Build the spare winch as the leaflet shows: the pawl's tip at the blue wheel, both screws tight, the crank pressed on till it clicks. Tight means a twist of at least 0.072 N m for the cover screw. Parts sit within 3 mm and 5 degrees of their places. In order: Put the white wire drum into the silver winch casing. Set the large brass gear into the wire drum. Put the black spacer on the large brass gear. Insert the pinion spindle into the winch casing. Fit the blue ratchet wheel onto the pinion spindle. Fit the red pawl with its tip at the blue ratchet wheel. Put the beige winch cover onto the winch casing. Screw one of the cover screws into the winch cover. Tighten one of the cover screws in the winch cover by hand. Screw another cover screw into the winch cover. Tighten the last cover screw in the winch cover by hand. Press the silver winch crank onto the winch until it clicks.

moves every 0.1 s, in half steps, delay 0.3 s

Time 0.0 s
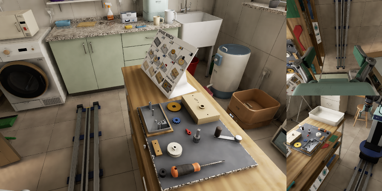C537 R438581274500600500402500478096e437534251

hold
B502500500
B508500500
B516500500
B525500500
B534500500
B541501500
B548501501
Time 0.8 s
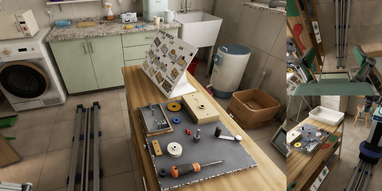C537 R437581278500600500402500478096e436534254

B554500501
B560500500
B565501500
B569501500
B571500501
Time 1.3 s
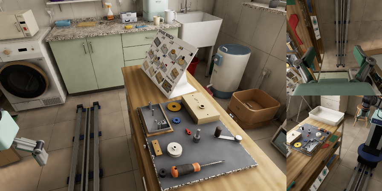C537 R432580298500600500402500478096e431534275

B573500501
B574501501
B575501500
B574500500
B572500500
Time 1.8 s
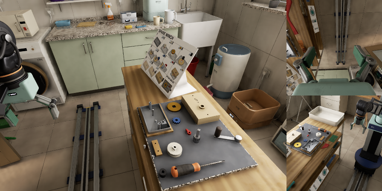C537 R423581337500600500402500478096e423534310

B569501501
B565501501
B561500501
B555500500
B549500500
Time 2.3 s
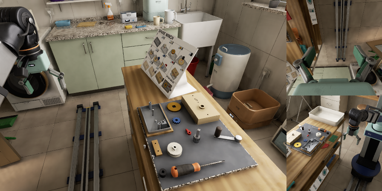C537 R414581373500600500403500478096e414534347

B542500500
B535500500
B527500500
B518500500
B510500500
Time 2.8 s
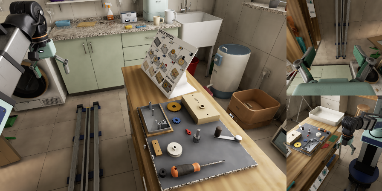C537 R408581399500600500403500478096e408534374

hold
hold
hold
hold
hold
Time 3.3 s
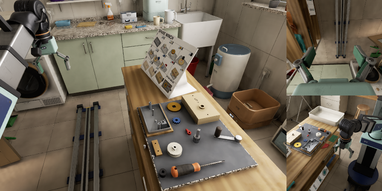C537 R407581405500600500403500478096e406534382

R521504489500498500497
R545510478500496500491
R581518461500492500500
R606524448500488500494
R627528440500486500500
R635530434500486500494
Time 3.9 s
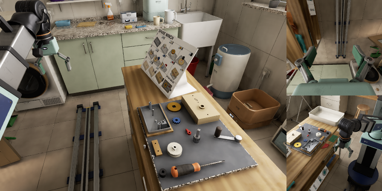C537 R409581404500600500403500477087e408534381

R637530434499486498500
R639530433499486498494
R639530433499484498500
R639530433499484498495
R639530433499484498500
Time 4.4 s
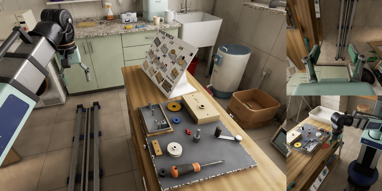C537 R435587392499600500405499468075e429540369

R639530433499486498494
R639532433499486498500
R639532433499486498494
R639534433499486498500
R640538435499486498494
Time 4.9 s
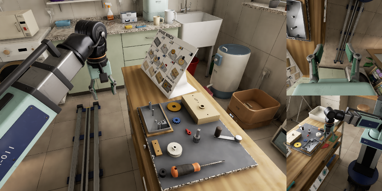C537 R464593377499600500410499457057e453545357

R637542434499486498500
R636546436499484498495
R633552435499484498500
R630558439499486498495
R623570442499488498500
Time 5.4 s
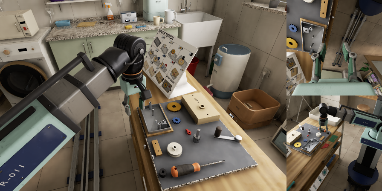C537 R494601363499600500414499448045e478552346

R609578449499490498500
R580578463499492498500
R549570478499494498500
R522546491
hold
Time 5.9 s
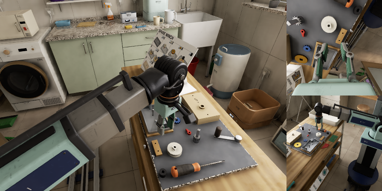C537 R520614350499600500420499440034e501562336

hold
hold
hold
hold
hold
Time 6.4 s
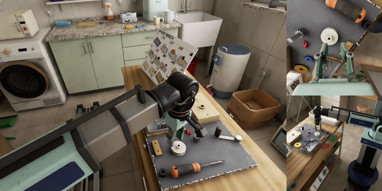C537 R527623347500600500422500438034e506570334

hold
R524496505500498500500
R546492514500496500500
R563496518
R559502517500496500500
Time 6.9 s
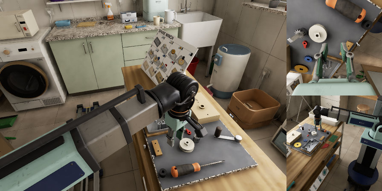C537 R527623347500600500422500438034e506570334

R539506512
hold
hold
hold
R507510501500496500500
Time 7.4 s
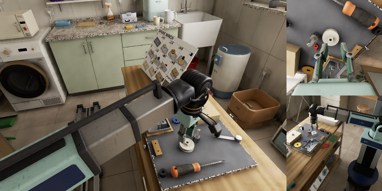C537 R537623350500600500423500436034e516569337

R514520503500492500500
R515534505500492500500
R510540504
R505540502
R502532499
R500518500
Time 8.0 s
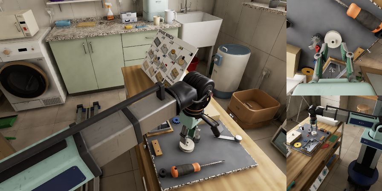C537 R539626351500600500426500433034e518572338

R500508500500498500473
hold
hold
hold
hold
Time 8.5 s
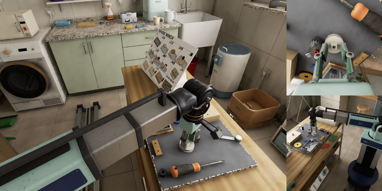C537 R540632351500600500426500433034e519577338

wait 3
R498496501
R497476503500502500500
R491452510500504500500
R474432537500514500500
R452426569500522500500
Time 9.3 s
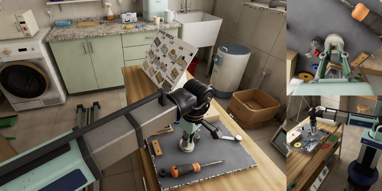C537 R540632351500600500427500432015e519577338

R430438599500532500500
R418454617500538500500
R411472627500542500500
R410482629500544500500
R411492627503542501500
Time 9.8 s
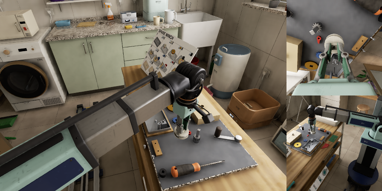C537 R533620361500600500420500441015e513566346

R416500618503540501500
R434514592503530501500
R455524564501522502500
R477522533
hold
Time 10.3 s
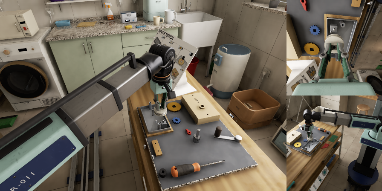C537 R514616387500600500405500468015e497563369

hold
hold
hold
R500502500
R500506500
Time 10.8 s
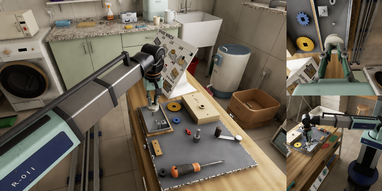C537 R508619396500600500403500477015e493566377

R500512500
R500514500
R500514500
R500514500
R500514500
R500516500
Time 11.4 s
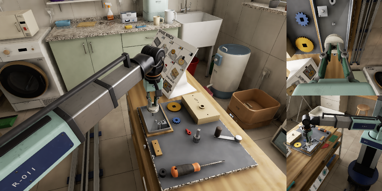C537 R508621396500600500403500477015e493567377

R500514500
R500514500
R500514500
R500514500
R500514500
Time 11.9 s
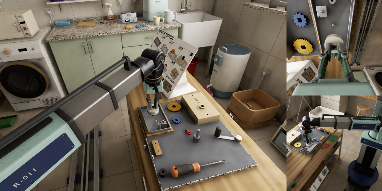C537 R508624396500600500403500477015e493570376

R500514500
R500514500
R500514500
R500514500
R500514500
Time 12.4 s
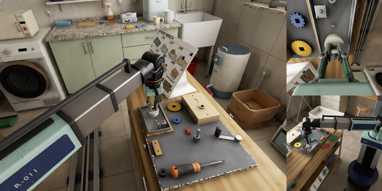C537 R508627396500600500403500477015e493572376

R500514500
R500514500
R500512500
hold
hold
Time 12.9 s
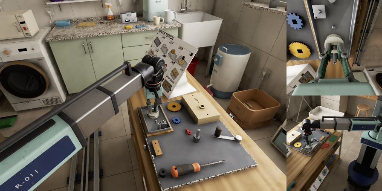C537 R508630396500600500403500477015e493575376

R500504500499500498510
hold
hold
hold
R500496500
R500478500
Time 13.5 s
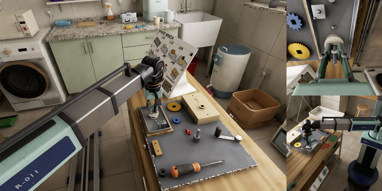C537 R508631396500600500403500477017e492576377

R506456504500500500516
R533438517
R566434534500498500525
R598454551
R617480560501498502523
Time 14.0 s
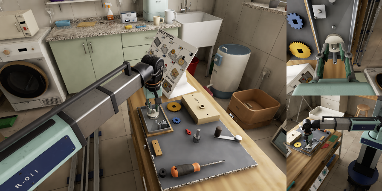C537 R509629396501600500403501477037e492574377

R615520559
R600550550
R563564533
R532560515
R510540504
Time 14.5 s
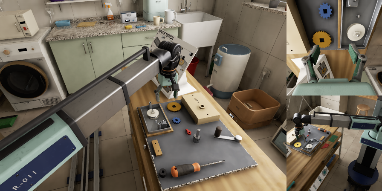C537 R528621406500600500403500476075e511567387

hold
R500506500
hold
hold
R500516500
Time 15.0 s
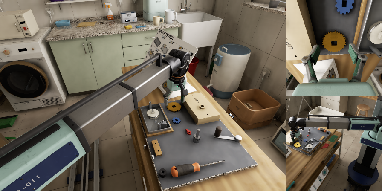C537 R536631410500600500403500476076e519576391

R500530500
R500540500
R500536500
hold
R500512500
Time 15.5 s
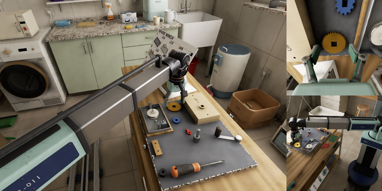C537 R536634410500600500403500476075e519578391

hold
R500500500499500498480
hold
hold
hold
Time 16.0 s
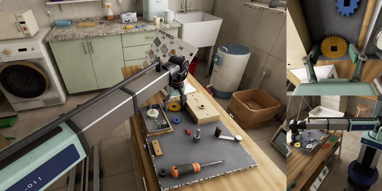C537 R536638410500600500403500476076e519582391

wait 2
R500496500
R500480500
R497458497
R478434489
R456420477
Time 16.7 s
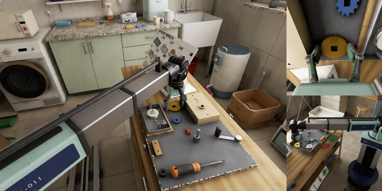C537 R536638410501600500403500476066e518582391

R421428461
R398446446
R386470443501502502500
R391488445
R416506458
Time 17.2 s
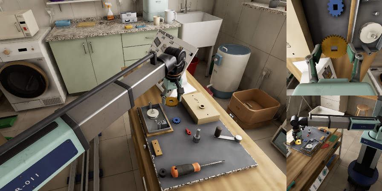C537 R530626407501600500403501476066e512571388

R446520472
R473520487
hold
hold
hold
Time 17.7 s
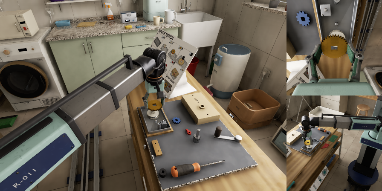C537 R509624396500600500403500477066e493570377

hold
R500500500499494498500
R501502502497490499500
R501504502
R501506502
R500510500
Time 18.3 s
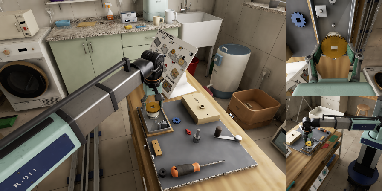C537 R508626396500600500403500476066e492571376

R500512500
R500512500
R502512499
R499512498
R499512498
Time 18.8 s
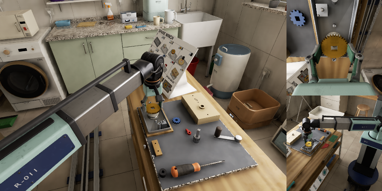C537 R508628396500600499404500473066e492573377

R500510500
R500510500
R500512500
R500512500
R500514500
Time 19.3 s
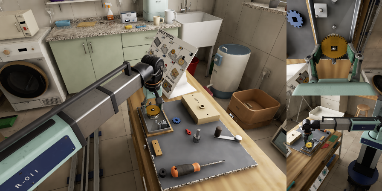C537 R508630396500600499404500473066e492575377

R500512500
hold
hold
R500500500500500500500
hold
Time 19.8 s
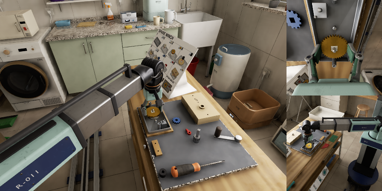C537 R508633396501600499404500473066e492578377

hold
hold
R500498500
hold
hold
hold
R500498500500500500511
R500500500
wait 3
R500488496500498500500
R501468491500496500493
R503452460500484500500
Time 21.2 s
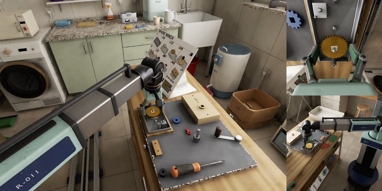C537 R508633396501600499404500473077e492577377

R506448418500466500487
R507458374500450500500
R510472349500442500494
R512484342500438500500
R511492340498436501493
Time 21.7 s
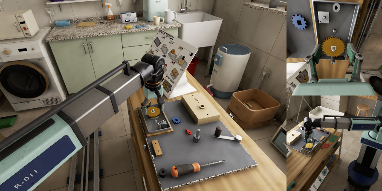C537 R509626390501600499406500465063e492572372

R510498338498434501500
R510502338500434500494
R511508340500436500500
R511514347500438500500
R510524371498448501500
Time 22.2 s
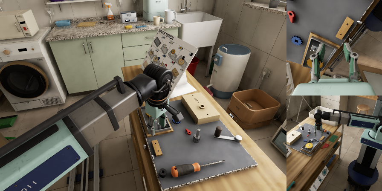C537 R511623357500600500431500428050e492569341

R508530402498460501500
R505528442497476499500
R501518471499488498497
R501508491499496498497
R501502497500500500497
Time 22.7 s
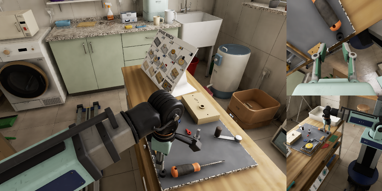C537 R513626327500600501466501406044e492572315

hold
hold
hold
hold
R500516500
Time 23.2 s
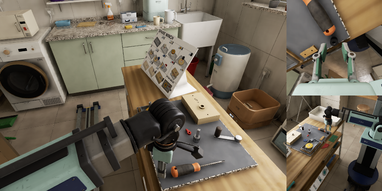C537 R513628324500600501471501404041e491574312

R500534500
R500544500
R500540500
R500524500
R500512500500500500473
hold
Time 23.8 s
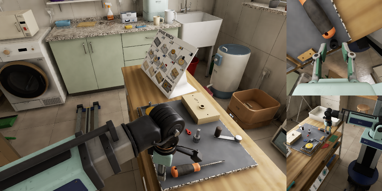C537 R513634324500600500471500404041e491578312

hold
hold
hold
hold
hold
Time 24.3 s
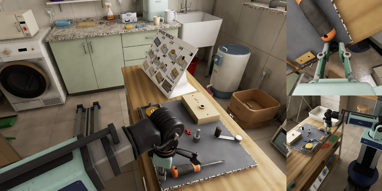C537 R513636324500600500471500404024e491580312

hold
R500496500
R500478500
R500458506500502500500
R498440533500512500500
R497434566500526500500
R494444602500542500500
R491460627500552500500
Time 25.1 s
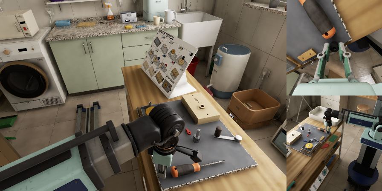C537 R513632324500600500471500404023e491578312

R490476640500558500500
R489484645500560500500
R490488646501562502500
R488490647503562501500
R488492647503562501500
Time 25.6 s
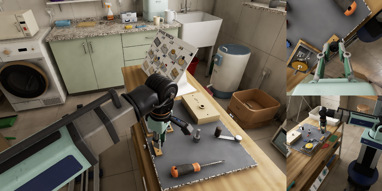C537 R512622347501600500441500419023e492569330

R488494645502560499500
R490498640500560500500
R491504631500554500500
R494516602500542500500
R495524567502528499500
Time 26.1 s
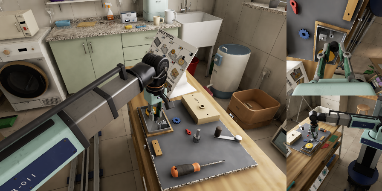C537 R510620378500600500412500453023e492567358

R498520533503516501500
hold
hold
R500500500500500500500
hold
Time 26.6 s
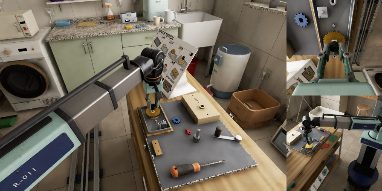C537 R508623396500600500403500477023e492569376

hold
R500502500
R499506498
R499510498
R500512500
R500512500
R500512500
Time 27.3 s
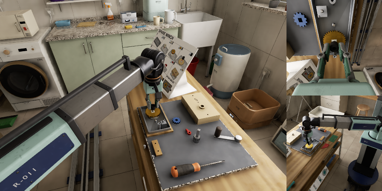C537 R508624396500600500403500477023e493569377

R500512500
R500514500
R500514500
R500514500
R500510500
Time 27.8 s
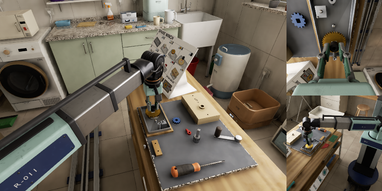C537 R508626396500600500403500477023e493572376

hold
hold
R500502500500500500511
hold
hold
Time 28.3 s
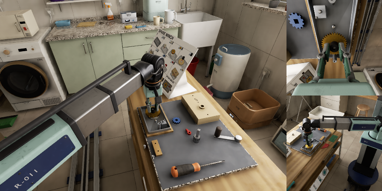C537 R508628396500600500403500477023e493574376

hold
R500496500
R502476499
R510454492500504500500
R538440467500518500500
R570440437500536500497
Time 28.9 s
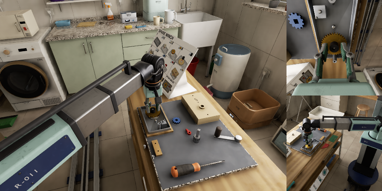C537 R508629396500600500403500477035e493574376

R597450413500548500500
R609462402500556500495
R616474397500558500500
R617482394498560501500
R616488397498558501500
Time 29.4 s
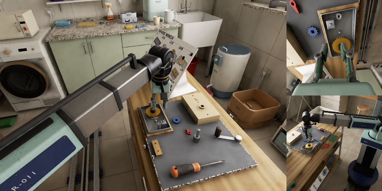C537 R518618387500600500400500493031e501565369

R609494402497554499500
R589504421499544498500
R565512441499532498500
R535512469500518500500
hold
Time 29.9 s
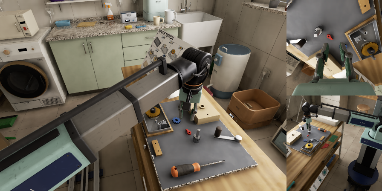C537 R542614366499600500406499535030e522561351

R503502497
hold
hold
R502512499499498498500
R502524499
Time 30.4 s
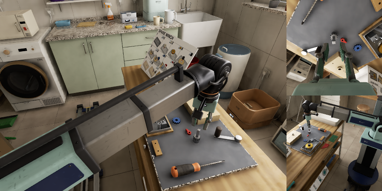C537 R551615358500600500413500548030e530562345

R502536499
R500540500
R500536500
R500530500
hold
R500508500500498500470
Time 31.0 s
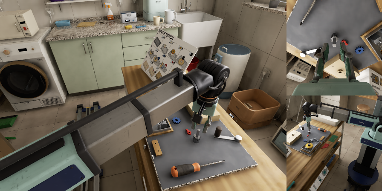C537 R551620358500600500412500548029e530567345

hold
hold
hold
hold
hold
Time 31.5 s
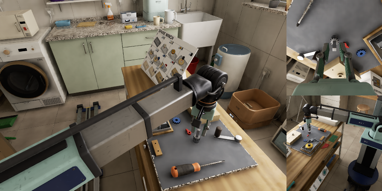C537 R551624358500600500412500547020e530570345

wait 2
R500496500
R499478503
R493454505500498500500
R471430520500486500500
R443420536500472500500
R413432557500454500500
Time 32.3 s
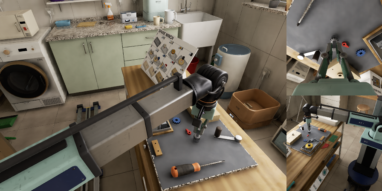C537 R551624358500600500412500547009e530569345

R392452570500444500500
R381476578501438502500
R376494583501436502500
R380506581501436502500
R390516575500442500500
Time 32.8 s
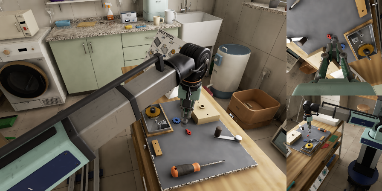C537 R536609368501600500402501522009e518558352

R417528555500456500500
R447534534500472500500
R474528517
hold
hold
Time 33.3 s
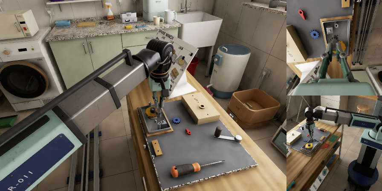C537 R513612383501600499402501481009e497559365

hold
R502500499
R502504499
R501508497501500502500
R501512497
R500512500
R500512500
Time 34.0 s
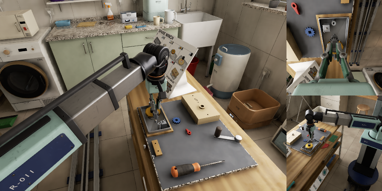C537 R511615384500600500403500477009e494562366

R500512500
R500512500
R500514500
R500512500
R500512500
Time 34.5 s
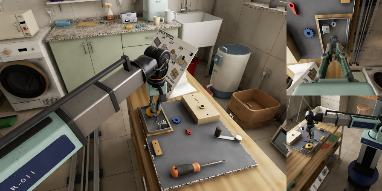C537 R511618384500600500403500477009e495564366

R499512498
R501512497
R501512497
R501512497
R499512498
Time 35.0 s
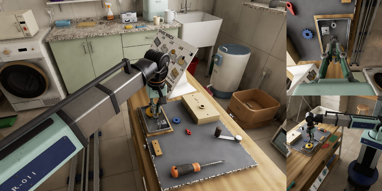C537 R511621384500600500403500477009e495567366

R500512500
R500508500
hold
hold
R501502497499500498513
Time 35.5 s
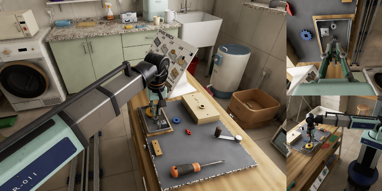C537 R511623384500600500403500477009e495569366

hold
hold
hold
hold
R499500503
R499498503
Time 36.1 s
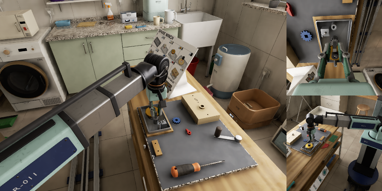C537 R511624384500600500403500477022e494570365

R500482500
R504464500500500500507
R531452502
R563456507501498502516
R597478510
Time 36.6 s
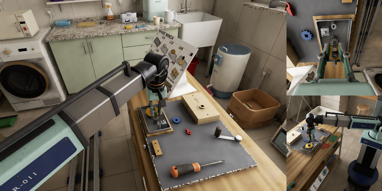C537 R511622384500600500403500477022e494569366

R612508511500498500505
R601546509500498500500
R578572505
R545576504
R522566502
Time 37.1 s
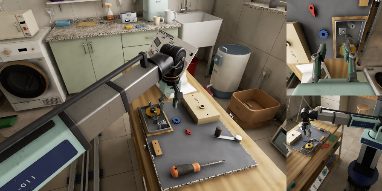C537 R527617385500600500403500476044e507563368

R507540501
hold
R500504500
hold
hold
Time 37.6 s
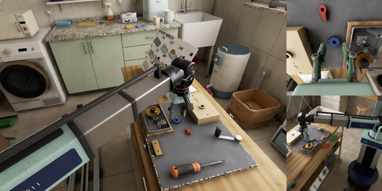C537 R535630386500600500403500475044e517575369

R500516500
R499530498
R499538498500498500500
R500534500
R500522500
hold
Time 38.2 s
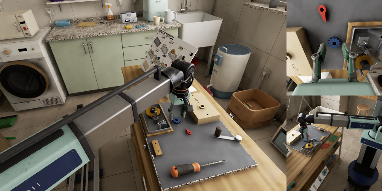C537 R535633386500600500403500476044e517577369

hold
hold
R500500500500500500481
hold
hold
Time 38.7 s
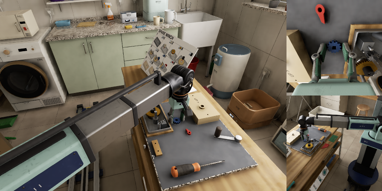C537 R535637386500600500403500475044e517581369

hold
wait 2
R500490500
R500472500
R496444500
R485416500
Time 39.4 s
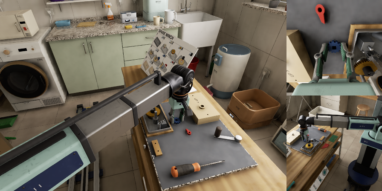C537 R535637386500600500403500475034e517581369

R460402497500502500500
R429406494
R404426491
R391452492500502500500
R403480494
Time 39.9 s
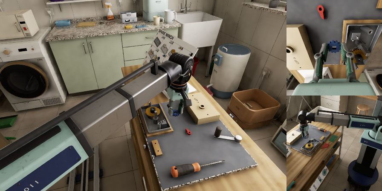C537 R531623386500600500403500475034e515571369

R429508496
R460520497
hold
R496508500500502500500
hold
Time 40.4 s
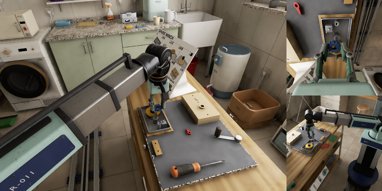C537 R512616384501600500403501476034e496563366

hold
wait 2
R500504500
R499508498
R499512498
R499512498
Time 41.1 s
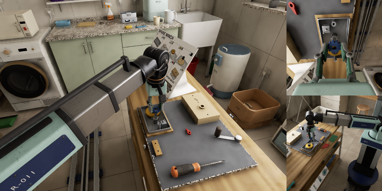C537 R511618384500600500403500477034e494565366

R500512500
R500514500
R500514500
R500514500
R500512500
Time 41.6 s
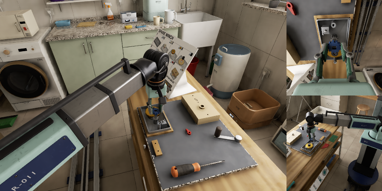C537 R511620384500600500403500477034e494567366

R501514497
R501514497
R501514497
R500512500
R500512500
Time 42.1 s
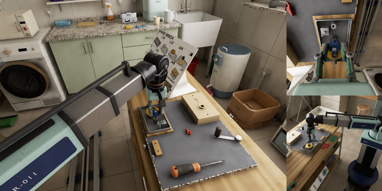C537 R511623384500600500403500477034e494569366

R500514500
R500514500
R500514500
R500514500
R500514500
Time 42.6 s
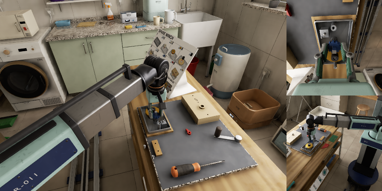C537 R511626384500600500403500477034e494572365

R500512500
R500508500
hold
hold
R499502498500500500510
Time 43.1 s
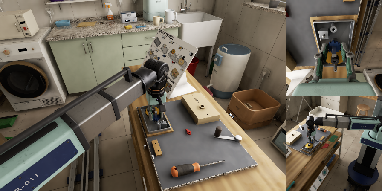C537 R511629384500600500403500477034e494574365

hold
hold
hold
R501496502
R500478500
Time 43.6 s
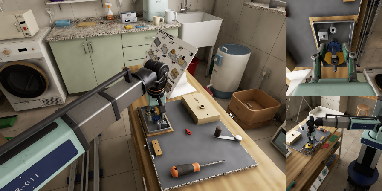C537 R511629384500600500403500477044e494575365

R506456498
R523428488500500500497
R549416478500500500493
R582426463
R610452451498500501491
R626486443
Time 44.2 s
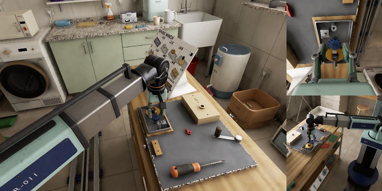C537 R512623383500600500403501477044e495569365

R628516442
R609552449500498500500
R586578461
R553584476
R527572487499500498497
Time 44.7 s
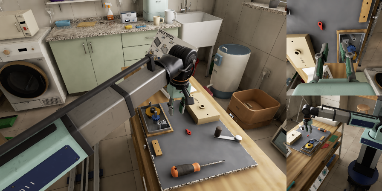C537 R534614373500600500403500477032e515562358

R509546494
hold
hold
hold
hold
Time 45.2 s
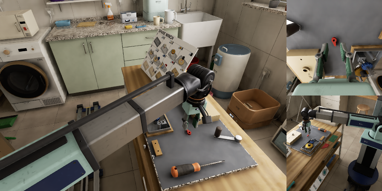C537 R545629368500600500403500476029e525574354

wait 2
R500514500
R500526500
R500534500
R500530500
R500520500
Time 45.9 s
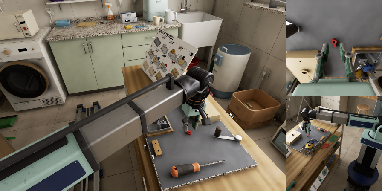C537 R545631368500600500403500476029e525575354

R500510500500500500478
hold
hold
hold
hold
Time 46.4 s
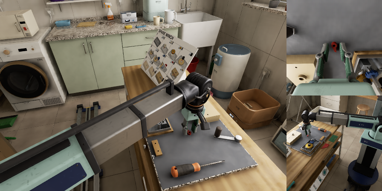C537 R546636368500600500403500476028e525580353

R501502502500500500497
hold
R500502500
R500498500500500500507
R496478502
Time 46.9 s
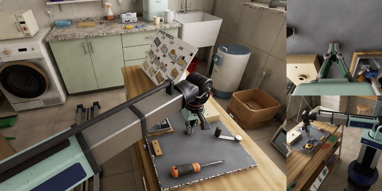C537 R545636368500600500403500476000e525580353

R487452505
R453430517
R416424532
R382438544
R372456547
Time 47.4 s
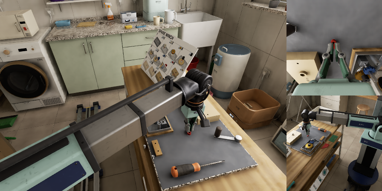C537 R544631368500600500403500476004e525577354

R393486539
R427510527501502502500
R463518515
hold
hold
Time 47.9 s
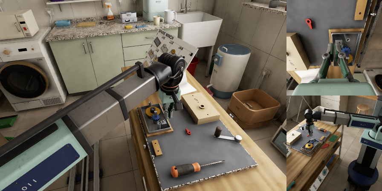C537 R522621377501600500403501476004e505567360

hold
R519502492500500500506
R541502483500500500515
R575504472
R598506465500500500521
R611512459
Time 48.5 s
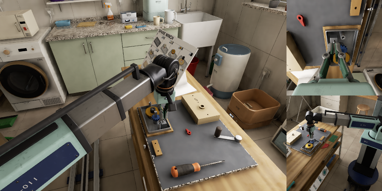C537 R519623378500600500403500477004e501569361

R609520460
R584532468
R556538479
R526530489
R509514496499498498503
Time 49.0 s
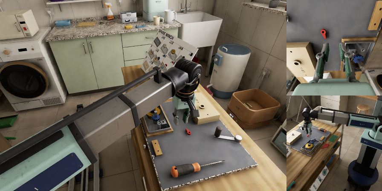C537 R538625371500600500403500477028e519571356

R502504499500498500503
R500500500500500500500
hold
hold
hold
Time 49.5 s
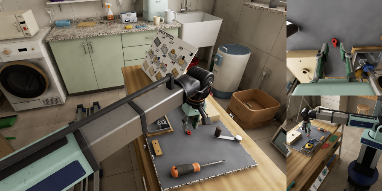C537 R545630368500600500403500476031e525575354

hold
R499514498
R499528498
R499536498500498500500
R500534500
hold
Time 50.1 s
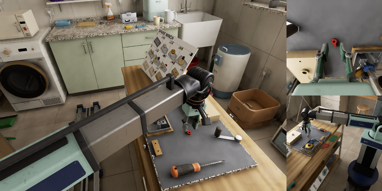C537 R545631368500600500403500477031e525575354

R500510500
hold
R500502500500500500476
R500500500
hold
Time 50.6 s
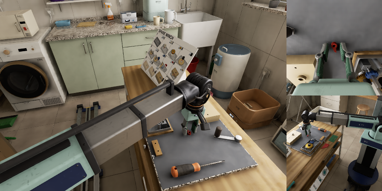C537 R545636368500600500403500476031e525580353

hold
hold
hold
hold
hold
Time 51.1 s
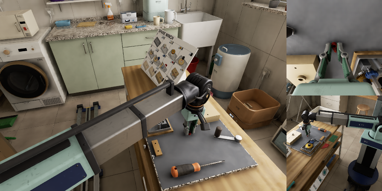C537 R545636368500600500403500476014e525580353

R496476502
R487452505
R453428517
R416424532
R382436545
R372456547500502500500
R395486538
R426510526
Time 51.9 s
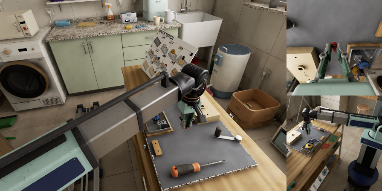C537 R539627370500600500403500476014e519572355

R463518515
hold
hold
hold
hold
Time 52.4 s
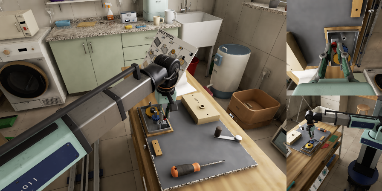C537 R519623378500600500403500477014e501569361

R499504498500498500500
R501510497
R501514497
R502514499
R500514500
R500514500
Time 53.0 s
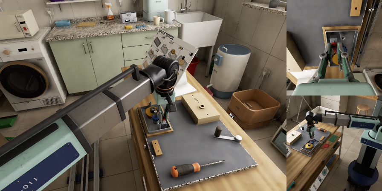C537 R519624378500600500403500476014e501570361

R500500500
hold
hold
hold
hold
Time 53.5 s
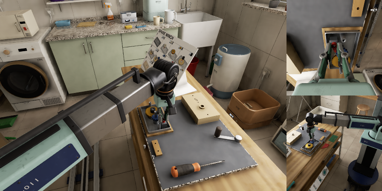C537 R519627378500600500403500476014e501572361

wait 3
R500502500
R500504500
hold
R500504500
R500504500
R500506500
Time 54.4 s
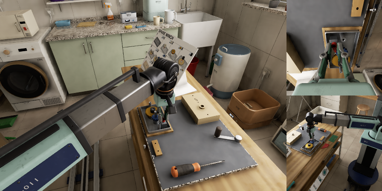C537 R519626378500600500403500476014e501572361

R500506500
hold
R500504500
R500504500
R500506500
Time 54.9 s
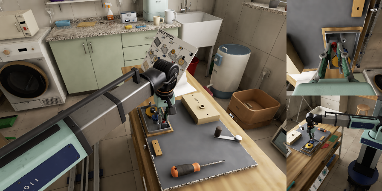C537 R519627378500600500403500476014e501573361

hold
R500506500
hold
R500504500
hold
R502504499
hold
R499504498
R497504499
R498504501
hold
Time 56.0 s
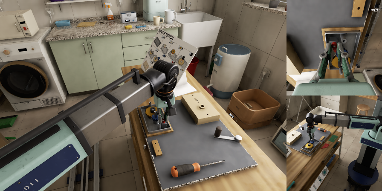C537 R519628378500600500403500476014e501573361

hold
R501502502
R502504504
hold
R503504501
R504504498
hold
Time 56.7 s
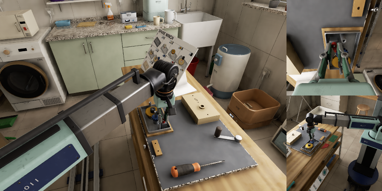C537 R519628378500600500403500476014e501573361

hold
R503504497
hold
R502504495
R501504493
R500502494
R498504494
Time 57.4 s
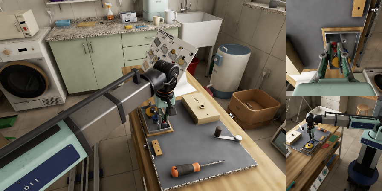C537 R519628378500600501403500476014e501573361

hold
R498504496
R497504499
hold
R498502501
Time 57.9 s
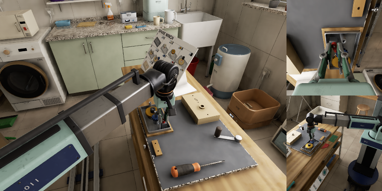C537 R519628378500600501403500476014e501573360

R499504503
hold
R498504501
R499504503
hold
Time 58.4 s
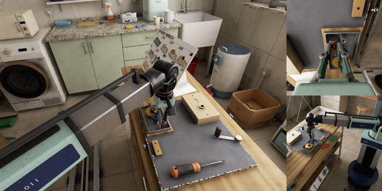C537 R519628378500600500403500476014e501573361

R500504506
hold
R502504506
R503504507
R506504509
R506504510
R507504508
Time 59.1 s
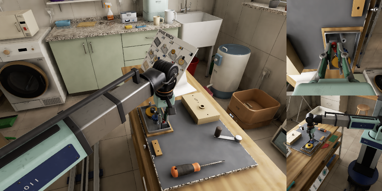C537 R519628378500600500403500476014e501573361

R506504504
R502502499500500500500
R501500497
R498498496
R498496494
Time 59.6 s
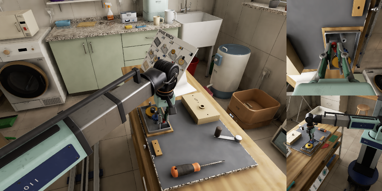C537 R519628378499600499403499476014e501573362

R498500496
R498502496
R498504496
R498506496
hold
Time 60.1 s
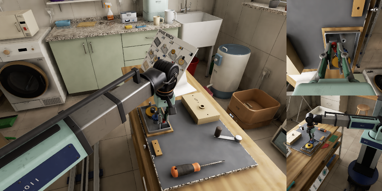C537 R519627378500600500403500476014e501573361

hold
R499504498
R502502495
R503504490
R502504488
R501504487
hold
R500502494498500501500
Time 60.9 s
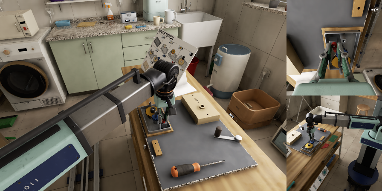C537 R519628378500600500403500476014e501573361

R497504499500500500500
R498502501
R499498503
R498496505
hold
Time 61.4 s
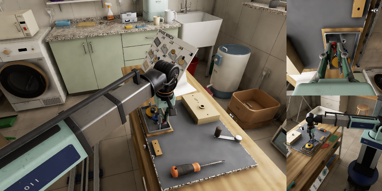C537 R519628378499600501403500476014e501573360

R500502504
hold
R500506504
R500506504
R499504503
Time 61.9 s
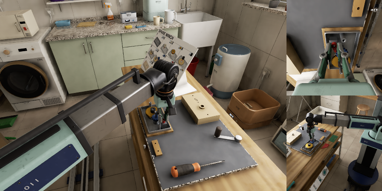C537 R519627378500600500403500476014e501573361

hold
R500504500
R499504503
R496504502
R494504502
hold
R492504501
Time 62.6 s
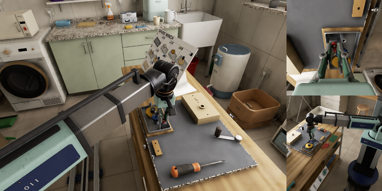C537 R519628378500600500403500476014e501573360

R490504502
R489504505
R489502505
R493500503
R497496503
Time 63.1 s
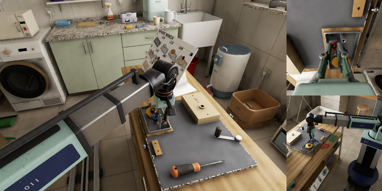C537 R519628378501600501403501476014e500573360

R500496500
R502498499
R502502499
R503506501
R501506502
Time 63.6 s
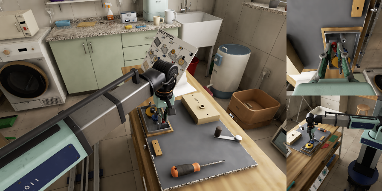C537 R518627378500600500403500476014e500573361

R500506500
hold
hold
R500504500
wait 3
R499504503
hold
R498504505
R499504507
hold
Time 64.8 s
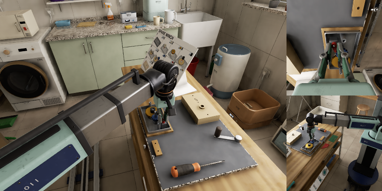C537 R518628378500600501403500476014e501573360

R500504511
hold
R502504510
R501504508
R502504504
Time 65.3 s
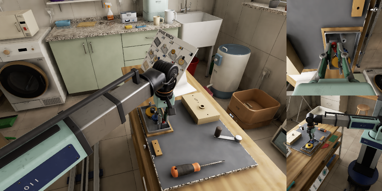C537 R518628378500600500403500476014e501573361

R503504501
R501504497
R500504496
R500504496
R500504494
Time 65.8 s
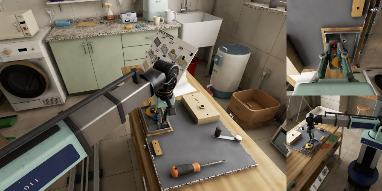C537 R518628378500600500403500476014e501573361

hold
hold
R501504497
hold
hold
R503502497
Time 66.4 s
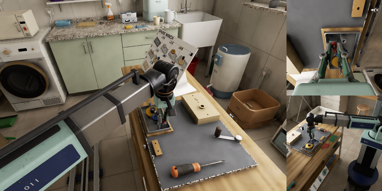C537 R518628378500600501403500476014e501573360

R506504498
R508504499
hold
R510504498
R510502498
R509500496
R506498498
R502496499
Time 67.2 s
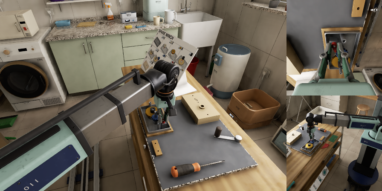C537 R519628378499600501403499476014e501573360

R498498501
R498500501
R498504501
R500506500
R500506500
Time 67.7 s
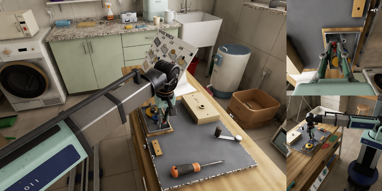C537 R519627378499600501403499476014e501573360

R500506500
hold
hold
R500504500
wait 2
R501504497
hold
R503504497
R503504497
R502504495
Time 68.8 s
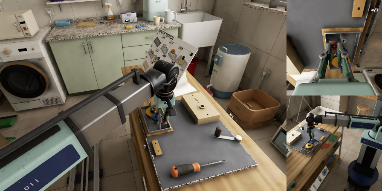C537 R519628378500600501403500476014e501573360

R503504492
R503504490
R502504488
hold
R501502491
R500504494
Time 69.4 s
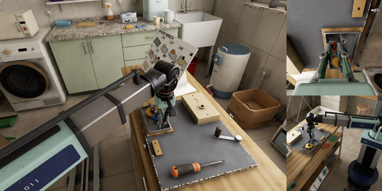C537 R519628378499600502403500476014e501573359

R499504498
R498504501
R499504503
R498504505
R499504507
hold
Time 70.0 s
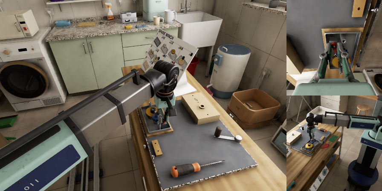C537 R519628378500600501403500476014e501573360

hold
R500504504
R499504503
hold
R497504503
R494504502
R494504500
R492504501
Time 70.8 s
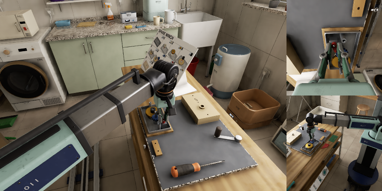C537 R519628378500600500403500476014e501573361

hold
R489502500
R489500500
R491498499
R497496499
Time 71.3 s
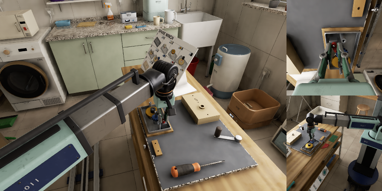C537 R519628378501600501403501476014e500573360

hold
hold
hold
R498498501500500500510
R498498501500500500507
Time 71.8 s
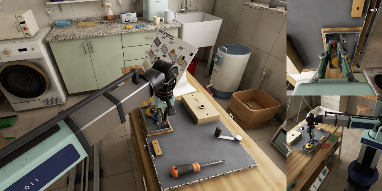C537 R518627378500600501403500476014e500573360

hold
hold
R500498500
R503484501
R510466503501500502505
R539456517
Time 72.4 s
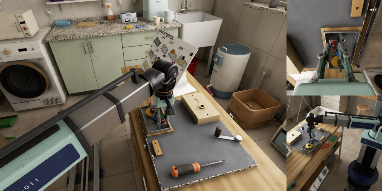C537 R518627378500600501403500476022e500573360

R576458532500500500510
R610470548
R626480555498500501506
R634488558
R635492557500502500504
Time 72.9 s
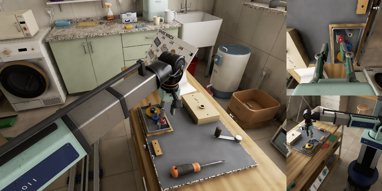C537 R526620381500600501403500476032e506567363

R631500557
R625504553
R602512543
R576518532
R542516518
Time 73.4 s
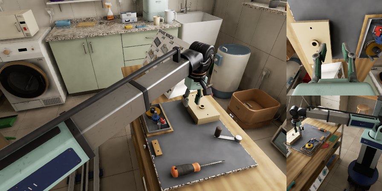C537 R554618393499600500403499477042e532564376

hold
R505504502
hold
hold
R503516501
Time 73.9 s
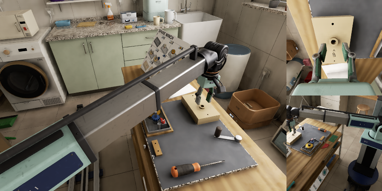C537 R566621399499600500403499477042e547566383

R503530501
R503540501
R502538499
R500524500
R500512500499500498475
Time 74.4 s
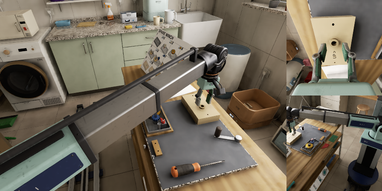C537 R567624399500600500403500477042e547568383

hold
hold
hold
hold
hold
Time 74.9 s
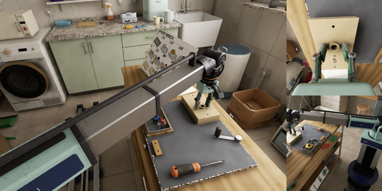C537 R567628399500600500403500477037e547573383

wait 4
R500496500
R500482500
R496462500
R481438495
R459420489
R425420481
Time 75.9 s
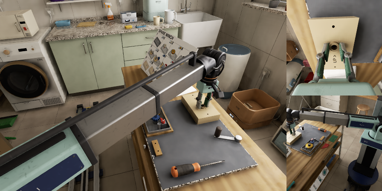C537 R567627399500600500403500477027e547572383

R396428473
R374448467
R365460464
R362474463499502503500
R358480465
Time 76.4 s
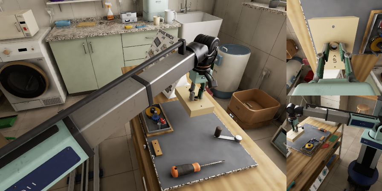C537 R553612395501600500403501477027e537560380

R360488464
R363496465
R391520471
R423542480
R459556491
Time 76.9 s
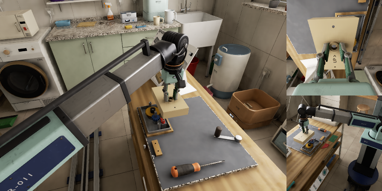C537 R524607388500600500403500478027e509555371

R483552496
R496536500
hold
hold
hold
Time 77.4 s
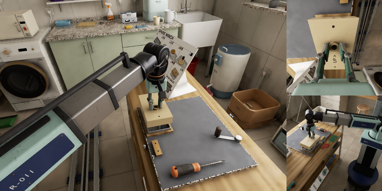C537 R511615384500600499403500478027e494562366

hold
R500504500
R501508502499500498500
R503512501
R501512502
R500512500
R499512498
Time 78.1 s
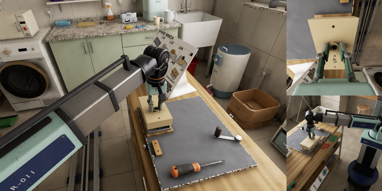C537 R511617384500600500403499478027e494564366

R499512498
R500512500
R500512500
R500512500
R500514500
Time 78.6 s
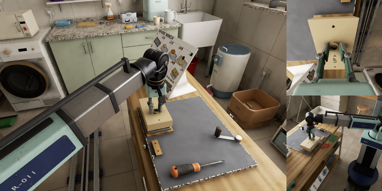C537 R511620384500600499403500478027e494567367

R500514500
R501514502
R499512503
hold
hold
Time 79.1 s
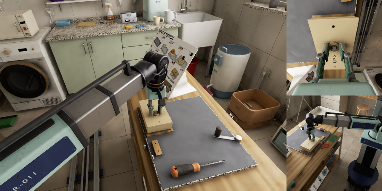C537 R511623384500600499403500478027e494569367

R499502503
hold
hold
R500500500
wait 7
R500500500500500500513
hold
hold
hold
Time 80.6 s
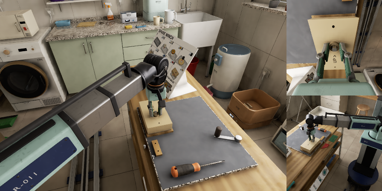C537 R511624385500600499403500478027e494570367

R500494500
R499476498
R493454488500500500494
R480444450
R463450409500500500487
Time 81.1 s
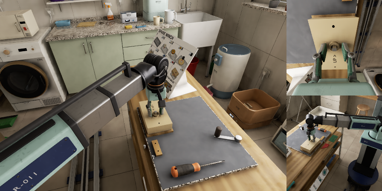C537 R511624385500600499403500478040e494570367

R452472375
R445502365503500501497
R450546378
R460578402
R475590439
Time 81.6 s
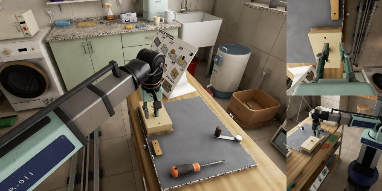C537 R505615369500600500403500478025e489563355

R487578468
R497548488
hold
hold
hold
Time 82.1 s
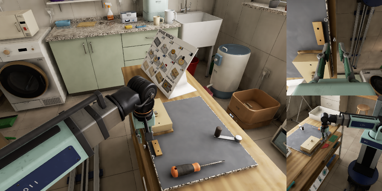C537 R498630353500600501403500478024e480574336

R498514501
R498526501
R498534501
R500530500
hold
R500508500500500500476
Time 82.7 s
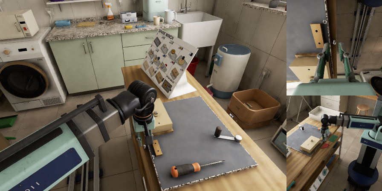C537 R498633353500600500403500478024e480578336

R500502500
hold
hold
hold
hold
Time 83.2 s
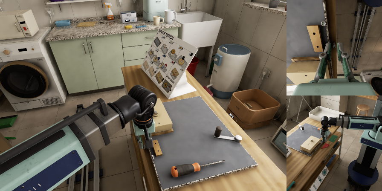C537 R498637353500600500403500478007e480581336

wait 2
R500496500
R500478500
R500454504
R503422518
R505402539
R510402573
R513416602
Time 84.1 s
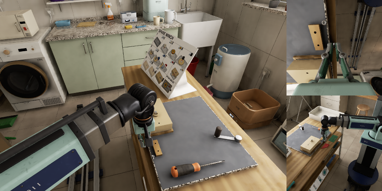C537 R498634353500600500403500478007e480579336

R518442629
R518466641
R521486647
R519498648
R519508643
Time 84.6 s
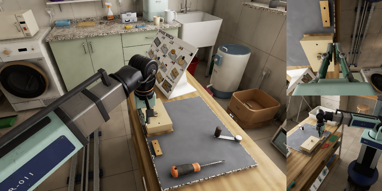C537 R500615368500600500403500478007e483563351

R516516631
R515526600
R509532565
R504526531
hold
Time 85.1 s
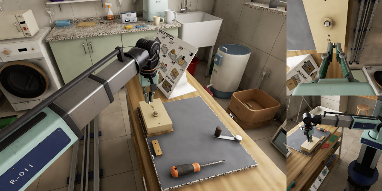C537 R504615399500600500403500478007e489562380

hold
hold
R500502500
R501506502
R501510502
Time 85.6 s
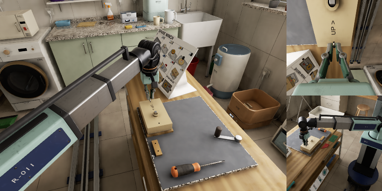C537 R505619407500600500403500478007e491566387

R501512502
R501514502
R500514500
R500514500
R500500500
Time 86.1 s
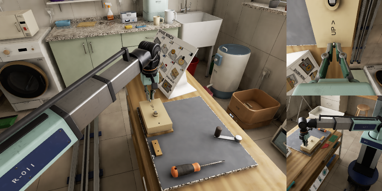C537 R506621408500600500403500478007e491567387

hold
hold
hold
hold
hold
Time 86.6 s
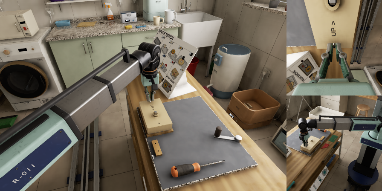C537 R506622408500600500403500478007e491568387

hold
R500504500
R500508500
R500514500
R501516502
R500512500
R500506500500500500500
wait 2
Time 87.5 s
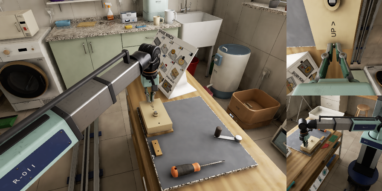C537 R506623408500600500403500478007e491569388

R501502502500546500500
R501502502500594500500
R501502502500630500500
R501502502500640500500
R501502502500642500500
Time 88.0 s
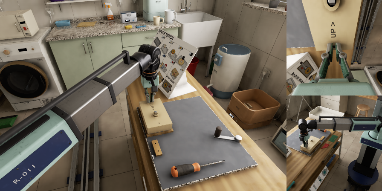C537 R506624408500600500402500482007e491570388

R501502502500642500500
R501502502500642500500
R501502502500644500500
R501500502500644500500
R499500503500644500500
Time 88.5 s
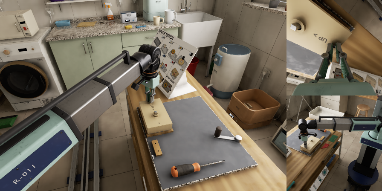C537 R506624408500600500431500573007e491570388

R499500503500642500500
R499500503500642500500
R499500503500642500500
R499500503502644499500
R499500503502644499500
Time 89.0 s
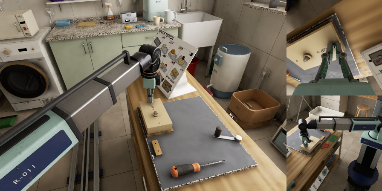C537 R506624407500600500529500596007e491570388

R499500503500644500500
R499500503500642500500
R499500503500634500500
R499500503502596499500
R501500502500552500500
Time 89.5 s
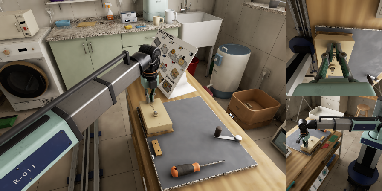C537 R506624407500600500597500522007e491570387

hold
hold
hold
R501500502502500499510
R501500502502498499509
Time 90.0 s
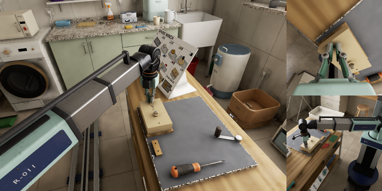C537 R506624407500600500592500460007e491570387

hold
R501500502500498500500
hold
hold
hold
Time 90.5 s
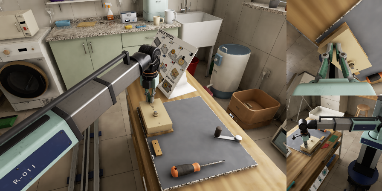C537 R506624407500600500592500460007e491570387

hold
R500500500500492500500
R500500500500450500500
R500500500500402500500
R500500500500366500500
R500500500500352500500
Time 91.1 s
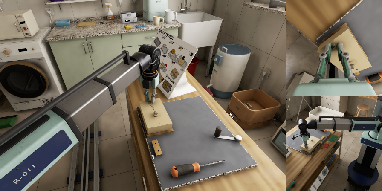C537 R506624408500600500592500461017e491570387

R500500500500348500500
R500500500500346500500
R500500500500346500500
R500500500500346500500
R500500500500346500500
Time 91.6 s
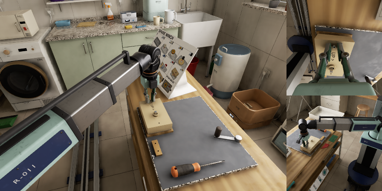C537 R506624408500600500589500546016e491570387

R500500500500346500500
R500500500500348500500
R500500500500348500500
R500500500500348500500
R500500500500346500500
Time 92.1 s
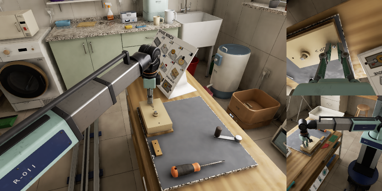C537 R506624408500600500496500600016e491570387

R500500500500346500500
R500500500500346500500
R500500500500346500500
R500500500500346500500
R500500500500348500500
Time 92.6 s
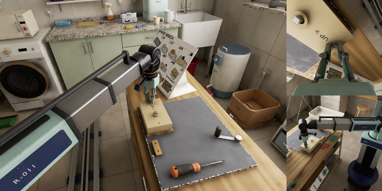C537 R506624407500600500408500540016e491570387

R500500500500348500500
R500500500500348500500
R500500500500346500500
R500500500500346500500
R500500500500346500500
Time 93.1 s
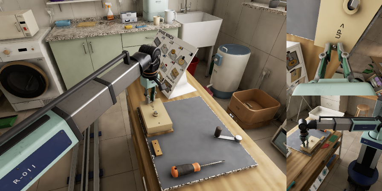C537 R506624408500600500424500435016e491570387

R500500500500346500500
R501500502502354499500
R501500502502396499500
R500500500500446500483
hold
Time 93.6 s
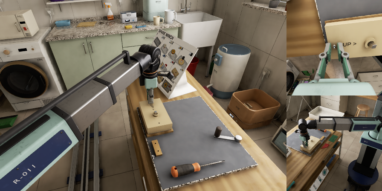C537 R506624408500600500526500403016e491570388

hold
R498500501500500500500
R498500501500508500500
R498500501500550500500
R498500501500598500500
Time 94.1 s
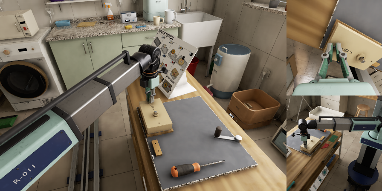C537 R506624408500600500566500425008e491570388

R498500501500634500500
R498500501500650500500
R498500501500654500500
R498500501500654500500
R499500503500654500500
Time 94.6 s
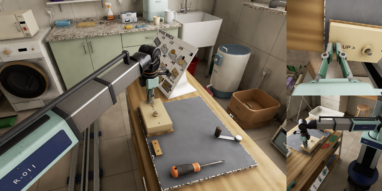C537 R506624407500600500528500404008e491570388

R499500503500654500500
R499500503500656500500
R499500503500654500500
R499500503500654500500
R500500504502654499500
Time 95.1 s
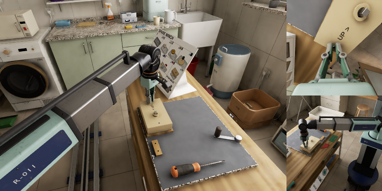C537 R506624407500600499426500433008e491570388

R500500504502656499500
R500500504502656499500
R502500504500654500500
R502500504500654500500
R502500504502654499500
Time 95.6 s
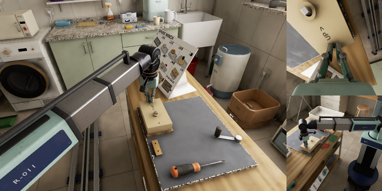C537 R506624407500600499407500538008e491570388

R502500504502656499500
R501500502502654499500
R501500502500654500500
R501500502500654500500
R501500502500654500500
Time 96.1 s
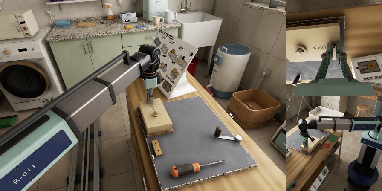C537 R505624407500600500494500600008e491570388

R501500502500654500500
R501500502500654500500
R500500500500654500500
R500500500499646498500
R500500500499604498500
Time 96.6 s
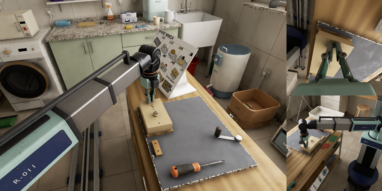C537 R506624408500600500588500548008e491570387

hold
R500500500500518500500
hold
hold
hold
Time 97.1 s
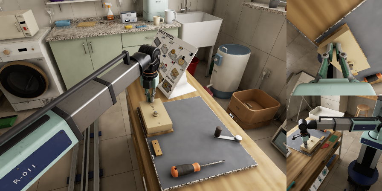C537 R506624408500600500592500461008e491570388

R500500500500500500510
R500500500500500500509
hold
hold
R500500500500472500500
R500500500500424500500
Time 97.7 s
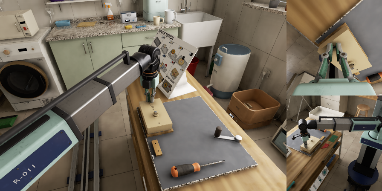C537 R506624408500600500592500460015e491570388

R500500500500380500500
R500500500500356500500
R500500500500350500500
R500500500500348500500
R500500500500346500500
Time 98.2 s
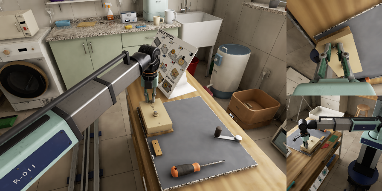C537 R506624408500600500600500493017e491570388

R500500500500346500500
R500500500500346500500
R500500500500348500500
R500500500500348500500
R500500500498346501500
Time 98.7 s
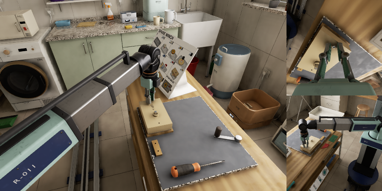C537 R506624408500600500550500586017e491570387

R500500500498346501500
R500500500500346500500
R500500500500348500500
R500500500500346500500
R500500500500346500500
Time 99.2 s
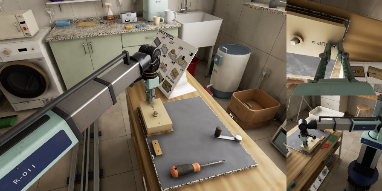C537 R506624408500600500444500583017e491570388

R500500500500346500500
R500500500500348500500
R500500500500348500500
R500500500500346500500
R500500500500346500500
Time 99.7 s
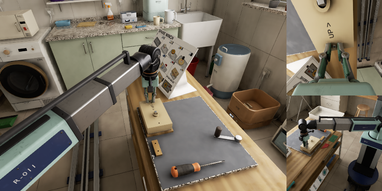C537 R506624408500600500401500485017e491570388

R500500500500346500500
R500500500500348500500
R500500500500348500500
R500500500500346500500
R500500500500372500500
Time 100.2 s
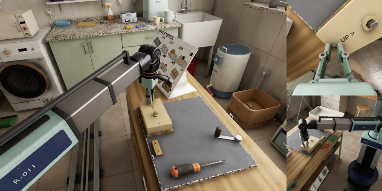C537 R506624408500600500471500404017e491570388

R500500500500420500500
R500500500500466500483
hold
hold
hold
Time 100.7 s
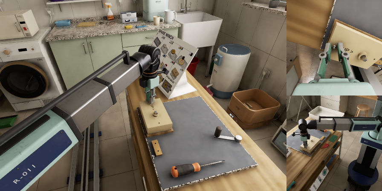C537 R506624408500600500564500423017e491570388

hold
hold
R500500500500528500500
R500500500500576500500
R500500500500620500500
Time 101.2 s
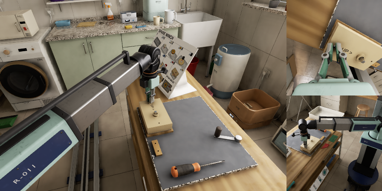C537 R506624408500600500566500425007e491570388

R498500501500644500500
R498500501500650500500
R498500501500652500500
R499500503500652500500
R499500503500654500500
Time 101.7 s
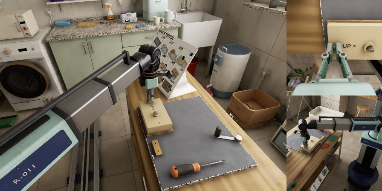C537 R506624407500600500516500401007e491570388

R499500503500654500500
R499500503500654500500
R499500503500652500500
R499500503500652500500
R500500504502654499500
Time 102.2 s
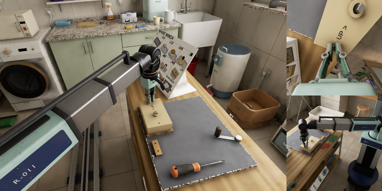C537 R506624407500600499418500442007e491570388

R502500504502654499500
R502500504502654499500
R502500504500652500500
R502500504500654500500
R502500504500654500500
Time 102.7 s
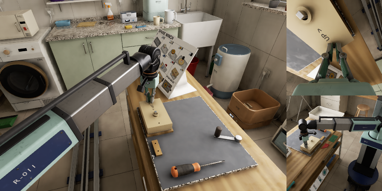C537 R506624407500600500413500549007e491570387

R501500502502654499500
R501500502502652499500
R501500502500652500500
R501500502500654500500
R501500502500654500500
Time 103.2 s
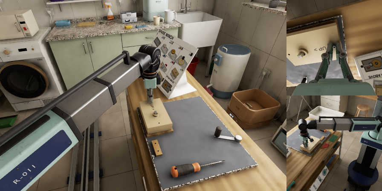C537 R505624407499600500506500600007e491570388

R501500502500654500500
R501500502500652500500
R500500500500652500500
R500500500500626500500
R500500500500580500500
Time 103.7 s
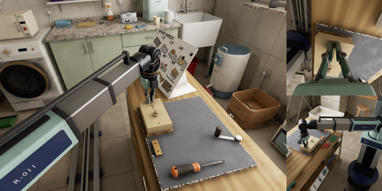C537 R506624408500600500593500537007e491570387

hold
hold
hold
hold
R500500500500500500510
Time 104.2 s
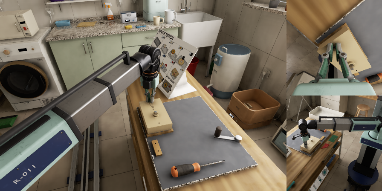C537 R506625408500600500592500461007e491570387

R500500500500500500509
hold
hold
hold
hold
R500500500500472500500
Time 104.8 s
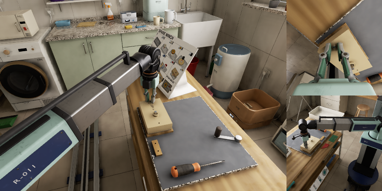C537 R506625408500600500592500460017e491570387

R500500500500424500500
R500500500500380500500
R500500500500356500500
R500500500500350500500
R500500500500348500500
R500500500500348500500
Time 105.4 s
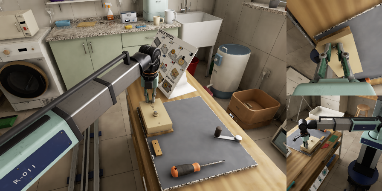C537 R506625408500600500600500493016e491570387

R500500500500346500500
R500500500500346500500
R500500500500346500500
R500500500500346500500
R500500500500346500500
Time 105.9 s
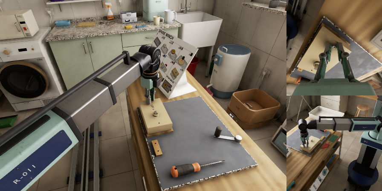C537 R506625408500600500551500586016e491570388

R500500500500348500500
R500500500500348500500
R500500500500348500500
R500500500500346500500
R500500500500346500500
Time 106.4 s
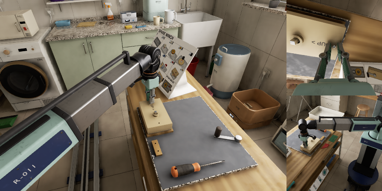C537 R506625408500600500444500583016e491570388

R500500500500346500500
R500500500500346500500
R500500500500346500500
R500500500500348500500
R500500500500348500500
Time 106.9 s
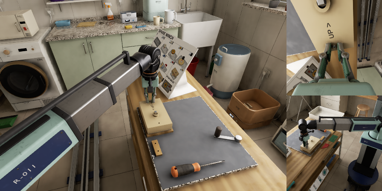C537 R506625408500600500401500485016e491570388

R500500500500348500500
R500500500500346500500
R500500500500346500500
R500500500500346500500
R500500500500374500500
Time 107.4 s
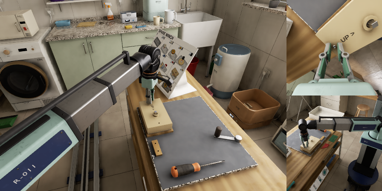C537 R506625408500600500470500404016e491570388

R500500500500422500500
R500500500500466500483
hold
hold
hold
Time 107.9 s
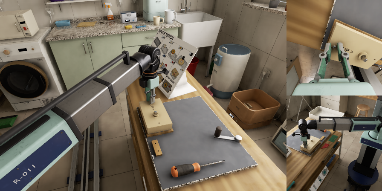C537 R506625408500600500563500422016e491570388

hold
hold
R500500500500528500500
R500500500500574500500
R500500500500620500500
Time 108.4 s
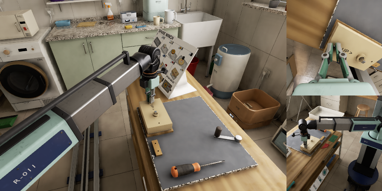C537 R506625408500600500566500425007e491570388

R500500500500644500500
R498500501500652500500
R499500503500652500500
R499500503500652500500
R499500503500652500500
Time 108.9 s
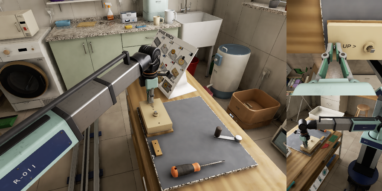C537 R506625407500600500517500401007e491570388

R499500503500654500500
R499500503500654500500
R499500503500654500500
R499500503500652500500
R501500502502652499500
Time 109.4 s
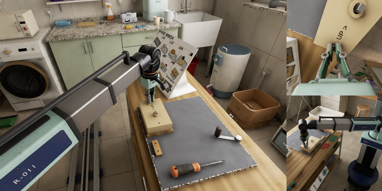C537 R506625407500600499418500442007e491570388

R501500502502654499500
R501500502500654500500
R502500504500654500500
R502500504500652500500
R501500502500654500500
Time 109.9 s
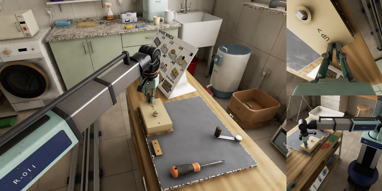C537 R506625407500600500408500538007e491570387

R501500502500654500500
R501500502499654498500
R501500502499652498500
R501500502499652498500
R501500502502654499500
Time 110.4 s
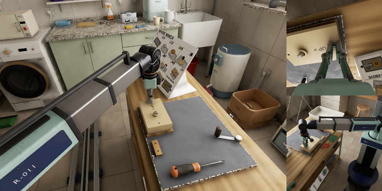C537 R505625407499600500506500600007e491570387

R501500502502654499500
R501500502502654499500
R500500500500652500500
R500500500500626500500
R500500500500578500500
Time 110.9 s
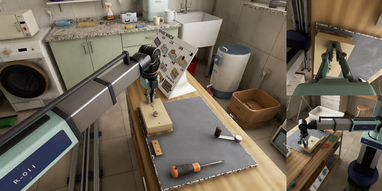C537 R506625408500600500593500537007e491570388

R500500500500534500500
hold
hold
hold
R500500500500500500510
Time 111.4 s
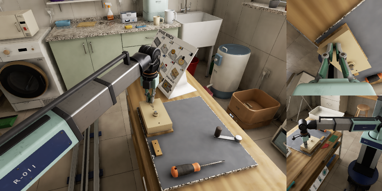C537 R506625408500600500592500461007e491570387

hold
hold
hold
R500500500500492500500
R500500500500452500500
R500500500500404500500
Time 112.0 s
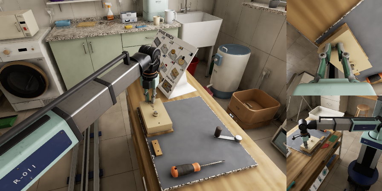C537 R506625408500600500592500460017e491570387

R500500500500368500500
R500500500500354500500
R500500500500350500500
R500500500500350500500
R500500500500350500500
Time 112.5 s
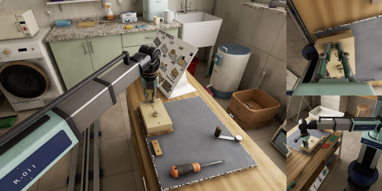C537 R506625408500600500600500502017e491570387

R500500500500350500500
R500500500500350500500
R500500500500350500500
R500500500500350500500
R500500500500348500500
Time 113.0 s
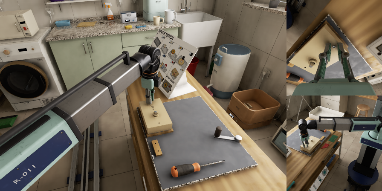C537 R506625408500600500533500594017e491570387

R500500500500348500500
R500500500500350500500
R500500500500350500500
R500500500500350500500
R500500500500350500500
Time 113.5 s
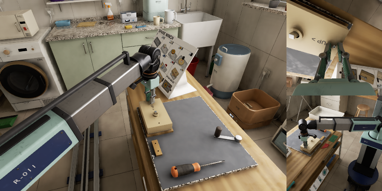C537 R506625408500600500430500572017e491570387

R500500500500350500500
R500500500500350500500
R500500500500350500500
R500500500500350500500
R500500500500350500500
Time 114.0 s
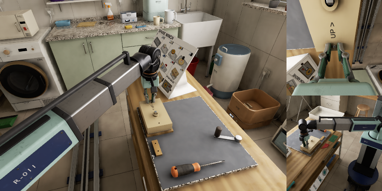C537 R506625408500600500404500471017e491570387

R500500500500348500500
R500500500500356500500
R500500500500398500500
R500500500502446499482
hold
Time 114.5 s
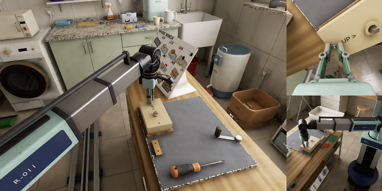C537 R506625408500600500472500404017e491570388

hold
R501500502500500500500
R501500502500508500500
R501500502500550500500
R501500502500598500500
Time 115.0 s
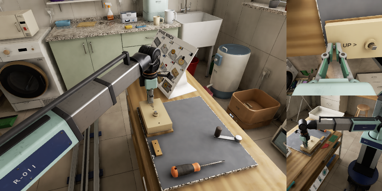C537 R506625407500600500517500402007e491570387

R501500502500634500500
R501500502500646500500
R501500502500650500500
R501500502500652500500
R501500502500652500500
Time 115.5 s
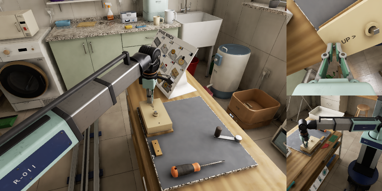C537 R506625407500600500464500407007e491570387

R501500502500652500500
R501500502500652500500
R501498502500652500500
R501498502500652500500
R501498502500652500500
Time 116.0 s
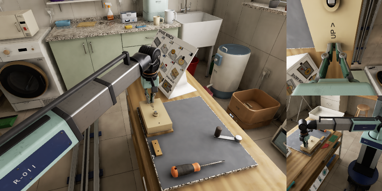C537 R506625407500600500401500489007e491570387

R501498502500652500500
R501498502500652500500
R501498502500652500500
R501498502500652500500
R501498502500652500500
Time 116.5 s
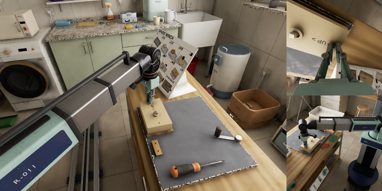C537 R506625407500600500446500584007e491570388

R501498502500652500500
R501498502499650498500
R501498502499650498500
R501498502499650498500
R501498502502652499500
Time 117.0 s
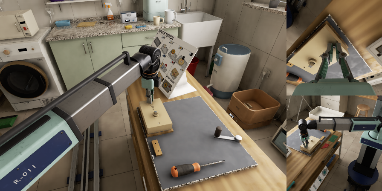C537 R506625408499600500551500586007e491571387

R500498500502652499500
R500498500502644499500
R500498500500602500500
R500500500500554500500
hold
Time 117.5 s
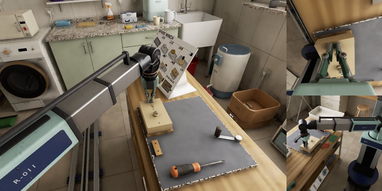C537 R506625408500600500600500504007e491570388

hold
hold
R499500498500500500510
hold
hold
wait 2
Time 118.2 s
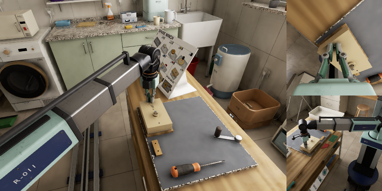C537 R506625408500600500592500460007e491570387

hold
R500496500
R500480496500492500500
R501462487500478500500
R502456467500446500500
R500462446500416500500
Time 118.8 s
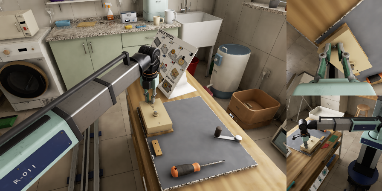C537 R506625408500600500592500460017e491570387

R500476431500392500500
R500482425500382500503
R501488422500378500500
R501492422498376501500
R501494422498376501500
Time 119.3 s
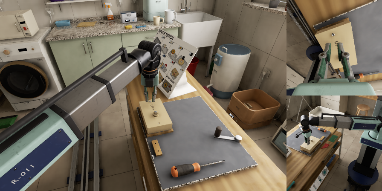C537 R506618400500600501600500501017e491564380

R501496422500374500500
R501498422500376500500
R501498422500376500500
R501500422499376498500
R501500422499374498500
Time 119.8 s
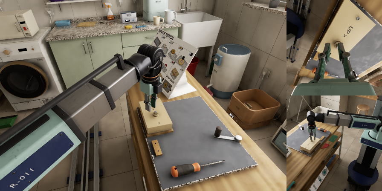C537 R506616383500600500561500579020e490563365

R501502422499374498500
R499504423500376500503
R499508423498376501500
R499510423498376501500
R501514422499376498500
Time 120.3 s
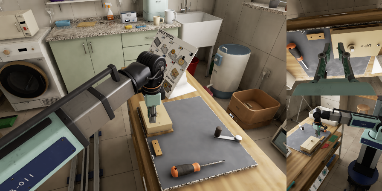C537 R506615367500600500474500597020e488563349

R501520422500376500500
R502530424500378500500
R499538429498386501500
R501548444499410498500
R499550461499438498500
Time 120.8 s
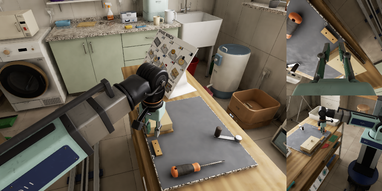C537 R506618350500600500408500539023e487565334

R501538480500466500500
hold
hold
hold
R500500500
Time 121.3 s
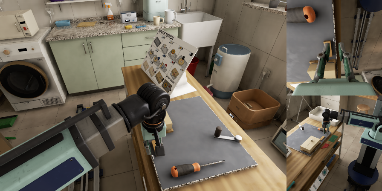C537 R506627339500600500402500479023e486573325

hold
R500508500
R498520501
R498530501
R498532501
R500526500
hold
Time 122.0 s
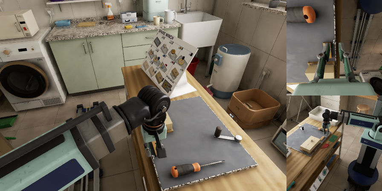C537 R506629339500600500403500477023e486575325

hold
hold
R500500500499500498476
hold
hold
hold
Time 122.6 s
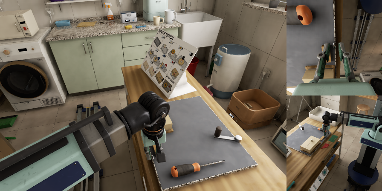C537 R506634339500600500403500477023e486578324

hold
hold
hold
hold
hold
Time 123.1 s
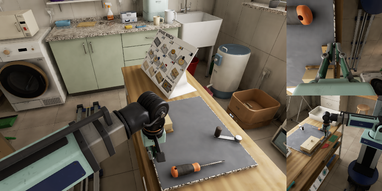C537 R506634339500600500403500477007e485578325

hold
R500496500
R501480502
R502460510
R508438536
R516430567
R525434600
R529448620
R530462628
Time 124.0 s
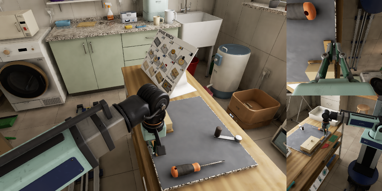C537 R507626342501600500403501477007e486574326

R530476622
R522496592
R514514561
R506518530
R503512512
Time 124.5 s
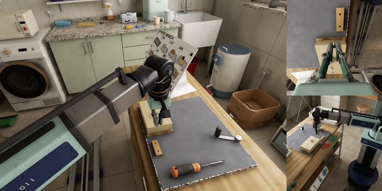C537 R513617367500600499403500477007e494565348

hold
hold
hold
hold
R500502500
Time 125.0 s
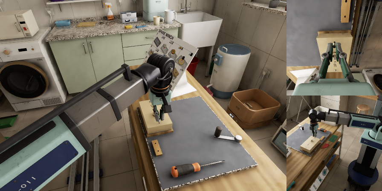C537 R514619372500600500403500477007e496566355

R498506501
R498512501
R498514501
R498514501
R500514500
R500514500
R500514500
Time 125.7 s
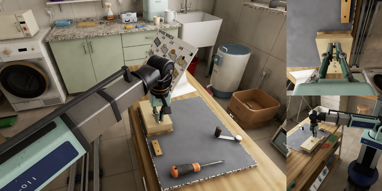C537 R514621372500600500403500477007e496567355

R500512500
hold
hold
hold
hold
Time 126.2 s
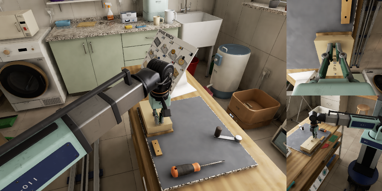C537 R514624372500600500403500477007e496570355

hold
hold
hold
hold
R501500502500550500500
R501500502502598499500
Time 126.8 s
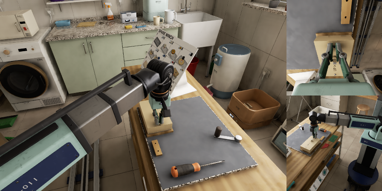C537 R514624372500600499403500477007e496570355

R501500502502636499500
R501500502502646499500
R501500502500650500500
R501500502500652500500
R501500502500652500500
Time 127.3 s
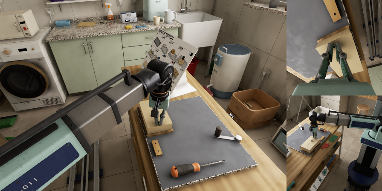C537 R514624372500600500402500520007e496570355

R501500502502650499500
R501500502502650499500
R501500502502650499500
R501500502502652499500
R501500502502652499500
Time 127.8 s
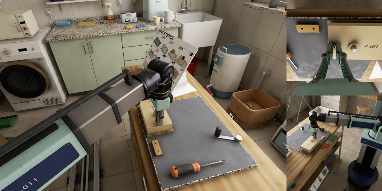C537 R514624372500600499484501599007e496570355

R501500502502652499500
R501500502500650500500
R501500502500650500500
R501500502500650500500
R501500502502650499500
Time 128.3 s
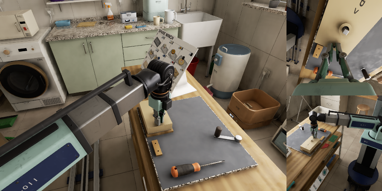C537 R514624372500600500581500559007e496570355

R501500502499644498500
R501498502499602498500
R501498502500556500500
hold
hold
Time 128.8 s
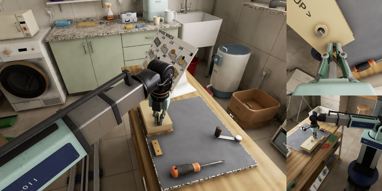C537 R514624372500600500590500457007e496570355

hold
R500500500500500500500
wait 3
R500500500500500500510
R500500500500500500509
hold
hold
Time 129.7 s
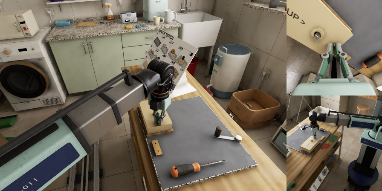C537 R514624372500600500583500444007e496570355

R500500500500496500500
R500500500502458499500
R501500502502410499500
R501498502502370499500
R501498502500354500500
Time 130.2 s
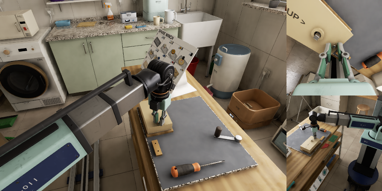C537 R514624372500600500584500445017e496570355

R500500500500348500500
R500500500500346500500
R500500500500346500500
R500500500500346500500
R500500500500348500500
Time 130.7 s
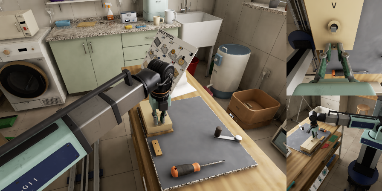C537 R514624372500600500593500536016e496570355

R500500500500348500500
R500500500500348500500
R500500500500346500500
R500500500500346500500
R500500500500346500500
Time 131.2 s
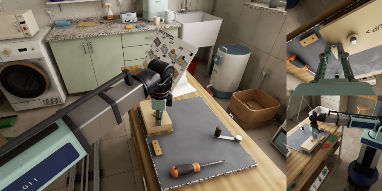C537 R514624372500600500508500600016e496570355

R500500500500346500500
R500500500500346500500
R500500500500346500500
R500500500500348500500
R500500500500348500500
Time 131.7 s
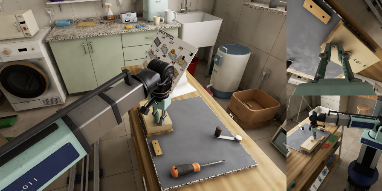C537 R514624372500600500413500550016e496570355

R500500500500348500500
R500500500500346500500
R500500500500346500500
R500500500500346500500
R500500500500346500500
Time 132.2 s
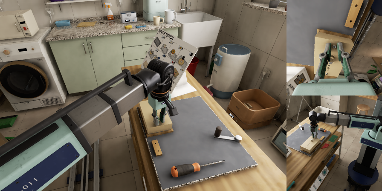C537 R514624372500600500412500453016e496570355

R500500500500346500500
R500500500500350500500
R500500500500388500500
R500500500500436500483
hold
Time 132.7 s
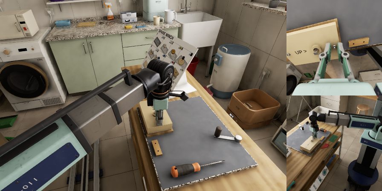C537 R514624372500600500516500401016e496570355

hold
hold
R500500500500504500500
R500500500500542500500
R500500500500590500500
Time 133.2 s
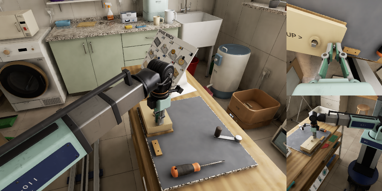C537 R514624372500600500552500415008e496570355

R500500500500630500500
R500500500500646500500
R499500503502652499500
R499500503502652499500
R499500503500654500500
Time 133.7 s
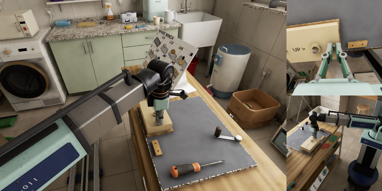C537 R514624372500600500503500400008e496570355

R499500503500654500500
R501500502500654500500
R501500502500652500500
R501500502502652499500
R501500502502652499500
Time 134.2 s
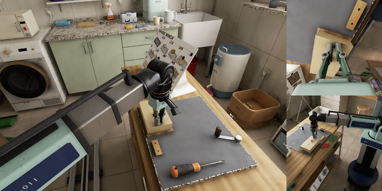C537 R514624372500600499411500454008e496570355

R502500504500654500500
R502500504500654500500
R502500504500654500500
R501500502502654499500
R501500502502654499500
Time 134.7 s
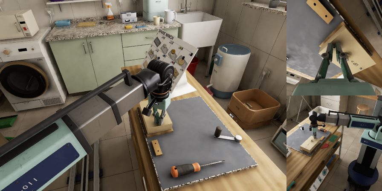C537 R514624372500600500420500560008e496570355

R501500502500654500500
R501500502500652500500
R503500501500652500500
R503500501499652498500
R503500501500654500500
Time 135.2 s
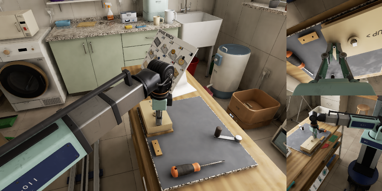C537 R513624372499600500520500598008e496570355

R501500502500654500500
R501500502500654500500
R500500500500654500500
R500500500500650500500
R500500500500612500500
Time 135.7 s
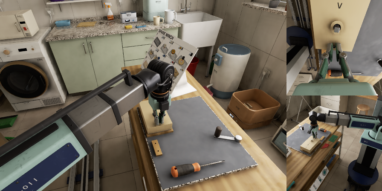C537 R514624372500600500597500525008e496570355

R500500500500564500500
hold
hold
hold
R500500500500500500510
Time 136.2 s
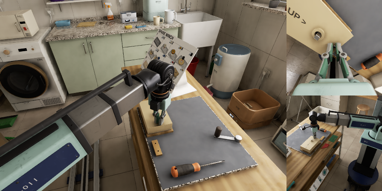C537 R514624372500600500584500445008e496570355

R500500500500500500509
hold
hold
R500500500500496500500
R500500500500460500500
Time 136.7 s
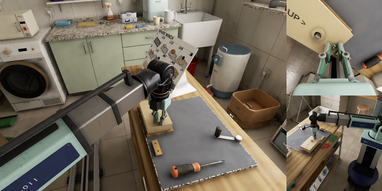C537 R514624372500600500583500444017e496570355

R500500500500410500500
R500500500500370500500
R500500500500352500500
R500500500500348500500
R500500500500348500500
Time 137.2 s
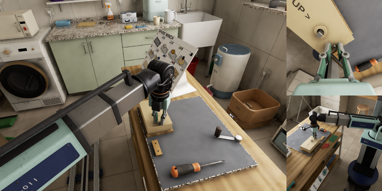C537 R514624372500600500596500471017e496570355

R500500500500348500500
R500500500500346500500
R500500500500346500500
R500500500500346500500
R500500500500348500500
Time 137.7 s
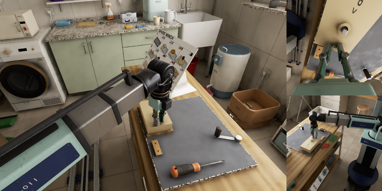C537 R514624372500600500569500573017e496570355

R500500500500348500500
R500500500500346500500
R500500500500346500500
R500500500500346500500
R500500500500348500500
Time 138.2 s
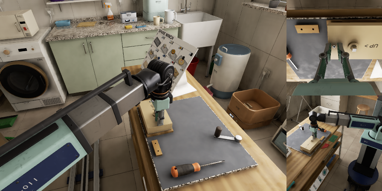C537 R514624372500600500464500593017e496570355

R500500500500348500500
R500500500500346500500
R500500500500346500500
R500500500500346500500
R500500500500348500500
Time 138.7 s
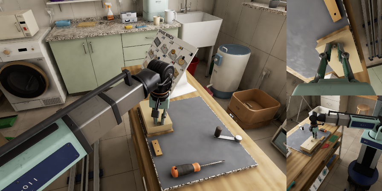C537 R514624372500600500400500508017e496570355

R500500500500346500500
R500500500500346500500
R500500500500346500500
R500500500500348500500
R500500500500350500500
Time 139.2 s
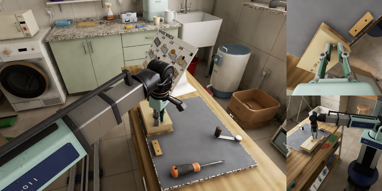C537 R514624372500600500450500413017e496570355

R500500500500388500500
R500500500500436500483
hold
hold
hold
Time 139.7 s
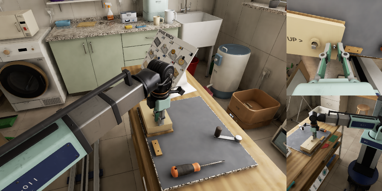C537 R514624372500600500547500412017e496570355

R500500500500504500500
R500500500500540500500
R500500500500588500500
R500500500500630500500
R498500501500648500500
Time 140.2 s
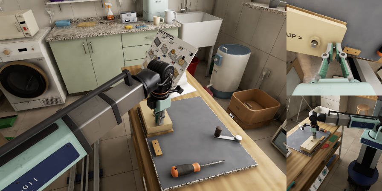C537 R514624372500600500551500414007e496570355

R498500501500652500500
R499500503500652500500
R499500503500652500500
R499500503500654500500
R499500503500654500500
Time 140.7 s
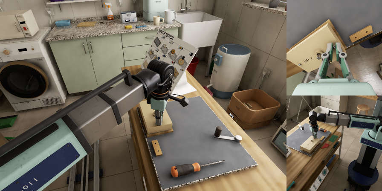C537 R514624372500600500460500408007e496570355

R501500502500654500500
R501500502500652500500
R501500502502652499500
R501500502502654499500
R502500504502654499500
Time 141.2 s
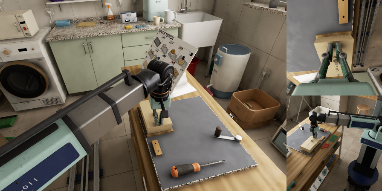C537 R514624372500600499400500497007e496570355

R502500504500654500500
R502500504500652500500
R501500502500652500500
R501500502500654500500
R503500501500654500500
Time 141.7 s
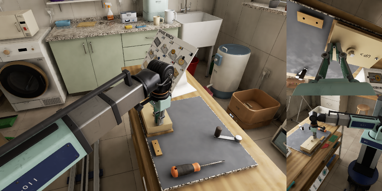C537 R513624372500600500454500589007e496570355

R503500501500654500500
R503500501499654498500
R503500501499654498500
R503500501499654498500
R500500500500652500500
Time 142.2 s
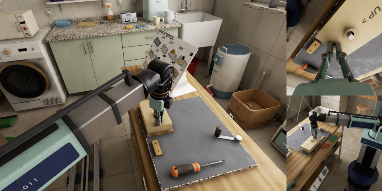C537 R513624372499600500560500580007e496570355

R500500500500652500500
R500500500500650500500
R500500500500614500500
R500500500499564498500
hold
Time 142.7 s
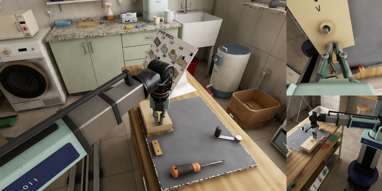C537 R514624372500600500598500481007e496570355

hold
hold
R500500500500500500510
R500500500500500500509
hold
hold
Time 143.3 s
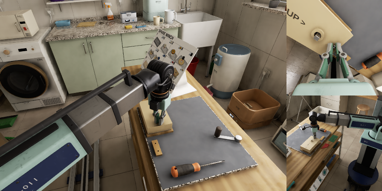C537 R514624372500600500583500445007e496570355

R500500500500498500500
R500500500500460500500
R500500500500412500500
R500500500500370500500
R500500500500352500500
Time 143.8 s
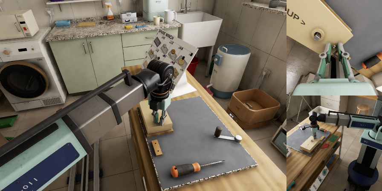C537 R514624372500600500584500445017e496570355

R500500500500348500500
R500500500500346500500
R500500500500346500500
R500500500500346500500
R500500500500348500500
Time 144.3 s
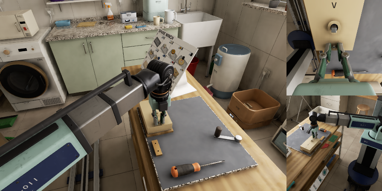C537 R514624372500600500593500536016e496570355

R500500500500348500500
R500500500498348501500
R500500500498346501500
R500500500500346500500
R500500500500346500500
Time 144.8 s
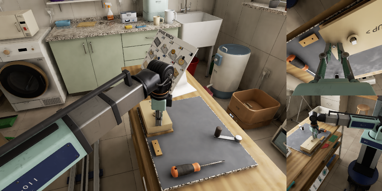C537 R514624372500600500508500600016e496570355

R500500500500346500500
R500500500500346500500
R500500500500346500500
R500500500500348500500
R500500500500348500500
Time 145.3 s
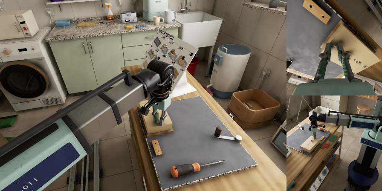C537 R514624372500600500413500550016e496570355

R500500500500348500500
R500500500500346500500
R500500500500346500500
R500500500500346500500
R500500500500346500500
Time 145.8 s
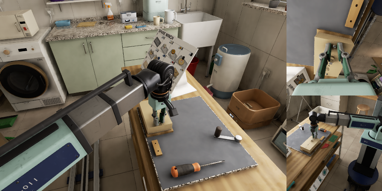C537 R514624372500600500417500444016e496570355

R500500500500348500500
R500500500500350500500
R500500500500388500500
R500500500500436500483
hold
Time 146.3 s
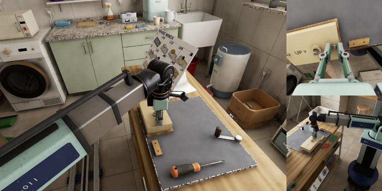C537 R514624372500600500515500401016e496570355

hold
hold
R500500500502504499500
R500500500502540499500
R500500500500588500500
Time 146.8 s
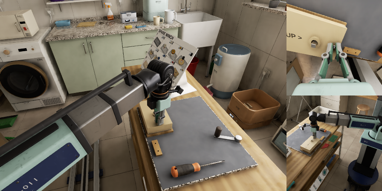C537 R514624372500600500552500414007e496571355

R500500500500630500500
R500500500500648500500
R500500500500652500500
R501500502500652500500
R499500503500652500500
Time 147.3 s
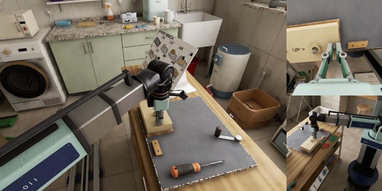C537 R514624372500600500503500400007e496571355

R499500503500654500500
R501500502500654500500
R501500502500654500500
R501500502500652500500
R501500502500652500500
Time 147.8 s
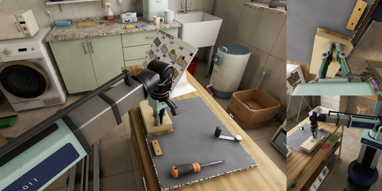C537 R514625372500600500411500454007e496571355

R501500502502654499500
R501500502502654499500
R501500502502654499500
R501500502500652500500
R501500502500654500500
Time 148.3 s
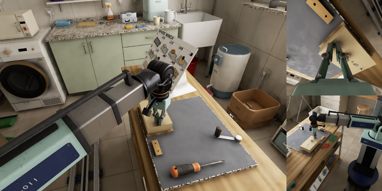C537 R514625372500600500420500560007e496571355

R501500502500654500500
R503500501500654500500
R503500501500652500500
R503500501500652500500
R503500501500654500500
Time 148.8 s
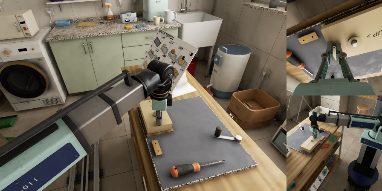C537 R513625372500600500520500598007e496571355

R503500501500654500500
R500500500499654498500
R500500500499654498500
R500500500500650500500
R500500500500612500500
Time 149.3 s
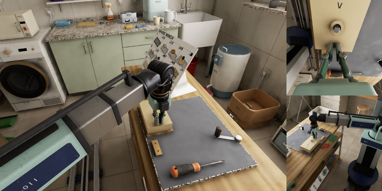C537 R514625372499600500597500525007e496571355

R500498500500564500500
hold
hold
hold
hold
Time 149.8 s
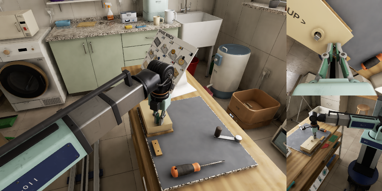C537 R514625372500600500584500445007e496571355

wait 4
R500496500500500500510
R500496500500500500509
hold
R500500500
R500502500500482500500
R500502500500438500500
R500500500500396500500
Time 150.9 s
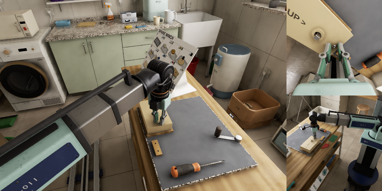C537 R514624372500600500583500444017e496570355

R500500500500368500500
R500500500500358500500
R500500500500354500500
R500500500500354500500
R500500500500354500500
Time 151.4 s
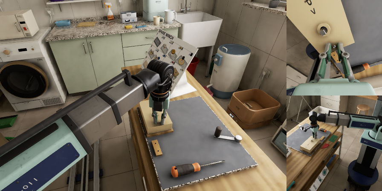C537 R514624372500600500599500489017e496570355

R500500500500356500500
R500500500500356500500
R500500500500356500500
R500500500500354500500
R500500500500354500500
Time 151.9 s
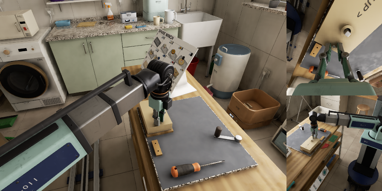C537 R514624372500600500557500582017e496570355

R500500500500354500500
R500500500500356500500
R500500500500356500500
R500500500500354500500
R500500500500354500500
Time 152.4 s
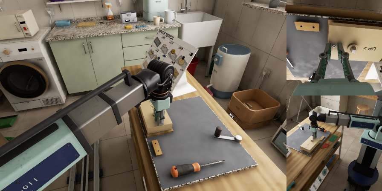C537 R514624372500600500456500590017e496570355

R500500500500354500500
R500500500499356498500
R500500500499356498500
R500500500500354500500
R500500500500354500500
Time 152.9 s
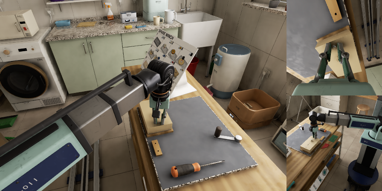C537 R514624372500600500400500505017e496570355

R500500500500354500500
R500500500500372500500
R500500500500416500500
R500500500500460500483
hold
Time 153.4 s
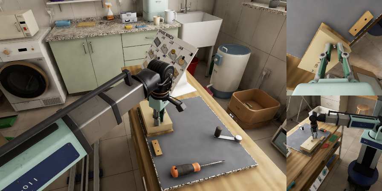C537 R514624372500600500447500415017e496570355

hold
hold
hold
hold
R500502500500518500500
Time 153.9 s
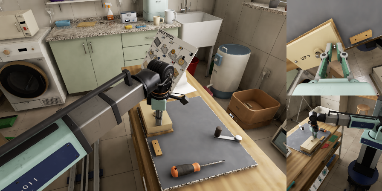C537 R514624372500600500482500402004e496570355

R500502500500562500500
R500502500500606500500
R500502500500634500500
R501502502500644500500
R501502502500646500500
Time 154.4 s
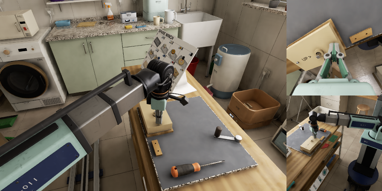C537 R514624372500600500471500404000e496570355

R501502502500646500500
R500502500500610500500
R500502500500564500500
hold
hold
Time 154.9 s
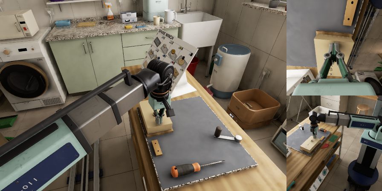C537 R514624372500600500403500474000e496570355

hold
hold
R500500500500500500511
hold
hold
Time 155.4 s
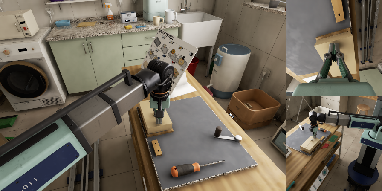C537 R514624372500600500400500502000e496570355

hold
R500500500500478500500
R500502500500438500500
R500502500500402500500
R500504500500384500500
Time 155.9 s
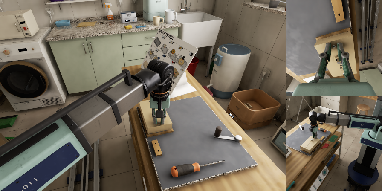C537 R514624372500600500400500502017e496570355

R502502499500378500500
R502504499500376500500
R502502499500398500500
R500502500500436500500
R498500501500472500483
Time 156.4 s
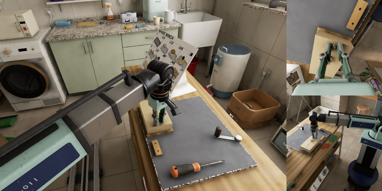C537 R514625372500600500423500436017e496571355

hold
hold
hold
hold
hold
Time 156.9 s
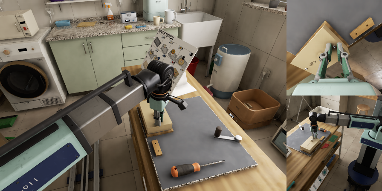C537 R514625372500600500452500412008e496571355

R500500500500526500500
R500500500500574500500
R500500500500616500500
R500500500500640500500
R500500500500646500500
R500500500500648500500
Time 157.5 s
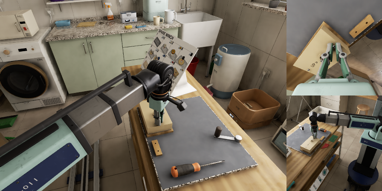C537 R514625372500600500440500420007e496571355

R500500500500648500500
R500500500500650500500
R500500500500650500500
R500500500500650500500
R500500500500648500500
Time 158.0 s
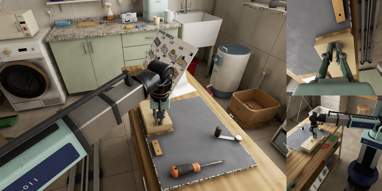C537 R514625372500600500401500512007e496571355

R500500500500648500500
R500500500500648500500
R500500500500648500500
R500500500500648500500
R500500500500648500500
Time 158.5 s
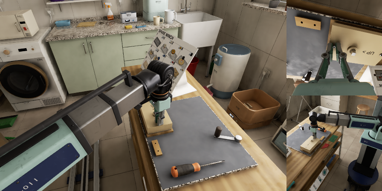C537 R514625372500600500465500594007e496571355

R500500500500650500500
R501500502500650500500
R501500502500650500500
R501500502500650500500
R500500500500650500500
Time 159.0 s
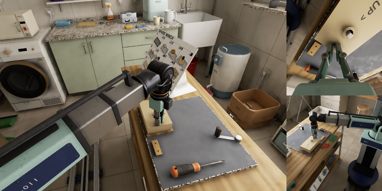C537 R514625372500600500566500575007e496571355

R500500500500650500500
R502502499500622500500
R500500500500576500500
hold
hold
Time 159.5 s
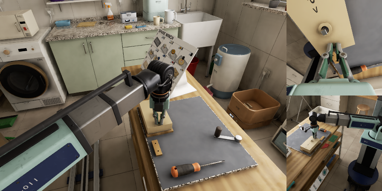C537 R514625372500600500597500475008e496571355

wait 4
R500502500
hold
hold
R500502500500504500500
R500502500500508500500
hold
hold
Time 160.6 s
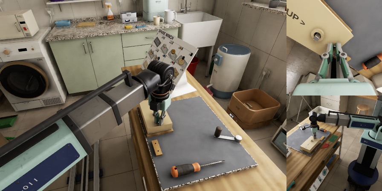C537 R514625372500600500583500445008e496571355

hold
R500502500500502500500
hold
hold
hold
R500502500500502500510
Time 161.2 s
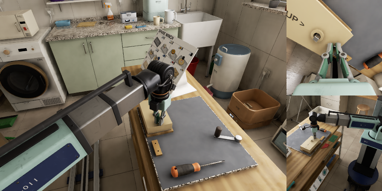C537 R514625372500600500581500442007e496571355

hold
hold
hold
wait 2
R506492498500498500500
R514476497
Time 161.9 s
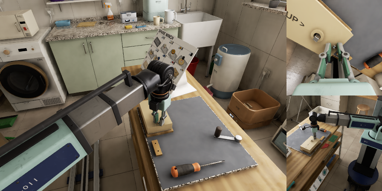C537 R514625372500600500581500441017e496571355

R542464492500494500505
R580464485500488500500
R617474481500484500509
R641484475500482500500
R648490472500480500503
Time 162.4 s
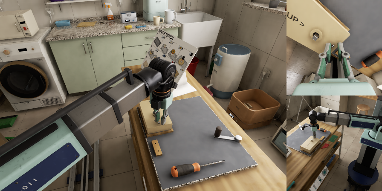C537 R516622372500600500582500442017e498568355

R650494472499478498500
R650498472499478498504
R650500472499480498500
R650506472500480500504
R650512472500480500500
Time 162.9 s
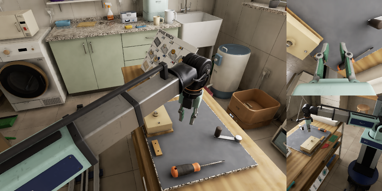C537 R544618367499600500589501454030e524565352

R647522473499480498503
R638534474499480498500
R614544478499484498500
R578550484
R542544492500494500500
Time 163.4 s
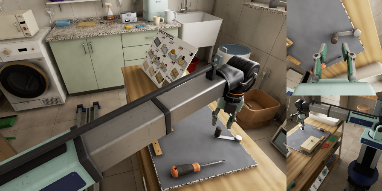C537 R576620361499600500595501468041e554566349

R518526497
hold
hold
hold
R498518501499498498500
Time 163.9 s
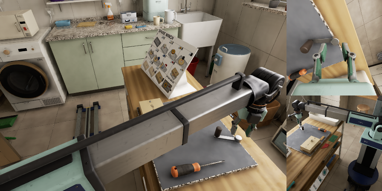C537 R592628357499600500597501475041e570573347

R498534501499496498500
R498544501
R500540500
R500526500
R500512500500500500473
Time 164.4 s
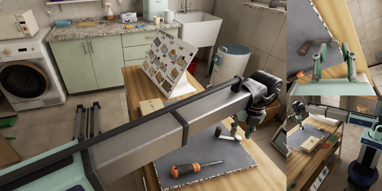C537 R592632358500600500597500477041e570575347

R500504500
hold
hold
hold
hold
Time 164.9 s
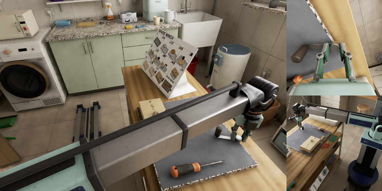C537 R592636358500600500597500477025e570580347

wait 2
R500498500
R498482501501498502500
R491462504501492502500
R466444512500476500500
R437438521500456500500
R407442531500434500500
R389450536500422500500
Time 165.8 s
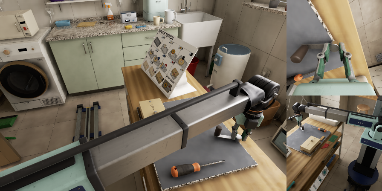C537 R592634358500600500598500478025e569578347

R380460540501414502500
R376468539501412502500
R376474539501412502500
R376476541501412502500
R376478541500412500500
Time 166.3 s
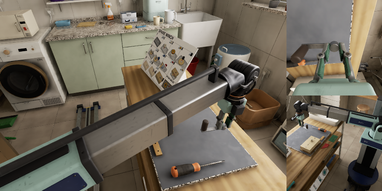C537 R573622364501600500597499524025e552568352

R378480541500412500500
R378480541500412500500
R378480539501412502500
R378484539499412503500
R379488538499414503500
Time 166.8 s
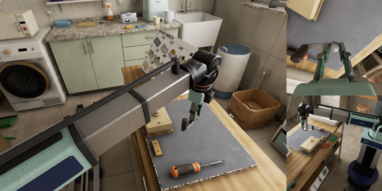C537 R547617373501600500563499578025e527564358

R388492537498420501500
R401496533500430500500
R426506526500448500500
R450516516501464502500
R475516508
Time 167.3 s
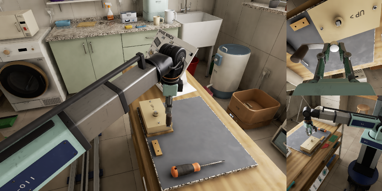C537 R521614381500600500504500600025e504561364

hold
hold
hold
R502500499
R502504499
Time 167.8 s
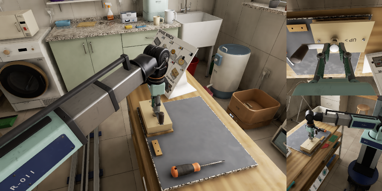C537 R511616384500600500478500597025e494563366

R503510501
R503512501
R501514502
R500512500
R499512498
R500514500
R500514500
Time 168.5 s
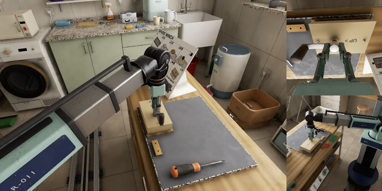C537 R511618385500600500478500598025e495565366

R500512500
R500512500
R500514500
R502520499
R502524499
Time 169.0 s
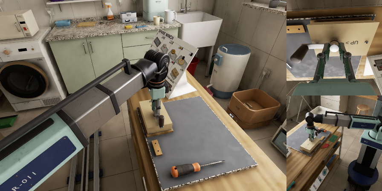C537 R511621384500600500478500598025e495567366

R502528499
hold
R501502502
hold
hold
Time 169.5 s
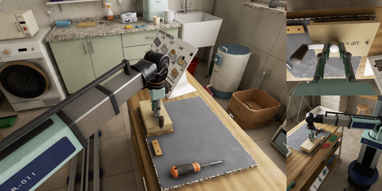C537 R511621384500600500478500598025e495568366

hold
hold
hold
R500502500500500500515
hold
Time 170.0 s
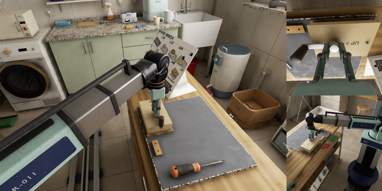C537 R511621384500600500478500598025e495568366

hold
hold
R500500500500500500503
R500484500
R500464500500500500507
R500434500
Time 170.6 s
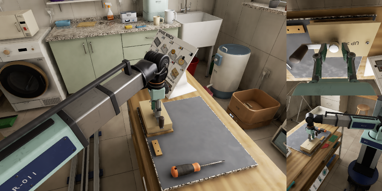C537 R511622384500600500478500598040e494568366

R500410500500500500506
R500394500
R500388500500500500503
R500400500
R500418500
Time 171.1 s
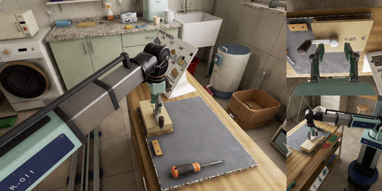C537 R511613384500600500478500598057e495560366

R500448500
R500474500
hold
R500498500
hold
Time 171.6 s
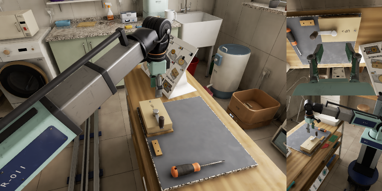C537 R511593384500600500478500598060e495543367

hold
hold
hold
hold
hold
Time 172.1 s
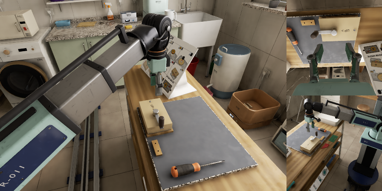C537 R511592384500600500478500598060e495542367

hold
hold
hold
hold
hold
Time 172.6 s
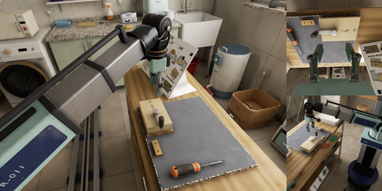C537 R511592384500600500478500598060e495542367

done
